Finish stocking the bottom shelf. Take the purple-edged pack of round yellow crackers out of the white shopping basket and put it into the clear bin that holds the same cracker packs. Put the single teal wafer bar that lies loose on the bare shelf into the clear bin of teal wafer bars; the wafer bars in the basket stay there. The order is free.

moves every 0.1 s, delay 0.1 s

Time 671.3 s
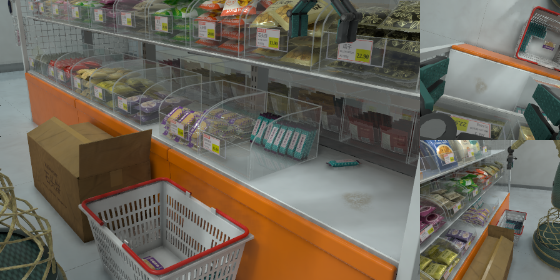C519 R561520482500600500439500579112e476397428

hold
R496504503500498500500
R490511507499496500500
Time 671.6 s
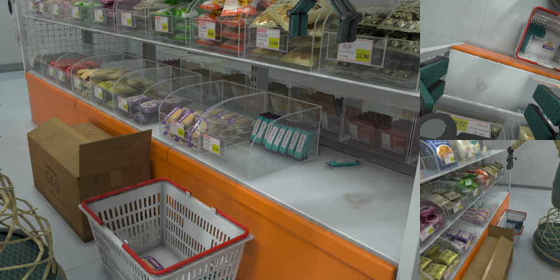C519 R560521482500600500438500578112e476397428

R483519513499493500500
R476526518499489500497
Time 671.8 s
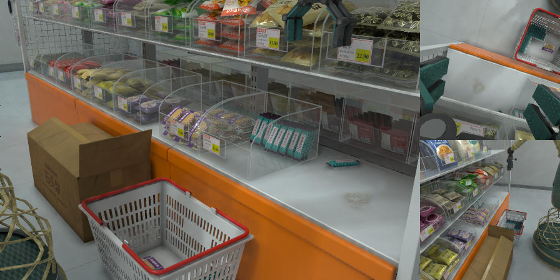C519 R557525485500600499434501575112e476397430

R472531521499487500500
R469535523499486500500
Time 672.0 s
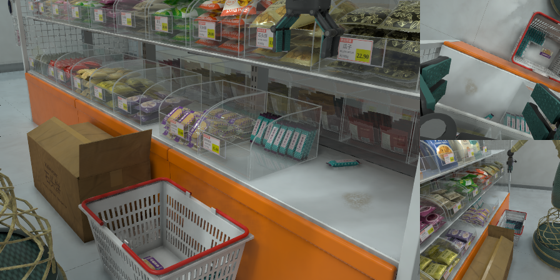C519 R551532489500600498427501568109e477398433

R469536524499486500500
R469536525499486500496
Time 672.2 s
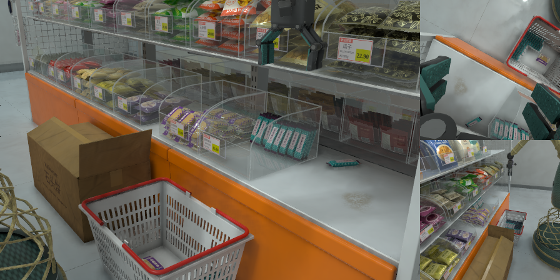C519 R544540495501600497420502560109e479400439

R469536525499486500500e510511523
R469536525499485501500e511513523
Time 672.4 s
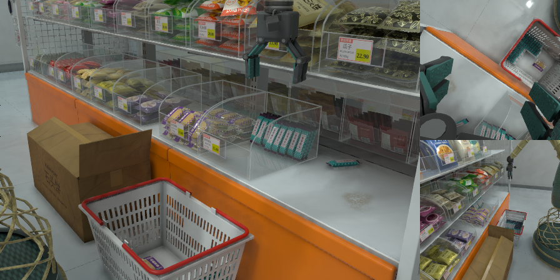C519 R537549500501600496414503551105e481402444

R471536524500485501500
R471537525500485500500
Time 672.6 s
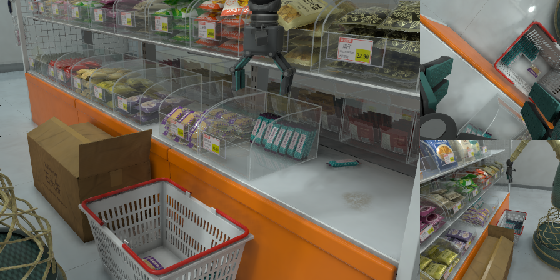C519 R531557505501600495409503540105e483405451

R470537525500485500500
R471536525500486501496
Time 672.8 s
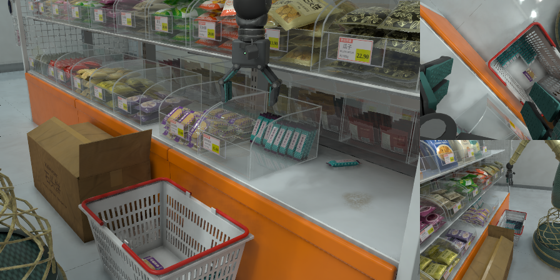C519 R524565511501600495405503530105e484408459

R472537526500485501500
R473538526501485501495
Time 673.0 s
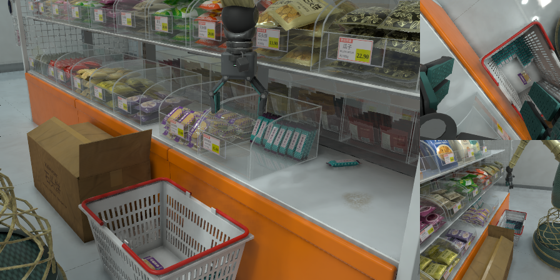C519 R518573517501600495402502519101e486412467

R473537527501485501500
R474537526501485501500
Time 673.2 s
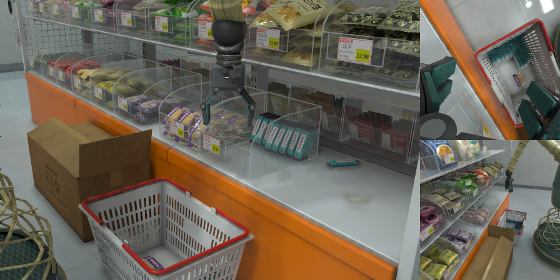C519 R512582523501600495400501507099e487417476

R475538527501484501500
R477539527501484501500e505531535
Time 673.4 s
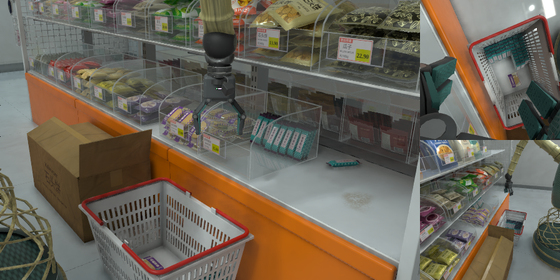C519 R507590528501600495400500495099e488423484

R478540528501485501500e504533534
R479540528501485501497
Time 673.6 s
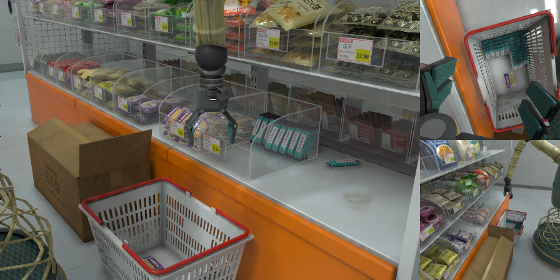C519 R502599535500600496401500483099e489431492

R480540528501485501500
R481541527501485501500
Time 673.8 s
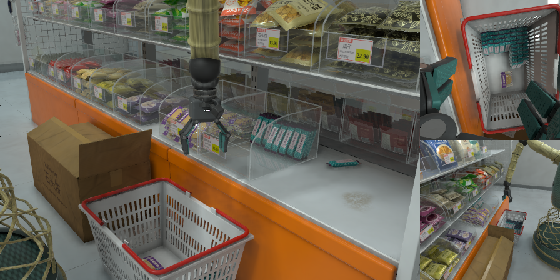C519 R498608541500600496404499472096e489439499

R481542525501486500500
R481543524502487500500
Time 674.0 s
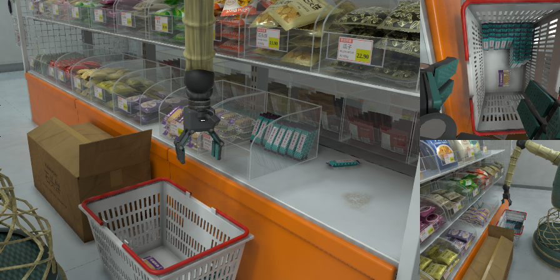C519 R493617546500600496408498461096e488447507

R480544523502488500500
R480545520502490500500
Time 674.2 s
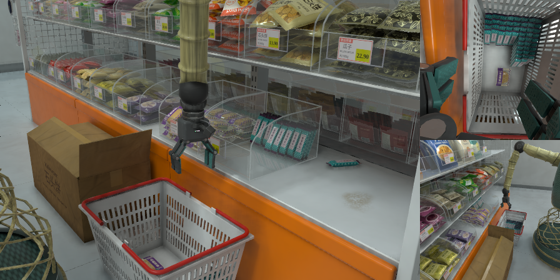C519 R489627552499600497412498453096e487456514

R478545516502492500500
R476544513501493499500
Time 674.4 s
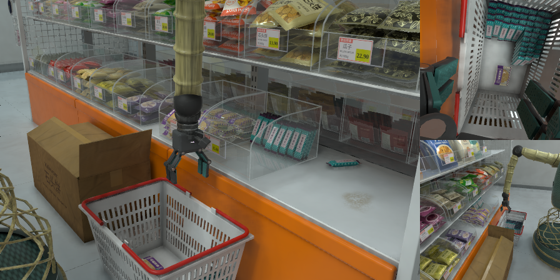C519 R484637555499600498415498447096e484465521

R475544511501494499500
R474544509501495499500
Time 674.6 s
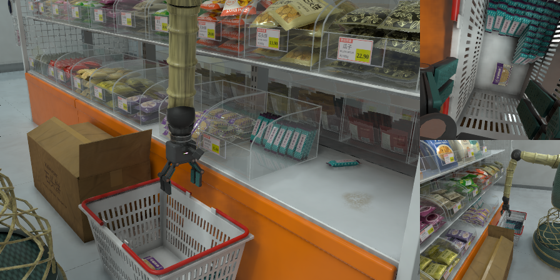C519 R479647558500600498418499443096e479473529

R473545506501497500500
R473545505501497500500
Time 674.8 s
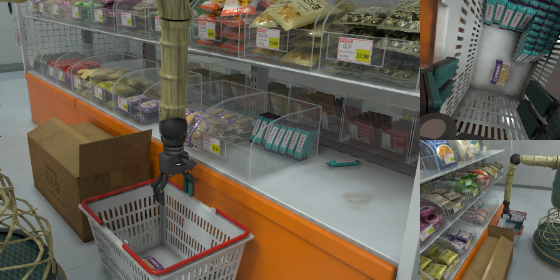C519 R473657559500600499419499441096e473482536

R473546504
R474546503501499499500
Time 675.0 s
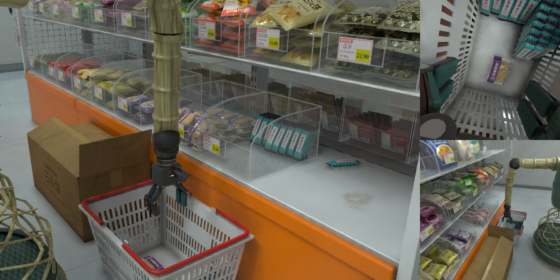C519 R467667560499600499420499439096e467491541

R476547502501499499500
R478548501
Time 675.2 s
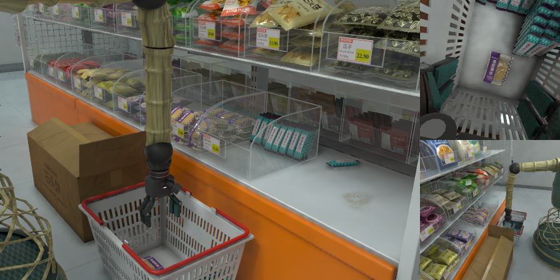C519 R461678561500600500421499439096e460501546

R481549501
R484550500
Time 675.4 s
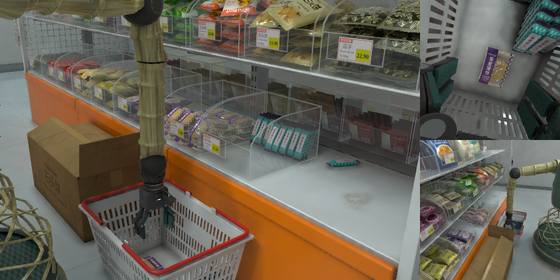C519 R457689561499600500421499439096e456512547

R488549500
R492546500
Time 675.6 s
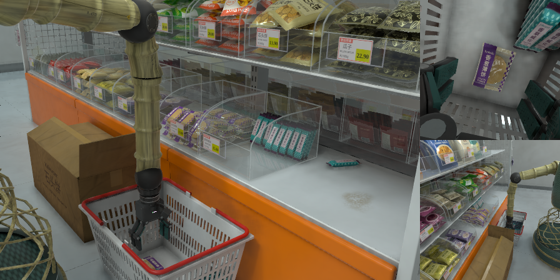C519 R454700561499600500421499439096e453523547

R497537499
R499526499500499499500e500527490
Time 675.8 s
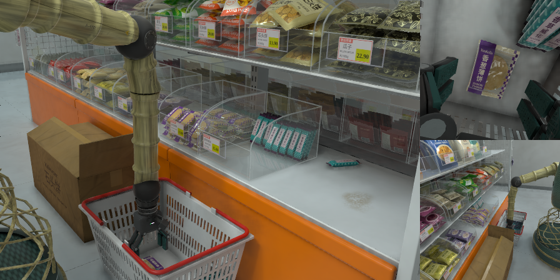C519 R453707561499600500421499439096e453528545

R500514500e501515493
R500505500e498506499
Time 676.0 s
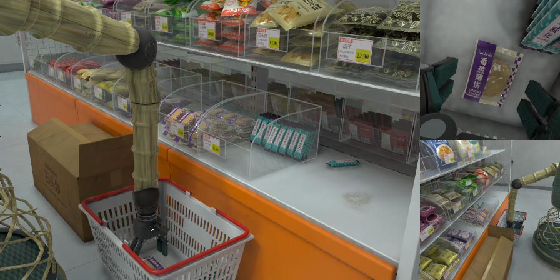C519 R453712561500600500422500438096e453536542

Re497501502
hold
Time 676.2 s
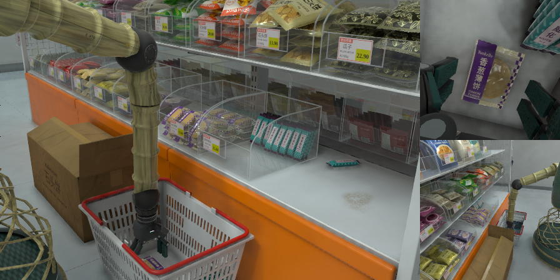C519 R453712561500600500422500438096e453536542

R501500500
R500503500
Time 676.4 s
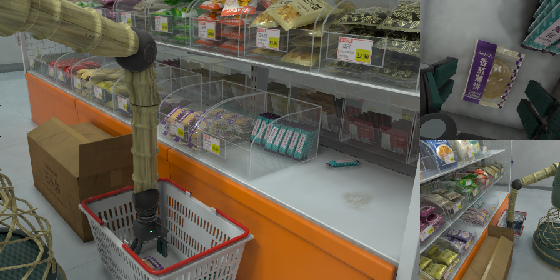C519 R453712561500600500422500438096e453536542

R498508499
R498511499
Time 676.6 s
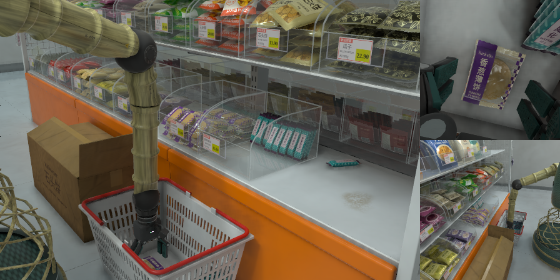C519 R452714561500600500422500438096e453538542

R500510499
R500510499
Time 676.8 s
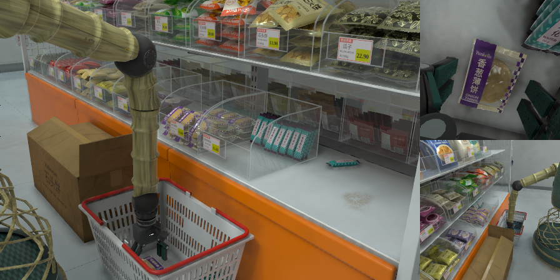C519 R452716561500600500422500438096e453540540

R499510500
R500507501
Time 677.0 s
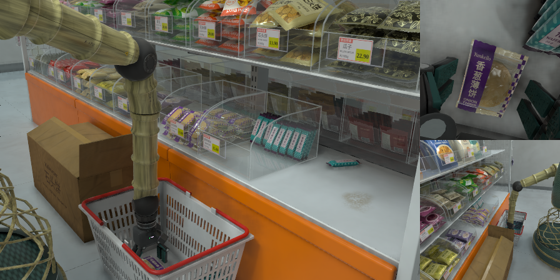C519 R452719561500600500422500438096e453543539

hold
hold
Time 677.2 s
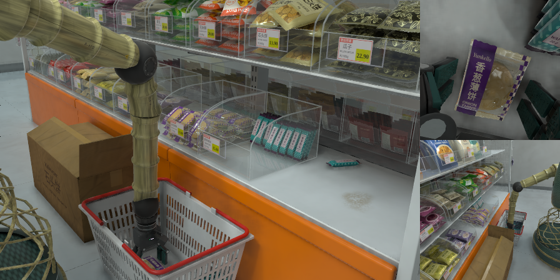C519 R452719561500600500422500438096e453544539

R499499500500501500470
hold
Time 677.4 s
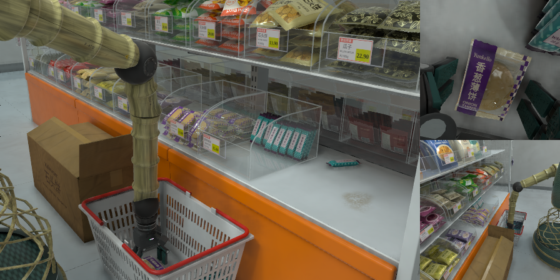C519 R452719561500600500421500438096e453544539

R500500500
hold
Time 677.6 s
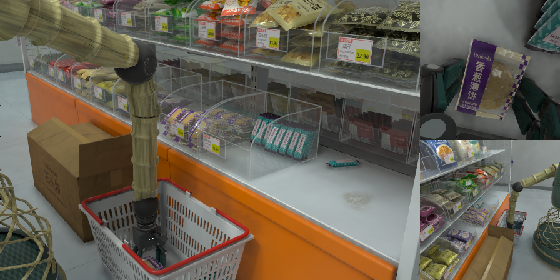C519 R452719561500600500421500439066e453544539

hold
R500500500500500500497
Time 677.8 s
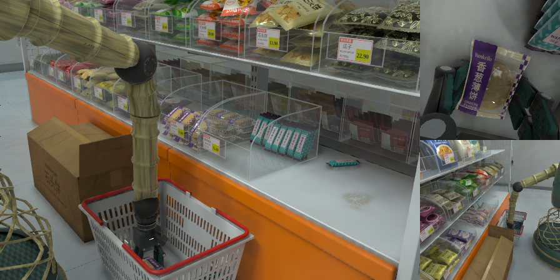C519 R452719561500600500421500439066e453543539

hold
hold
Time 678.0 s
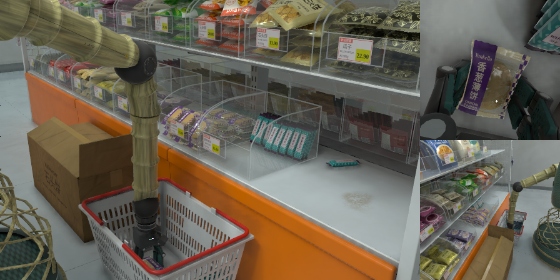C519 R452719561500600500421500439064e453543539

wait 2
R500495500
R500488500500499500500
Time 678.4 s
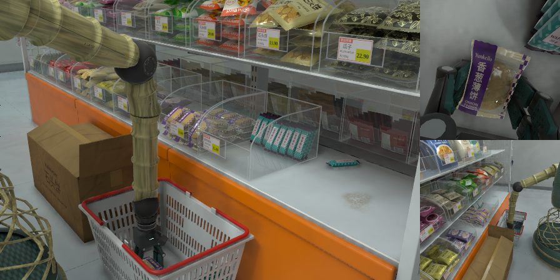C519 R452718561500600500421500439064e453543539

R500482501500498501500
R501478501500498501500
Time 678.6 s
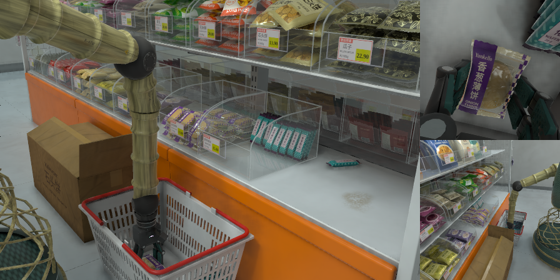C519 R452715561500600500422500437066e453539541

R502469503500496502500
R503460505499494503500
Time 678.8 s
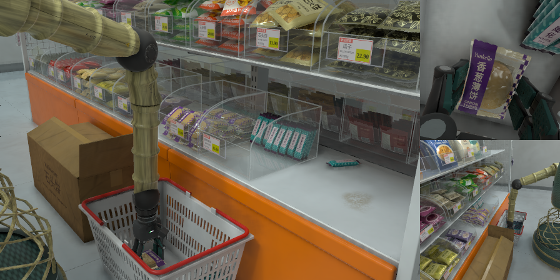C519 R452708562499600500424499435068e455532543

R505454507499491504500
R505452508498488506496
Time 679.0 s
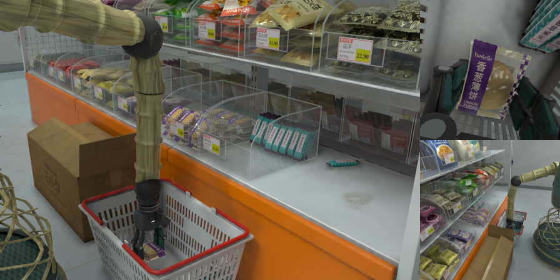C519 R453699563496600499428497431069e461523541

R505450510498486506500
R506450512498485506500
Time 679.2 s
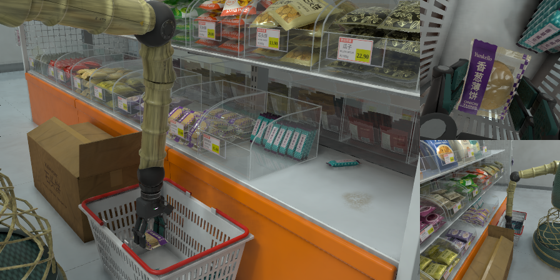C519 R454688565493600497436493424070e471515536

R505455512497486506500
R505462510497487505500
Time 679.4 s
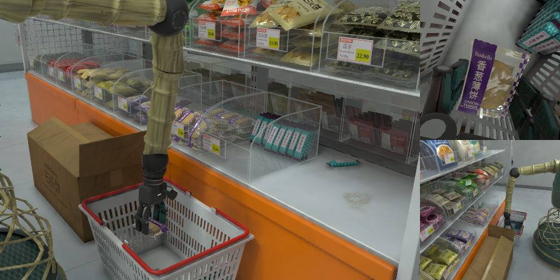C519 R455678567490599494445489417069e479509530

R504473507498490504500
R503482505499493502500
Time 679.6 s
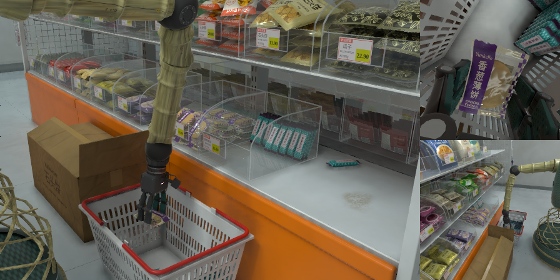C519 R456671569488599492452487413065e483505527

R501492502
hold
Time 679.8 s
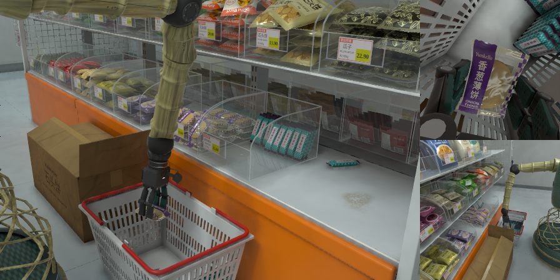C519 R456669570487599491455486412065e483504526

hold
hold
R500494502500496500500
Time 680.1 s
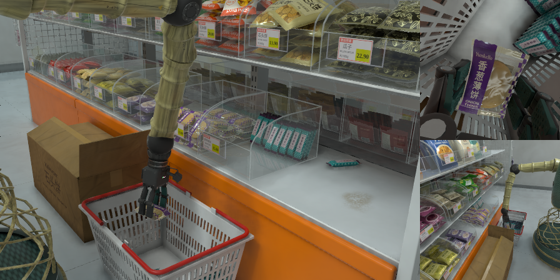C519 R456669570487599491454486412065e484504526

R500489504500492500500
R500483506501488500500
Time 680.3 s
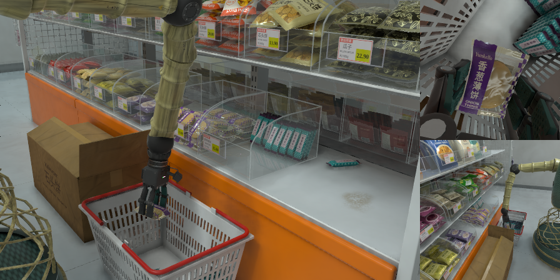C519 R456668570487599490458486410065e484503526

R501478507502485500500
R501475508502483499500
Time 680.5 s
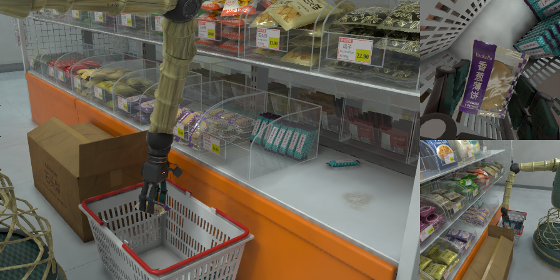C519 R456664571488599490467487406065e484499526

R500474509502482499500
R499474510502482500500e502481498
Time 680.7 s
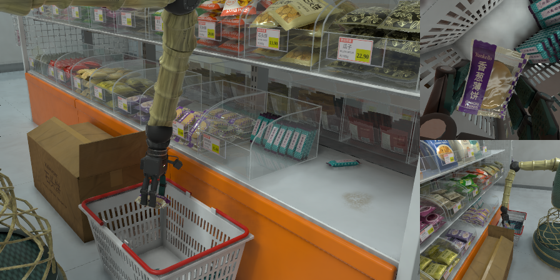C519 R457658573491599491480489403065e484494526

R500474510502482500500e503481496
R500474510502482499500e501481498
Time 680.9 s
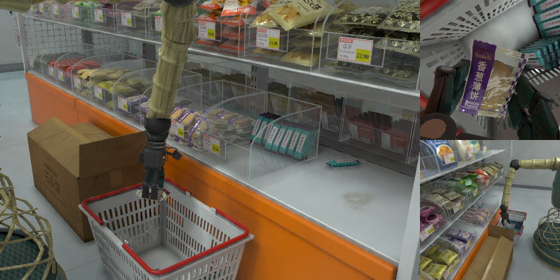C519 R456652575492599491494490401065e484490526

R500474510502482499500e500482499
R500473511502482499500e500479498
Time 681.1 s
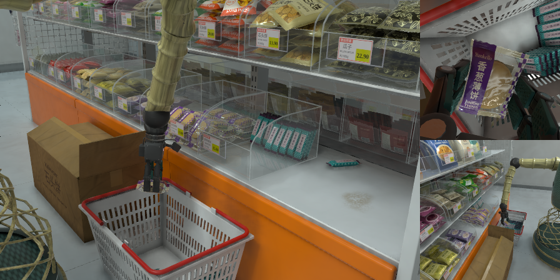C519 R456647577494599491507492401065e484485525

R499475511502482499500e499482499
R500474512503481498500e498479499
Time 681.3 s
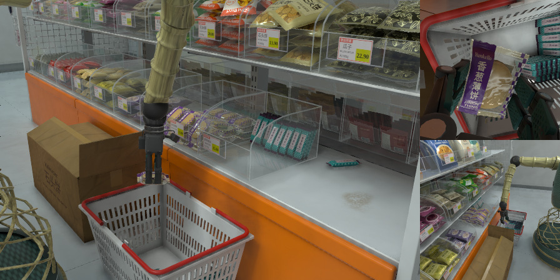C519 R456641580496600492521493402065e484481525

R500473513503482498500e497480500
R499474513503482497500e495478501
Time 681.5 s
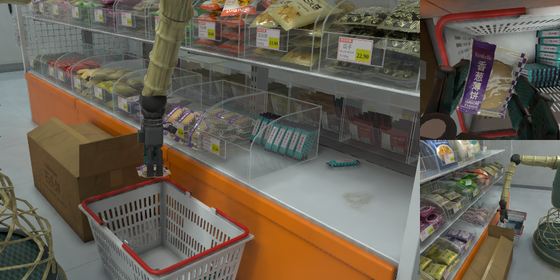C519 R456635583499600495535495406065e483476525

R499474514504482497500e495480501
R499474516504482497500
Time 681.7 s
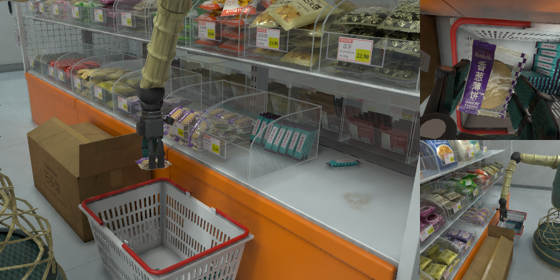C519 R456630585502600497547497412065e482471525

R499474516504483496500
R499474518506484495500
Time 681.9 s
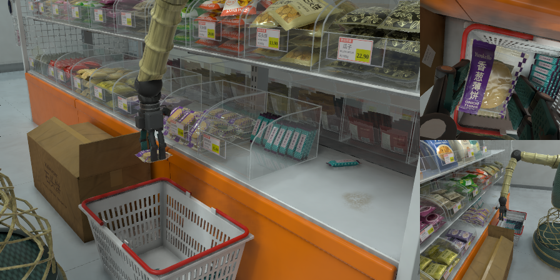C519 R456624589504600500559498419065e480466526

R498473519507484494500
R499474521508485493500e484473506
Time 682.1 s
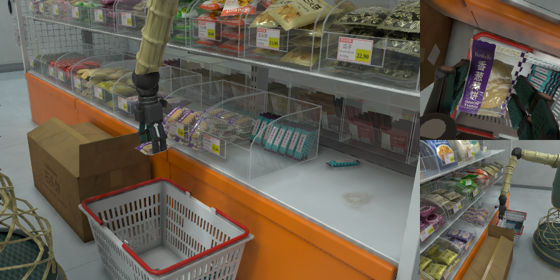C519 R456618593508599506568499427065e477460527

R500474523509486493500
R499475525510487492500
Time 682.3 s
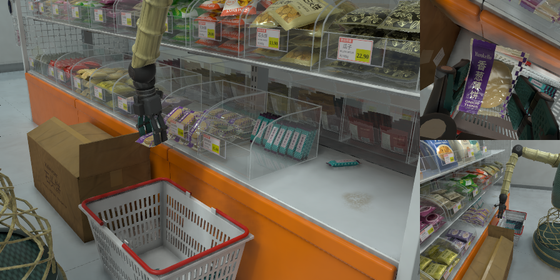C519 R456612598512598514576499435065e473454528

R499475527511489491500e476476510
R500476530513491490500e486485505
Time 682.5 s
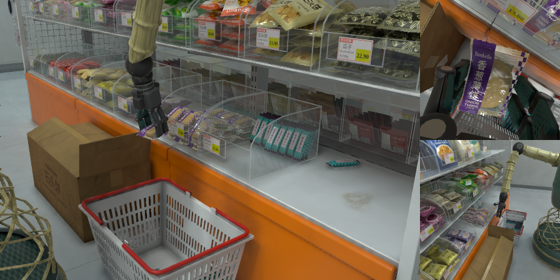C519 R455607603517596522582499443065e468449531

R505477532514494490500e498495499
R511478536514499489500e505504498
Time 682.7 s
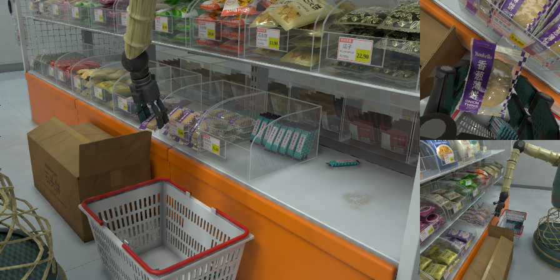C519 R456602610522592533585498448065e467447531

R518480539513505490500e506511500
R528485538510511493500e502512504
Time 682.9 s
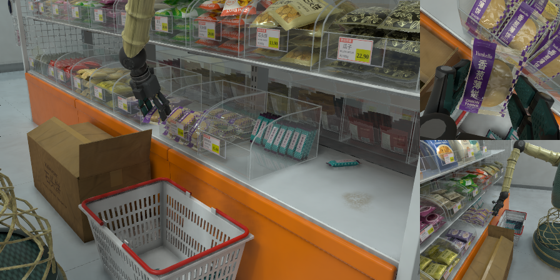C519 R459597618529586541585497447065e467449531

R537491534506515497500e498514508
R540499527503517500500e498516509
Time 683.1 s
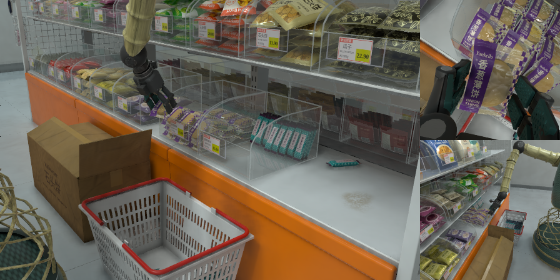C519 R465594626536582544579497439065e467451533

R538506521500516502500e500520508
R529511515499513502500
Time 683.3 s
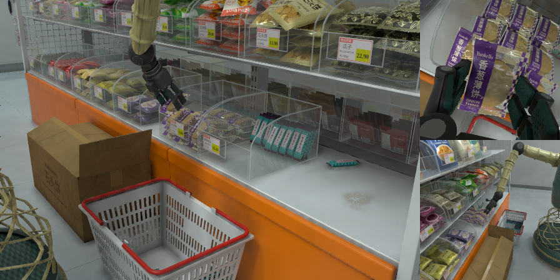C519 R474594632541582540571498430065e467456534

R520512510500509502500
R513512506500505501500
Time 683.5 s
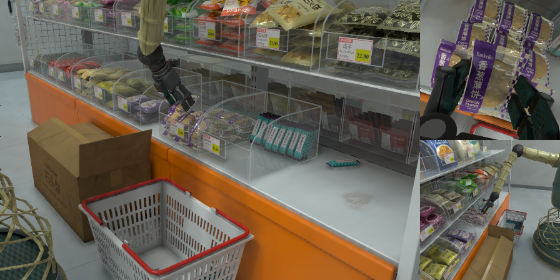C519 R479597635543583535565499424065e467460536

R510512504500503501500
R506514503
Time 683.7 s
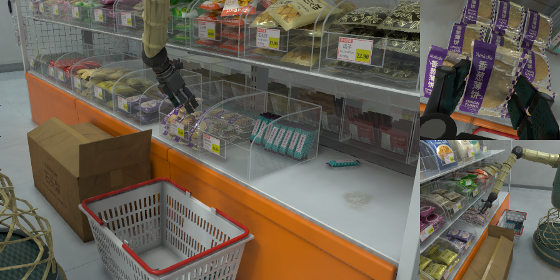C519 R482599636543584534563500422065e467463537

R505512503500501500500
R502507501
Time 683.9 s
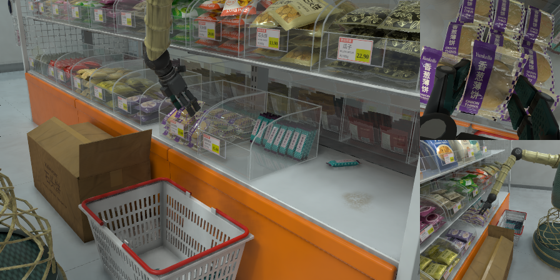C519 R483603637543584533562500421065e467466537

hold
R500500500
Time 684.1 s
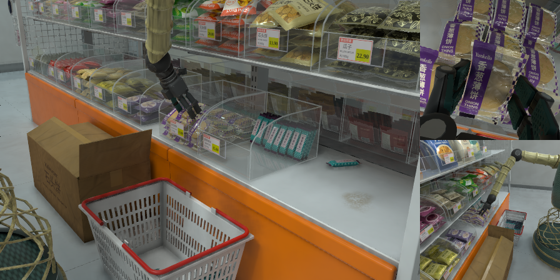C519 R484604637543584533562500421065e467466538

hold
hold
hold
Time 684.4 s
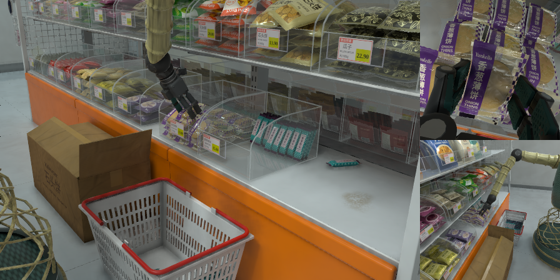C519 R484604637543584533562500421065e467466538

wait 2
R500500500500500500521
hold
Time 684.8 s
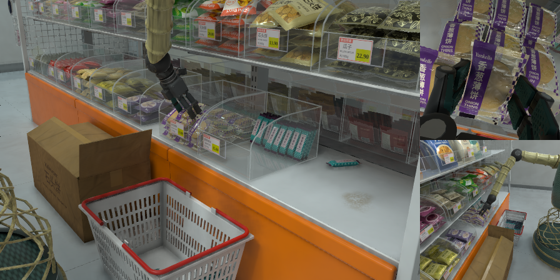C519 R484604637543584533562500421065e467466538

hold
hold
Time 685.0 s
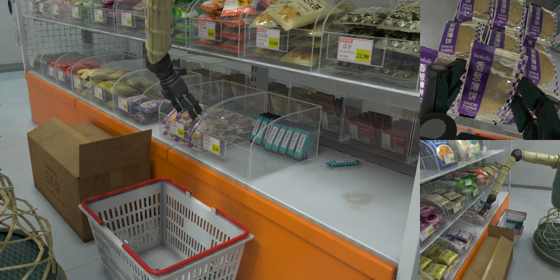C519 R484604637543584533562500421087e467466538

hold
R498496498e503497497
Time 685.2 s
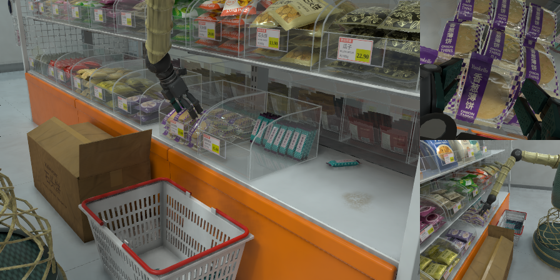C519 R484604637543584533562500421086e467466538

R495491496e503493496
R492487494
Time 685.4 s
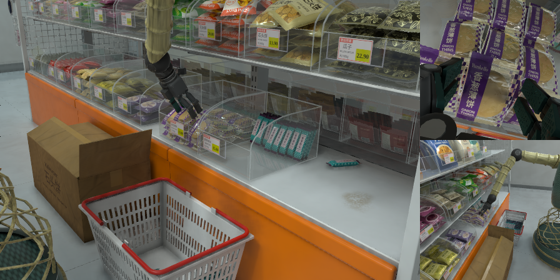C519 R483602636543584533561500421086e468465537

R489487492500500500500
R484484487
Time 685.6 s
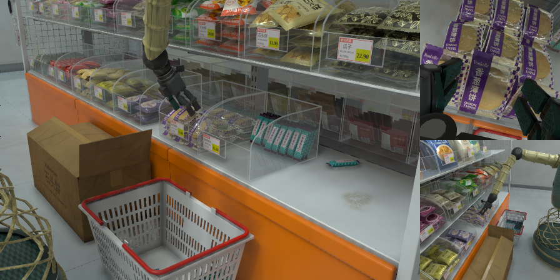C519 R480599635543584534562500421086e467461536

R477480482e495473494
R471477478e495470492
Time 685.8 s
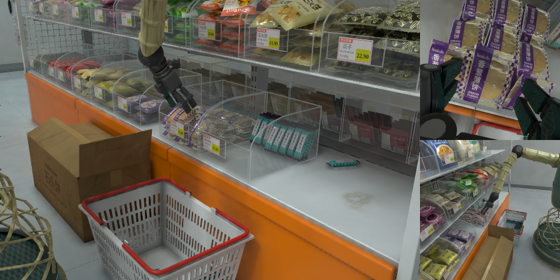C519 R476595631543584534561500421086e466455535

R468478476e494470492
R469480476e493473493
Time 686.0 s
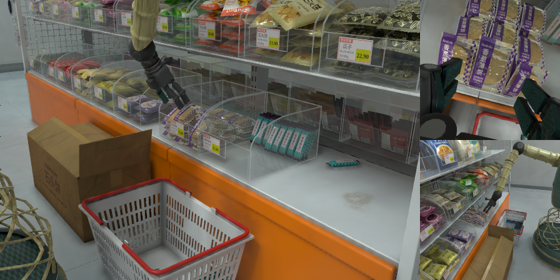C519 R469590625543584534562500421086e465448533

R471483478e493477494
R478487483e494482495
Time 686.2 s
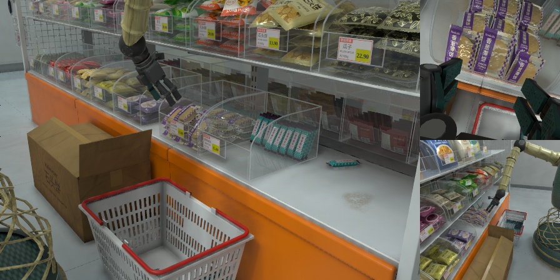C519 R462586620543584534562500421086e463443531

R485491488e496488497
R492496494
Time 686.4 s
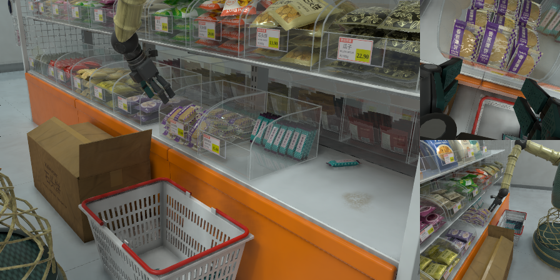C519 R459584618543584534562500421086e462440531

R497499498
hold
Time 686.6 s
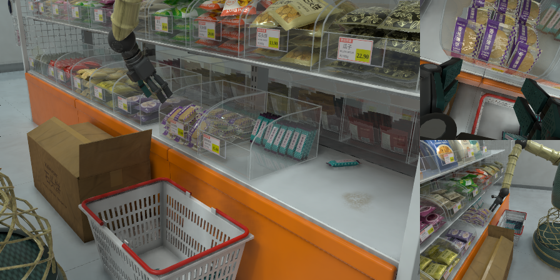C519 R458584617543584533561500421086e462440531

hold
R507498493499498501497
R515497485498495502492
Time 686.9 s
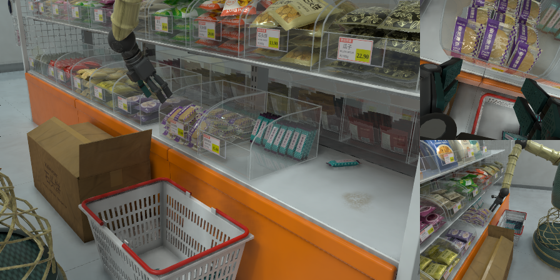C519 R458584617543584533562500421086e463439530

R524495475498492503500e523490473
R529495468497490504495e528487465
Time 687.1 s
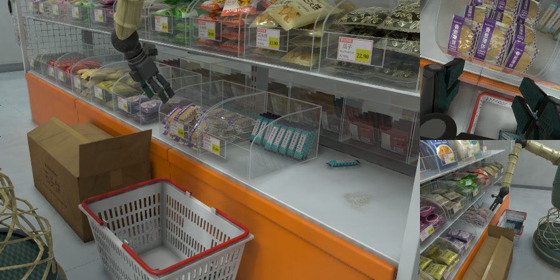C519 R462583613540585534565500424078e468437524

R534495464496488504500e527485461
R535495462496488504495e524484461
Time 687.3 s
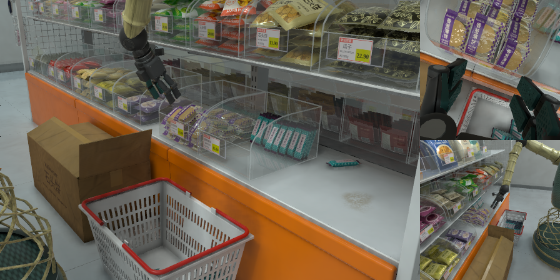C519 R469582605534587535571500430073e474434516

R536496460497488503500
R537496460498488503494
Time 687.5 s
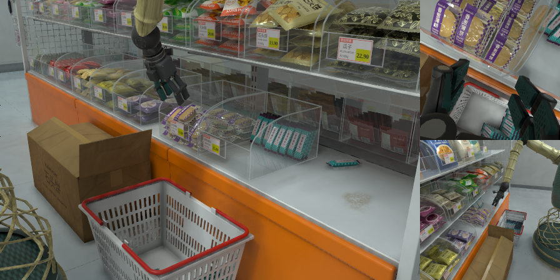C519 R477581597529589536578500437068e479430507

R536497461498488502500e515487465
R535498461498489502500e514489467
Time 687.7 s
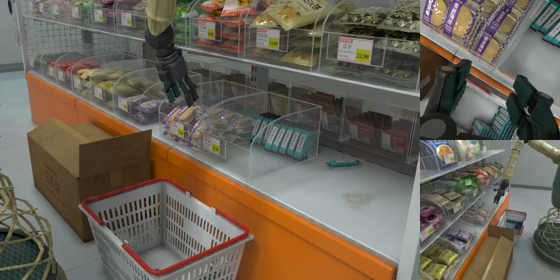C519 R485580588524590537583501445061e482428499

R536499461499489501500e515492465
R536501461501489501500e518496463
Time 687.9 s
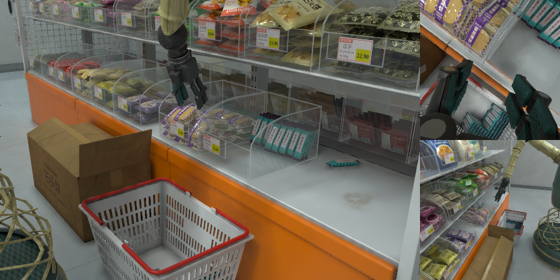C519 R493579580520590538588501452061e486426491

R536503460502490501500e522502457
R536504461503490500500e526508450
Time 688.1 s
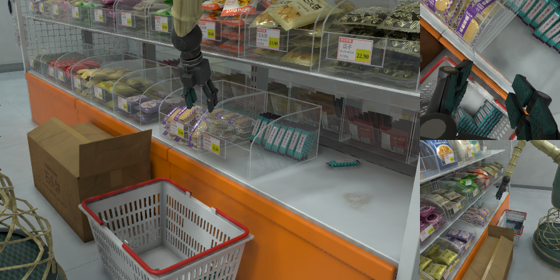C519 R501580571516590541591502460061e491426481

R537506462505490499500e529517444
R538507463506491499500e529521440
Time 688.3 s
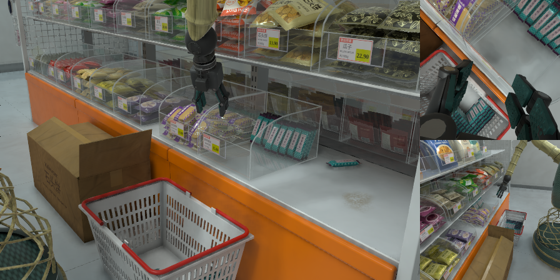C519 R509581563513589544594503467061e497430469

R538509465507492499500e528528437
R539512467509493499500
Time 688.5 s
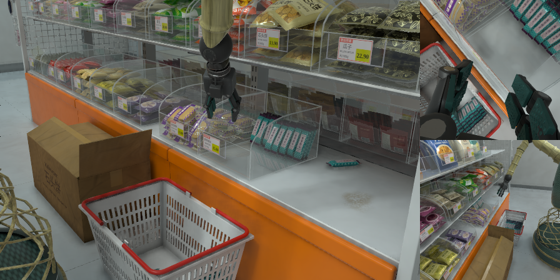C519 R515582556511587548596504472061e501432462

R542515470510494499500
R543516474511496499500
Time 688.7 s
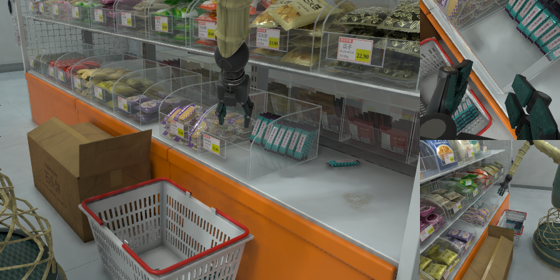C519 R526586547508583556598505479061e509444441

R544517480512497498500
R547519484513499498500
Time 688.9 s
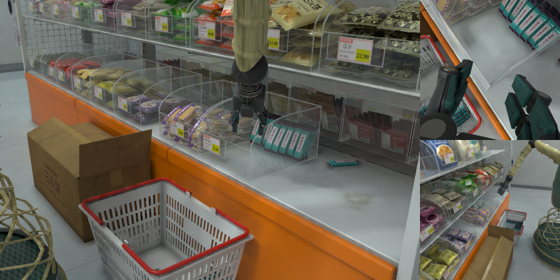C519 R536589542507578563598506483061e513455429

R549520492513502498500e510559459
R549521499512504497500e508561472
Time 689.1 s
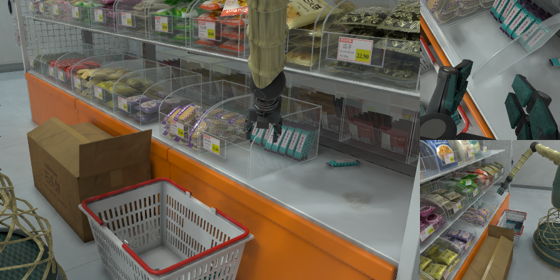C519 R546594539507571570598506484061e515467421

R546519506511506497500e506561480
R543518509510507497500e503559483
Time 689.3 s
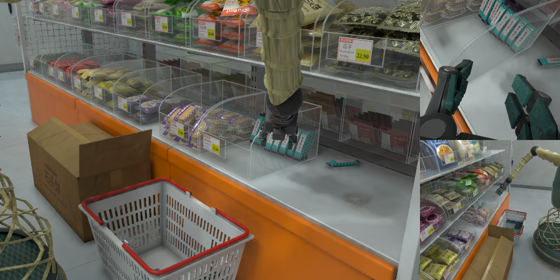C519 R557598540510565575598506481061e516479417

R541516514509508497500e502558490
R540515518508510496500e500558496
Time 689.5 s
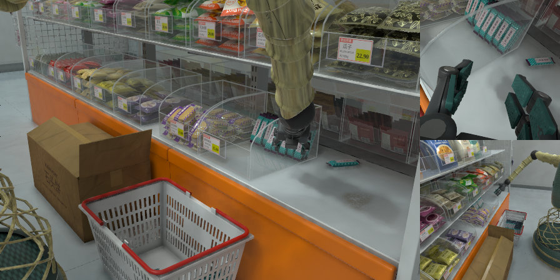C519 R566602542515560579597506477061e517490416

R537514520507511496500e498558499
R535512522505511497500e496558502
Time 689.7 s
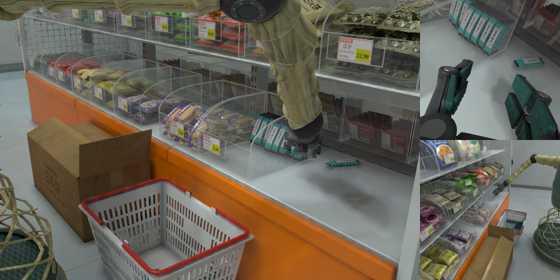C519 R575606546522555580595505470061e517501417

R533512524503512498500
R532512526502514498500
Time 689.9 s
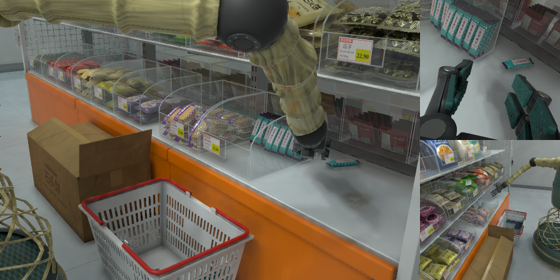C519 R582608550529553580593504463061e516512419

R532511529501515498500
R532511531500516499500e487561525
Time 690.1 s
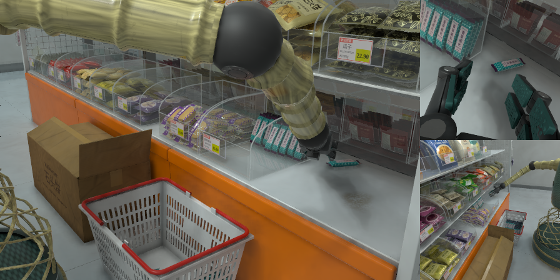C519 R589611556538552577589503454061e514524423

R532511533498518500500e487554537
R530511534497519500500e487545547
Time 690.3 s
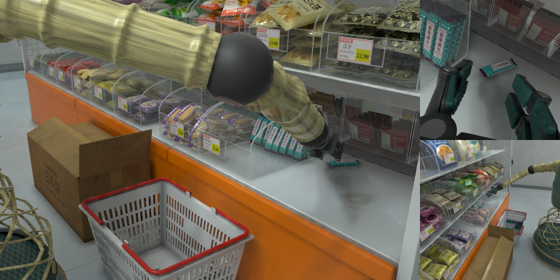C519 R597614562546552572583502444061e512534431

R526511532497518501500e488533551
R520510528497515502500e489523549
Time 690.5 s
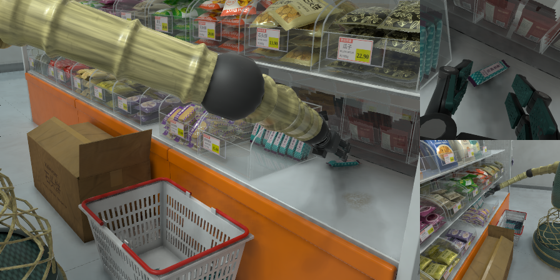C519 R603616569555554563575501434061e510540442

R513508522498511502500e491514540
R507505516499507501500
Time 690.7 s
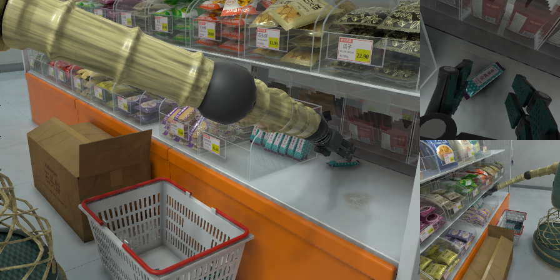C519 R608619573560557557568501427061e508543450

R502501509499504500500
R499499505500502500500
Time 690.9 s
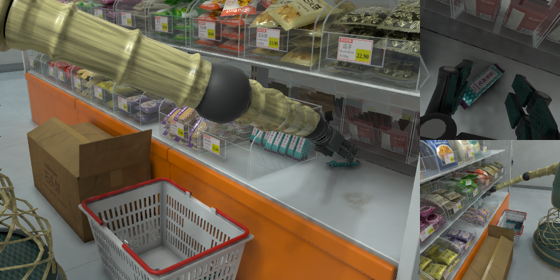C519 R609620576562558554565501424061e507543454

hold
hold
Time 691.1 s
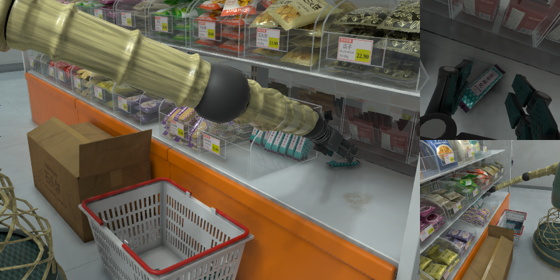C519 R609620576562558553565501424061e507544454

R499499502
R499499501
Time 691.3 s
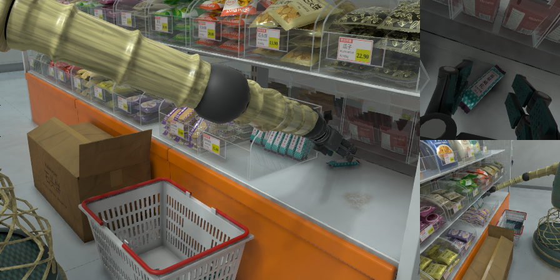C519 R609620576562557553565501424061e507544454

R499499502
R499498502
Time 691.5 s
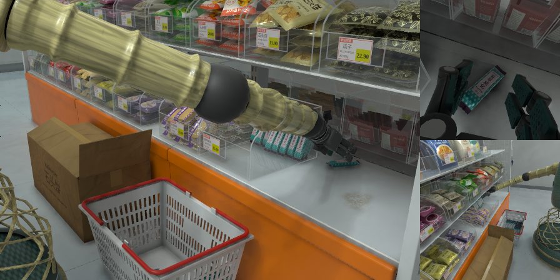C519 R609620577562557553565501424061e507544454

hold
hold
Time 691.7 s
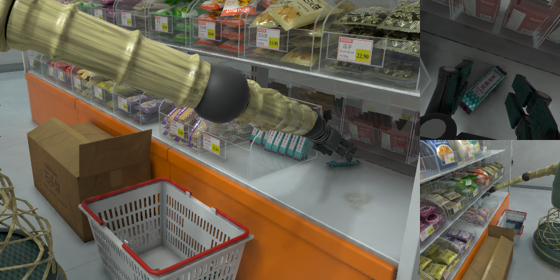C519 R609619577562557553565501424061e507544455

R500500500
hold
R502501503499501501500
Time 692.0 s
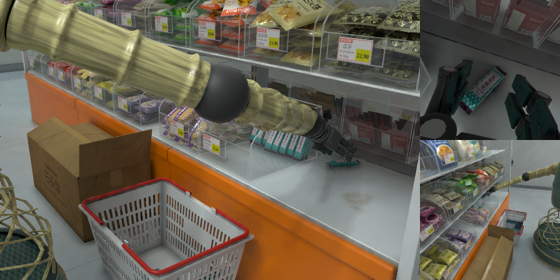C519 R609619577562557553565501424061e507544455

R505502506498504502500
R508505509497506503500
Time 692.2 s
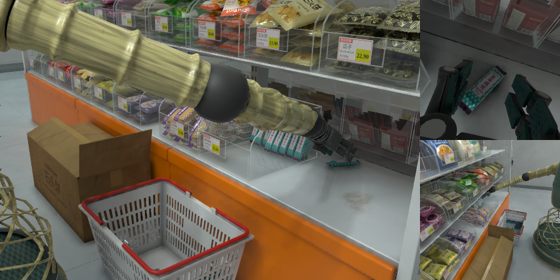C519 R610620578562558552564501423061e507543458

R509509510497506504500
R508510509497505503500
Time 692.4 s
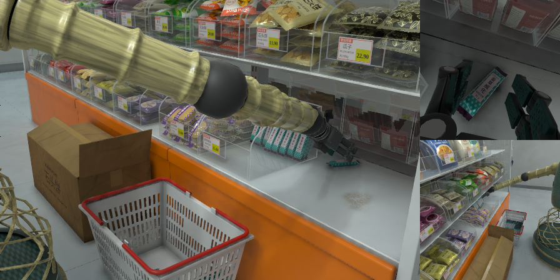C519 R612621580563561548560501420061e506542466

R505511506498504502500
R503511503
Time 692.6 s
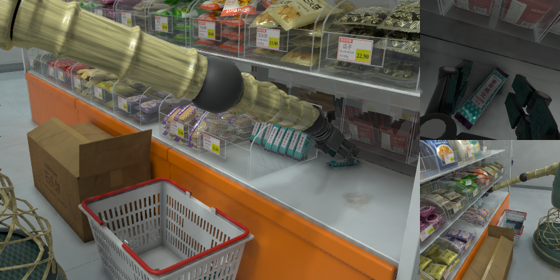C519 R613624581563563545557501418061e504543472

R502511501
R500507501
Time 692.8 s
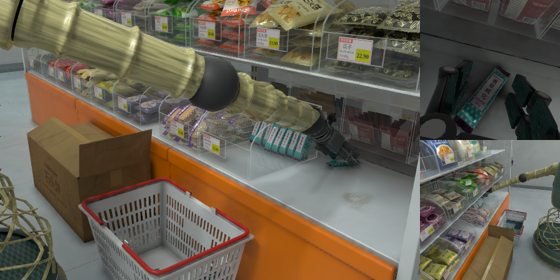C519 R614626582563564544556501417061e503544474

hold
hold
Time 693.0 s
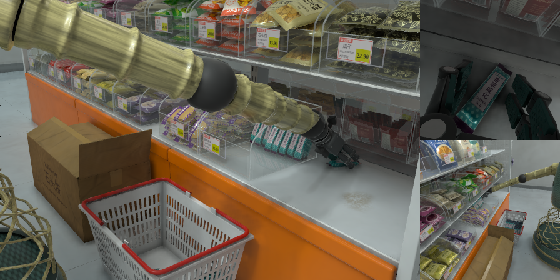C519 R614627582563564544556501417061e502544475

R500500500500501500460
R500500500500501500460e498503501
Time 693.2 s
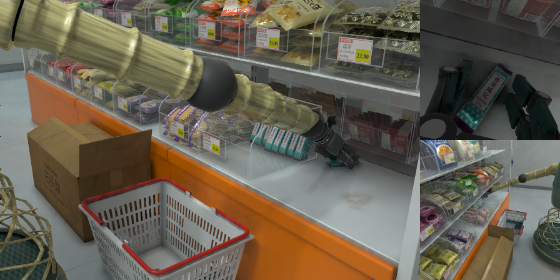C519 R614627582563564544556501417061e502544475

R500500500500500501460e498503501
R499501501500499501475
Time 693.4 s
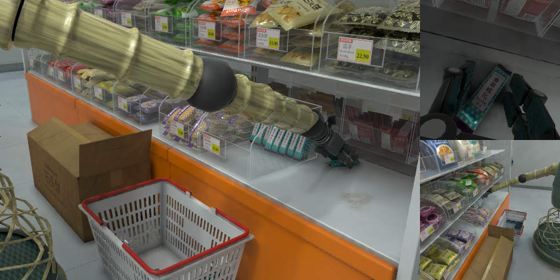C519 R614627582564564543555501417031e502545475

hold
R499501501
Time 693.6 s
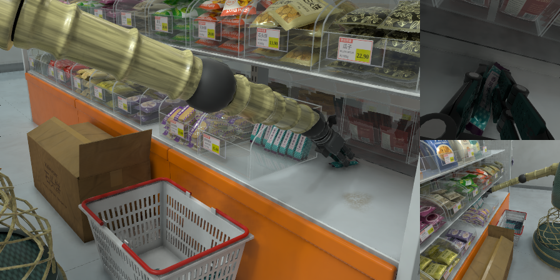C519 R614627582563564543556501417019e502545475

hold
hold
R498496499
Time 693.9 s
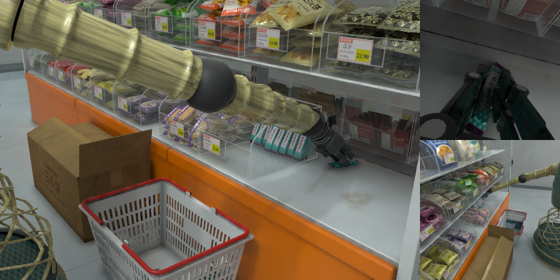C519 R614627582563564543556501417019e502545475

R496491497501499500500
R494486493501498499500
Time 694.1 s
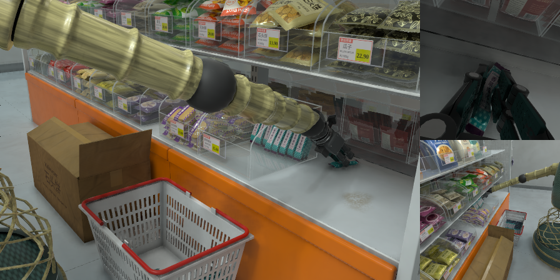C519 R613626582563564543556501417019e503544472

R489485490500497499500
R483483483501495499500e513494452
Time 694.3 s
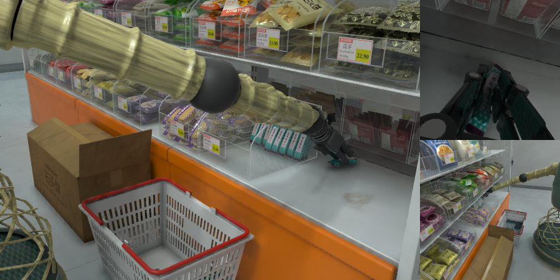C519 R612623580563564545558501418019e506542464

R478480478502492499500e512493441
R475481475502491499500e510492441
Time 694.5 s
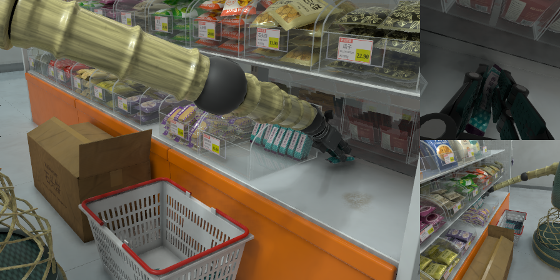C519 R608620576562563548561500421019e509541452

R475484478501492499500e507491450
R480488483501493499500e504493462
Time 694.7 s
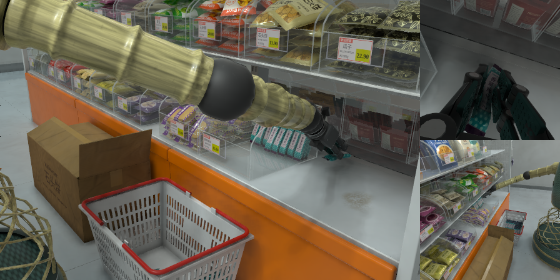C519 R602616571559562552566501425019e510539441

R487491488501495500500
R493496494
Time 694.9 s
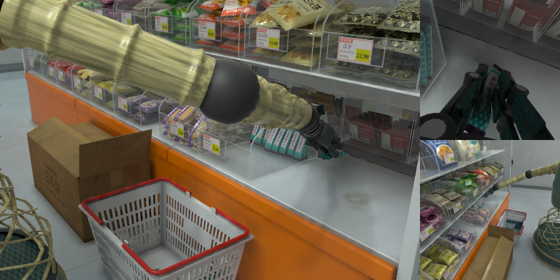C519 R598613567557561555569501427019e511538435

hold
hold
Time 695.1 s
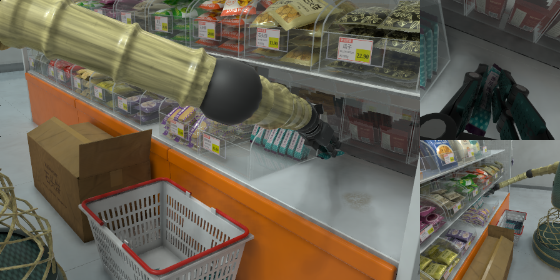C519 R597613566557561556570501428019e511538434

hold
R500499500
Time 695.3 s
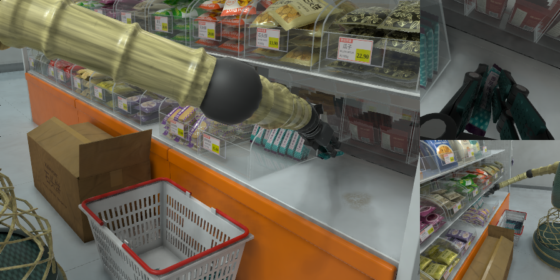C519 R597613566556561556570501428019e511538434

hold
R500499499
R500500499
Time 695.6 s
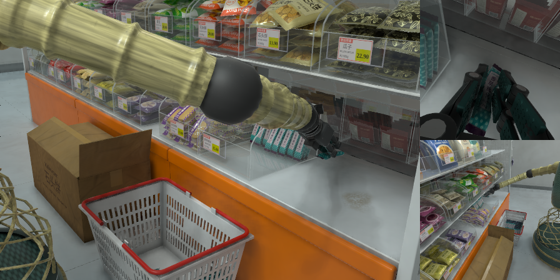C519 R597613566556561556570501428019e511537434

hold
hold
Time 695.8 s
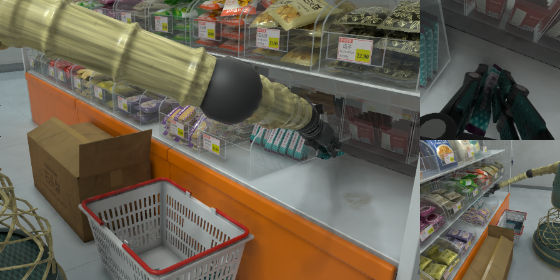C519 R597613566556561556570501428019e511537434

R500499500
hold
R496497496500499499500
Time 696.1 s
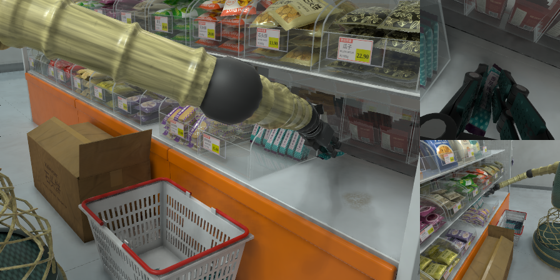C519 R597613566556561556570501428019e511537434

R490495490501497499500
R482490483502494499500
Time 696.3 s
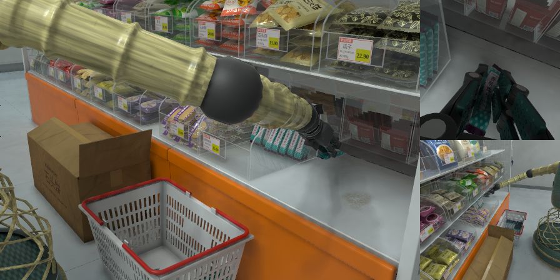C519 R596612565556560556570501429019e511537430

R474485477502492498500e498491457
R468481472502490498500e496489449
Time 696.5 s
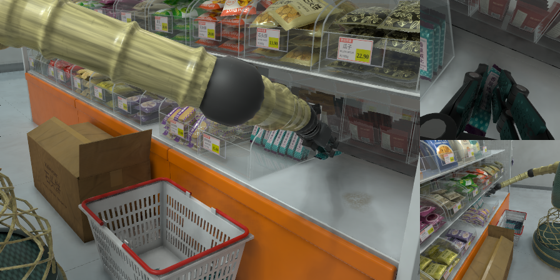C519 R593611562555559559573501431019e511536426

R465478471502490498500e495486449
R463477472503490498500e494483451
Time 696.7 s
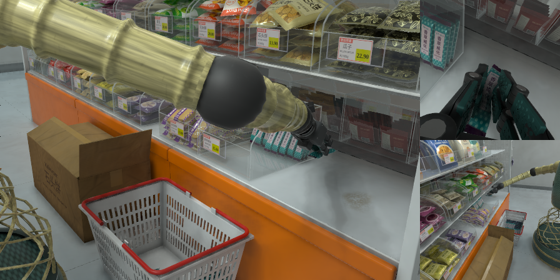C519 R585605554551557564578501438019e509532409

R460475475503489498500e492482453
R459473477503489498500
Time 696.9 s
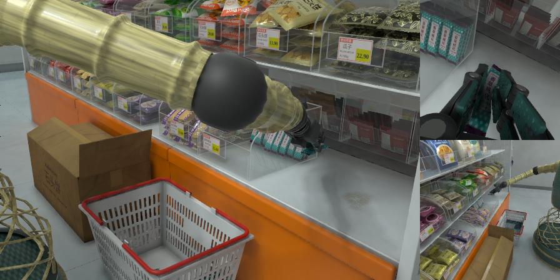C519 R576600548547555569583500444019e508529399

R459471481503490498500
R458471486503490498500
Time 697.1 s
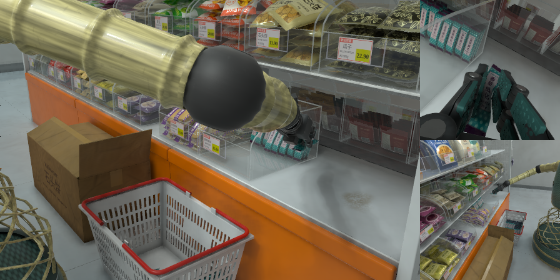C519 R568594543543553574587500450019e506525390

R456470492504490497500
R456470499503490497500
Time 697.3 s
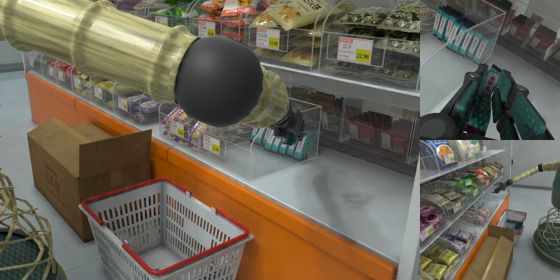C519 R559588540539550578590499456019e504522384

R455472506502490498500
R456476517502491498500e500496498
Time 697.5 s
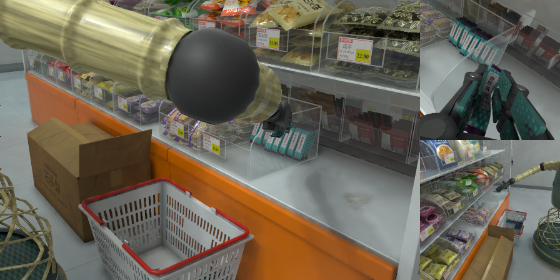C519 R549581540534548581593498462019e503518381

R459483527501491498500e504503509
R465493537500492499500
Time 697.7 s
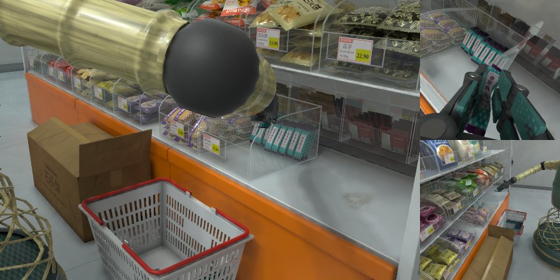C519 R540577545530546584595497468019e504519383

R474502544499493499500
R481513547497495499500
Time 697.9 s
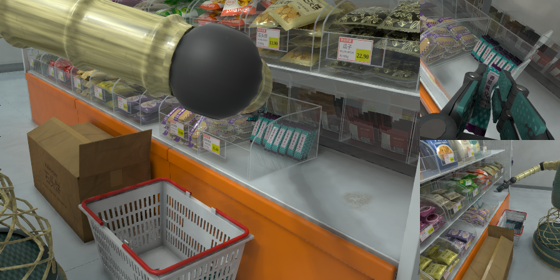C519 R533576553526546585596496473019e507521390

R489521546496497500500
R494526544494498501500e513508550
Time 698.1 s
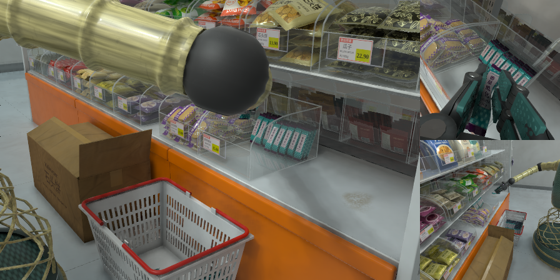C519 R529580563523548584597494477019e510523401

R498528543493498502500e511507551
R500532541492499502500e510503553
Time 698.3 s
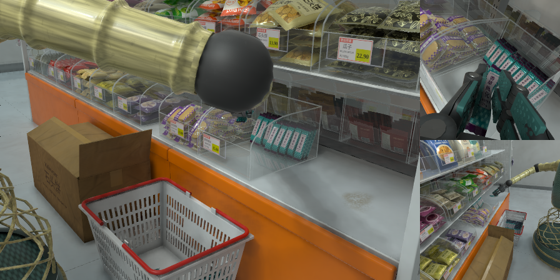C519 R529586573521552583597494478019e512525412

R503534539492500503500e508500554
R505535537491501503500e506498556
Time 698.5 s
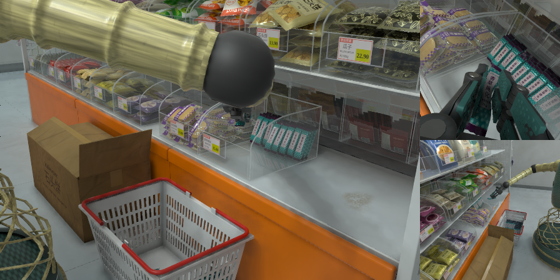C519 R529593582520557580598495480019e514525424

R507537536490501504500e504495558
R507538533490501504500e501496556
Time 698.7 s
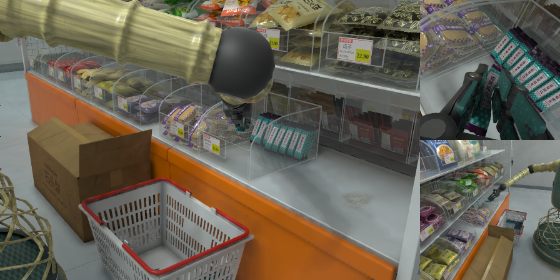C519 R530601590518563575598496479019e515524437

R507536528491501504500e499496552
R505531521493501503500e497500542
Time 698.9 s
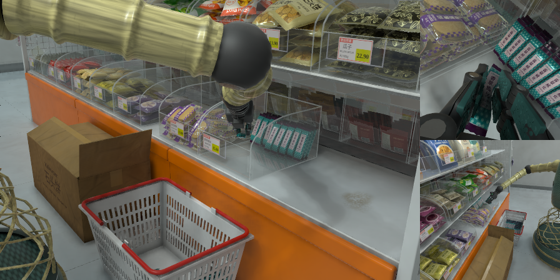C519 R532610597516569571598498479019e515523448

R504523515495501502500e496502529
R502518509496500501500e496503520
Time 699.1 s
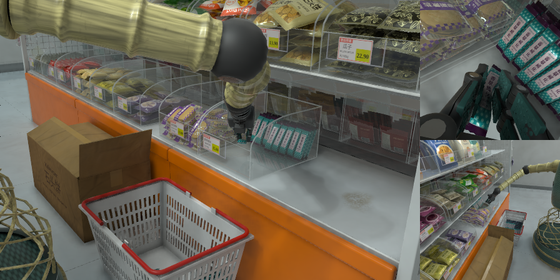C519 R533616602515572567598500479019e514524455

R502515506497500501500e497501516
R501514504e499496517
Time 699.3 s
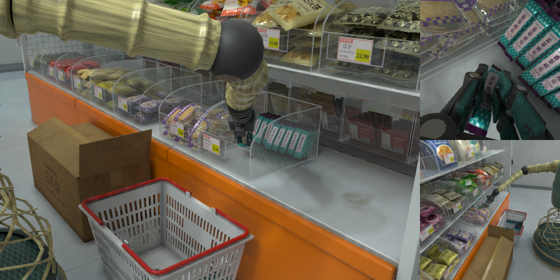C519 R534620603514574566598500479019e513524459

R501513503499500500500e499495514
R500509502499500500500e499496511
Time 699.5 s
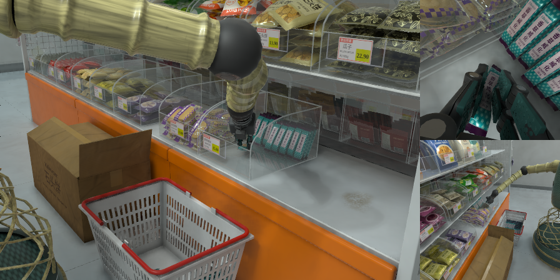C519 R534623604514575565598500479019e513523462

Re499500503
hold
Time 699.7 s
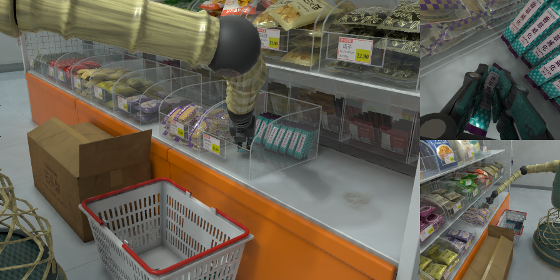C519 R534624605514575565598500479019e513522463

hold
hold
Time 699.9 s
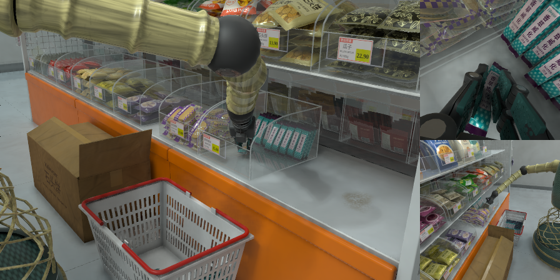C519 R534625605514575564598500479019e513523463

hold
R500499500500500500525
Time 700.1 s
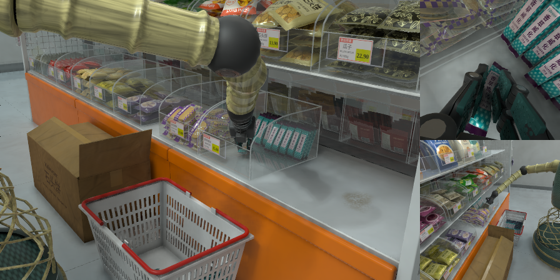C519 R534625605514575564598500479019e513523463

hold
hold
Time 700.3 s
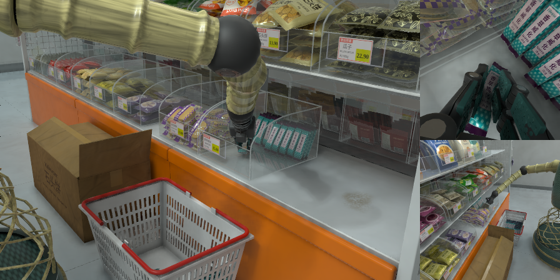C519 R534624605514575564598500479033e513523463

hold
hold
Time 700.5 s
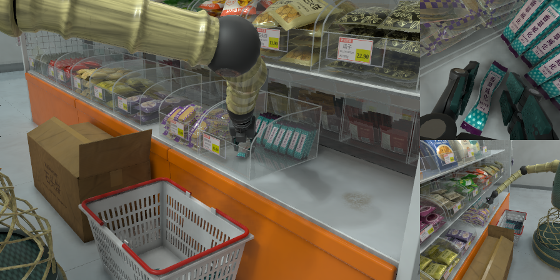C519 R534624605514575564598500479044e513523463

hold
R500497500
R500491500
R499485499501500499500
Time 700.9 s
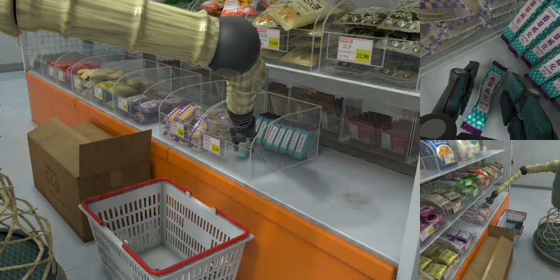C519 R534624605514575564598500479044e513521463

R499483499502501499500
R498479496504500499500
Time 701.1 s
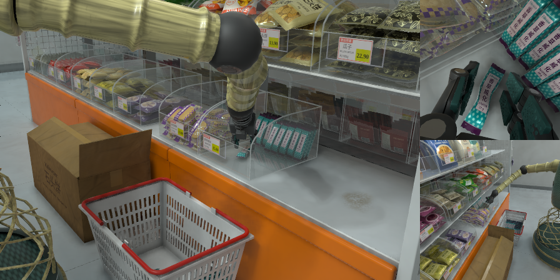C519 R534620604515574565598499479044e514520460

R494472494507500498500e504501473
R489465488509499497500e503509459
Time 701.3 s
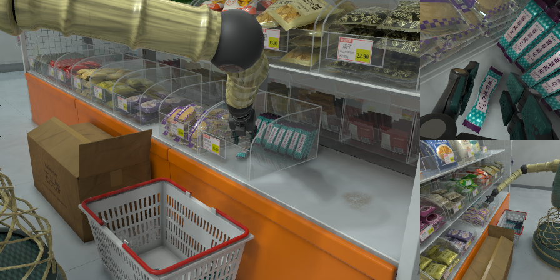C519 R533615603515572568598499479044e515520455

R483462482511499497500
R478462478511498498500
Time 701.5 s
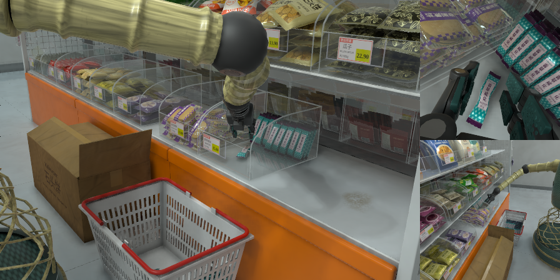C519 R530607600517567573598499479044e515522444

R472465475509497499500
R468470473506496499500e498503456
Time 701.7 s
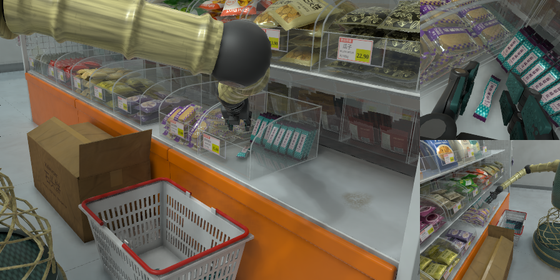C519 R525599595517561578598499480044e515523434

R464476471503495500500e498499460
R465480472502495501500e498495466
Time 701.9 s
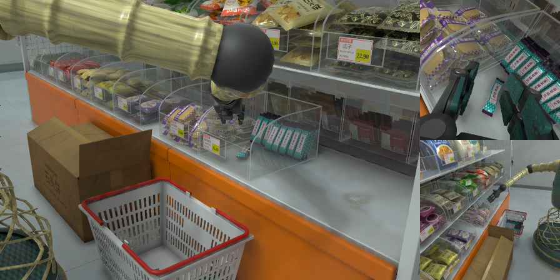C519 R518593589515558580599499483044e514523425

R466483474501495501500e498493472
R471488479500496501500
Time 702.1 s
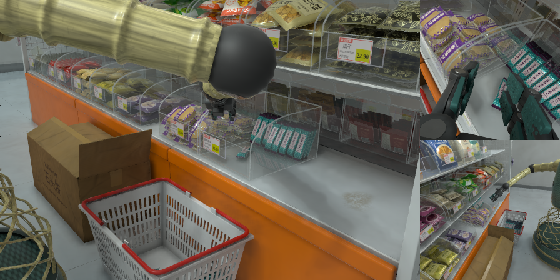C519 R510588583512557581599499486044e514522419

R479492485499497501500
R488496491
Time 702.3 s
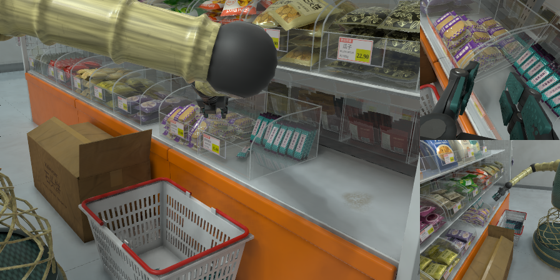C519 R505586578510557581599500488044e514521416

hold
R498500500
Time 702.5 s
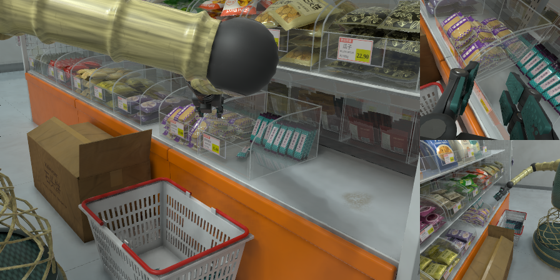C519 R503585577509558581599500489044e514520415

hold
hold
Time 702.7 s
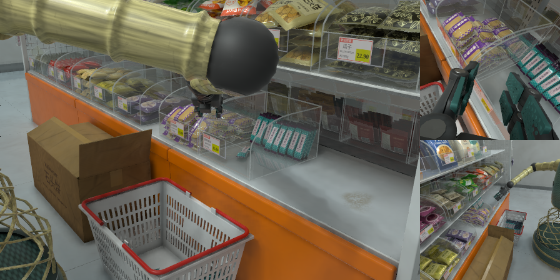C519 R503585577509558581599500489044e514520415

R500500500
hold
R500501499
hold
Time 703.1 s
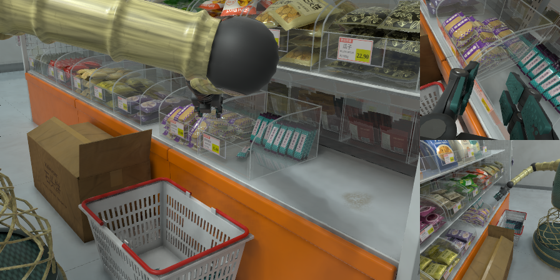C519 R503585577508558581599500489044e514520415

hold
hold
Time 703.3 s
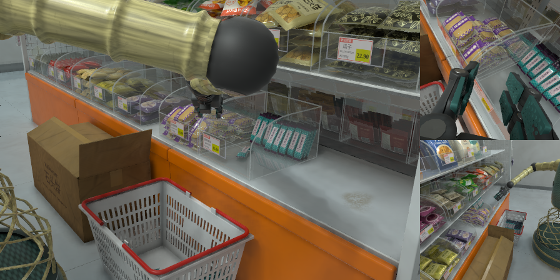C519 R503586577508558581599500490044e514520415

hold
hold
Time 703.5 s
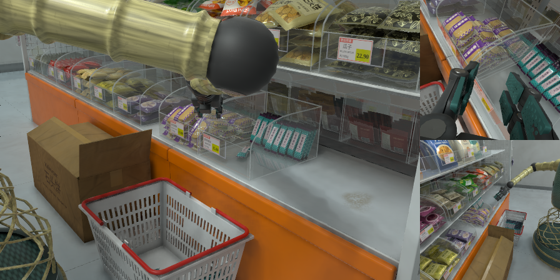C519 R503586577508558581599500490044e514520415

hold
hold
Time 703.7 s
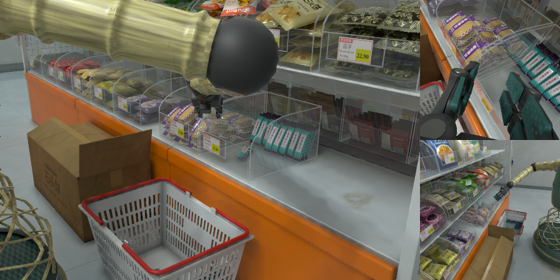C519 R503586577508558581599500490044e514520415

hold
hold
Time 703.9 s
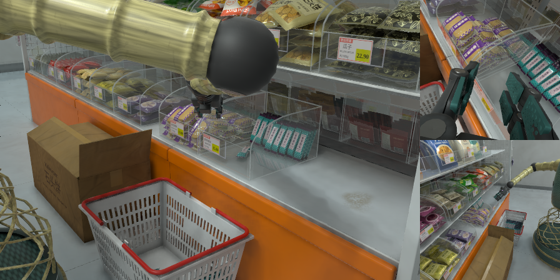C519 R503586577508558581599500490044e514520415

done
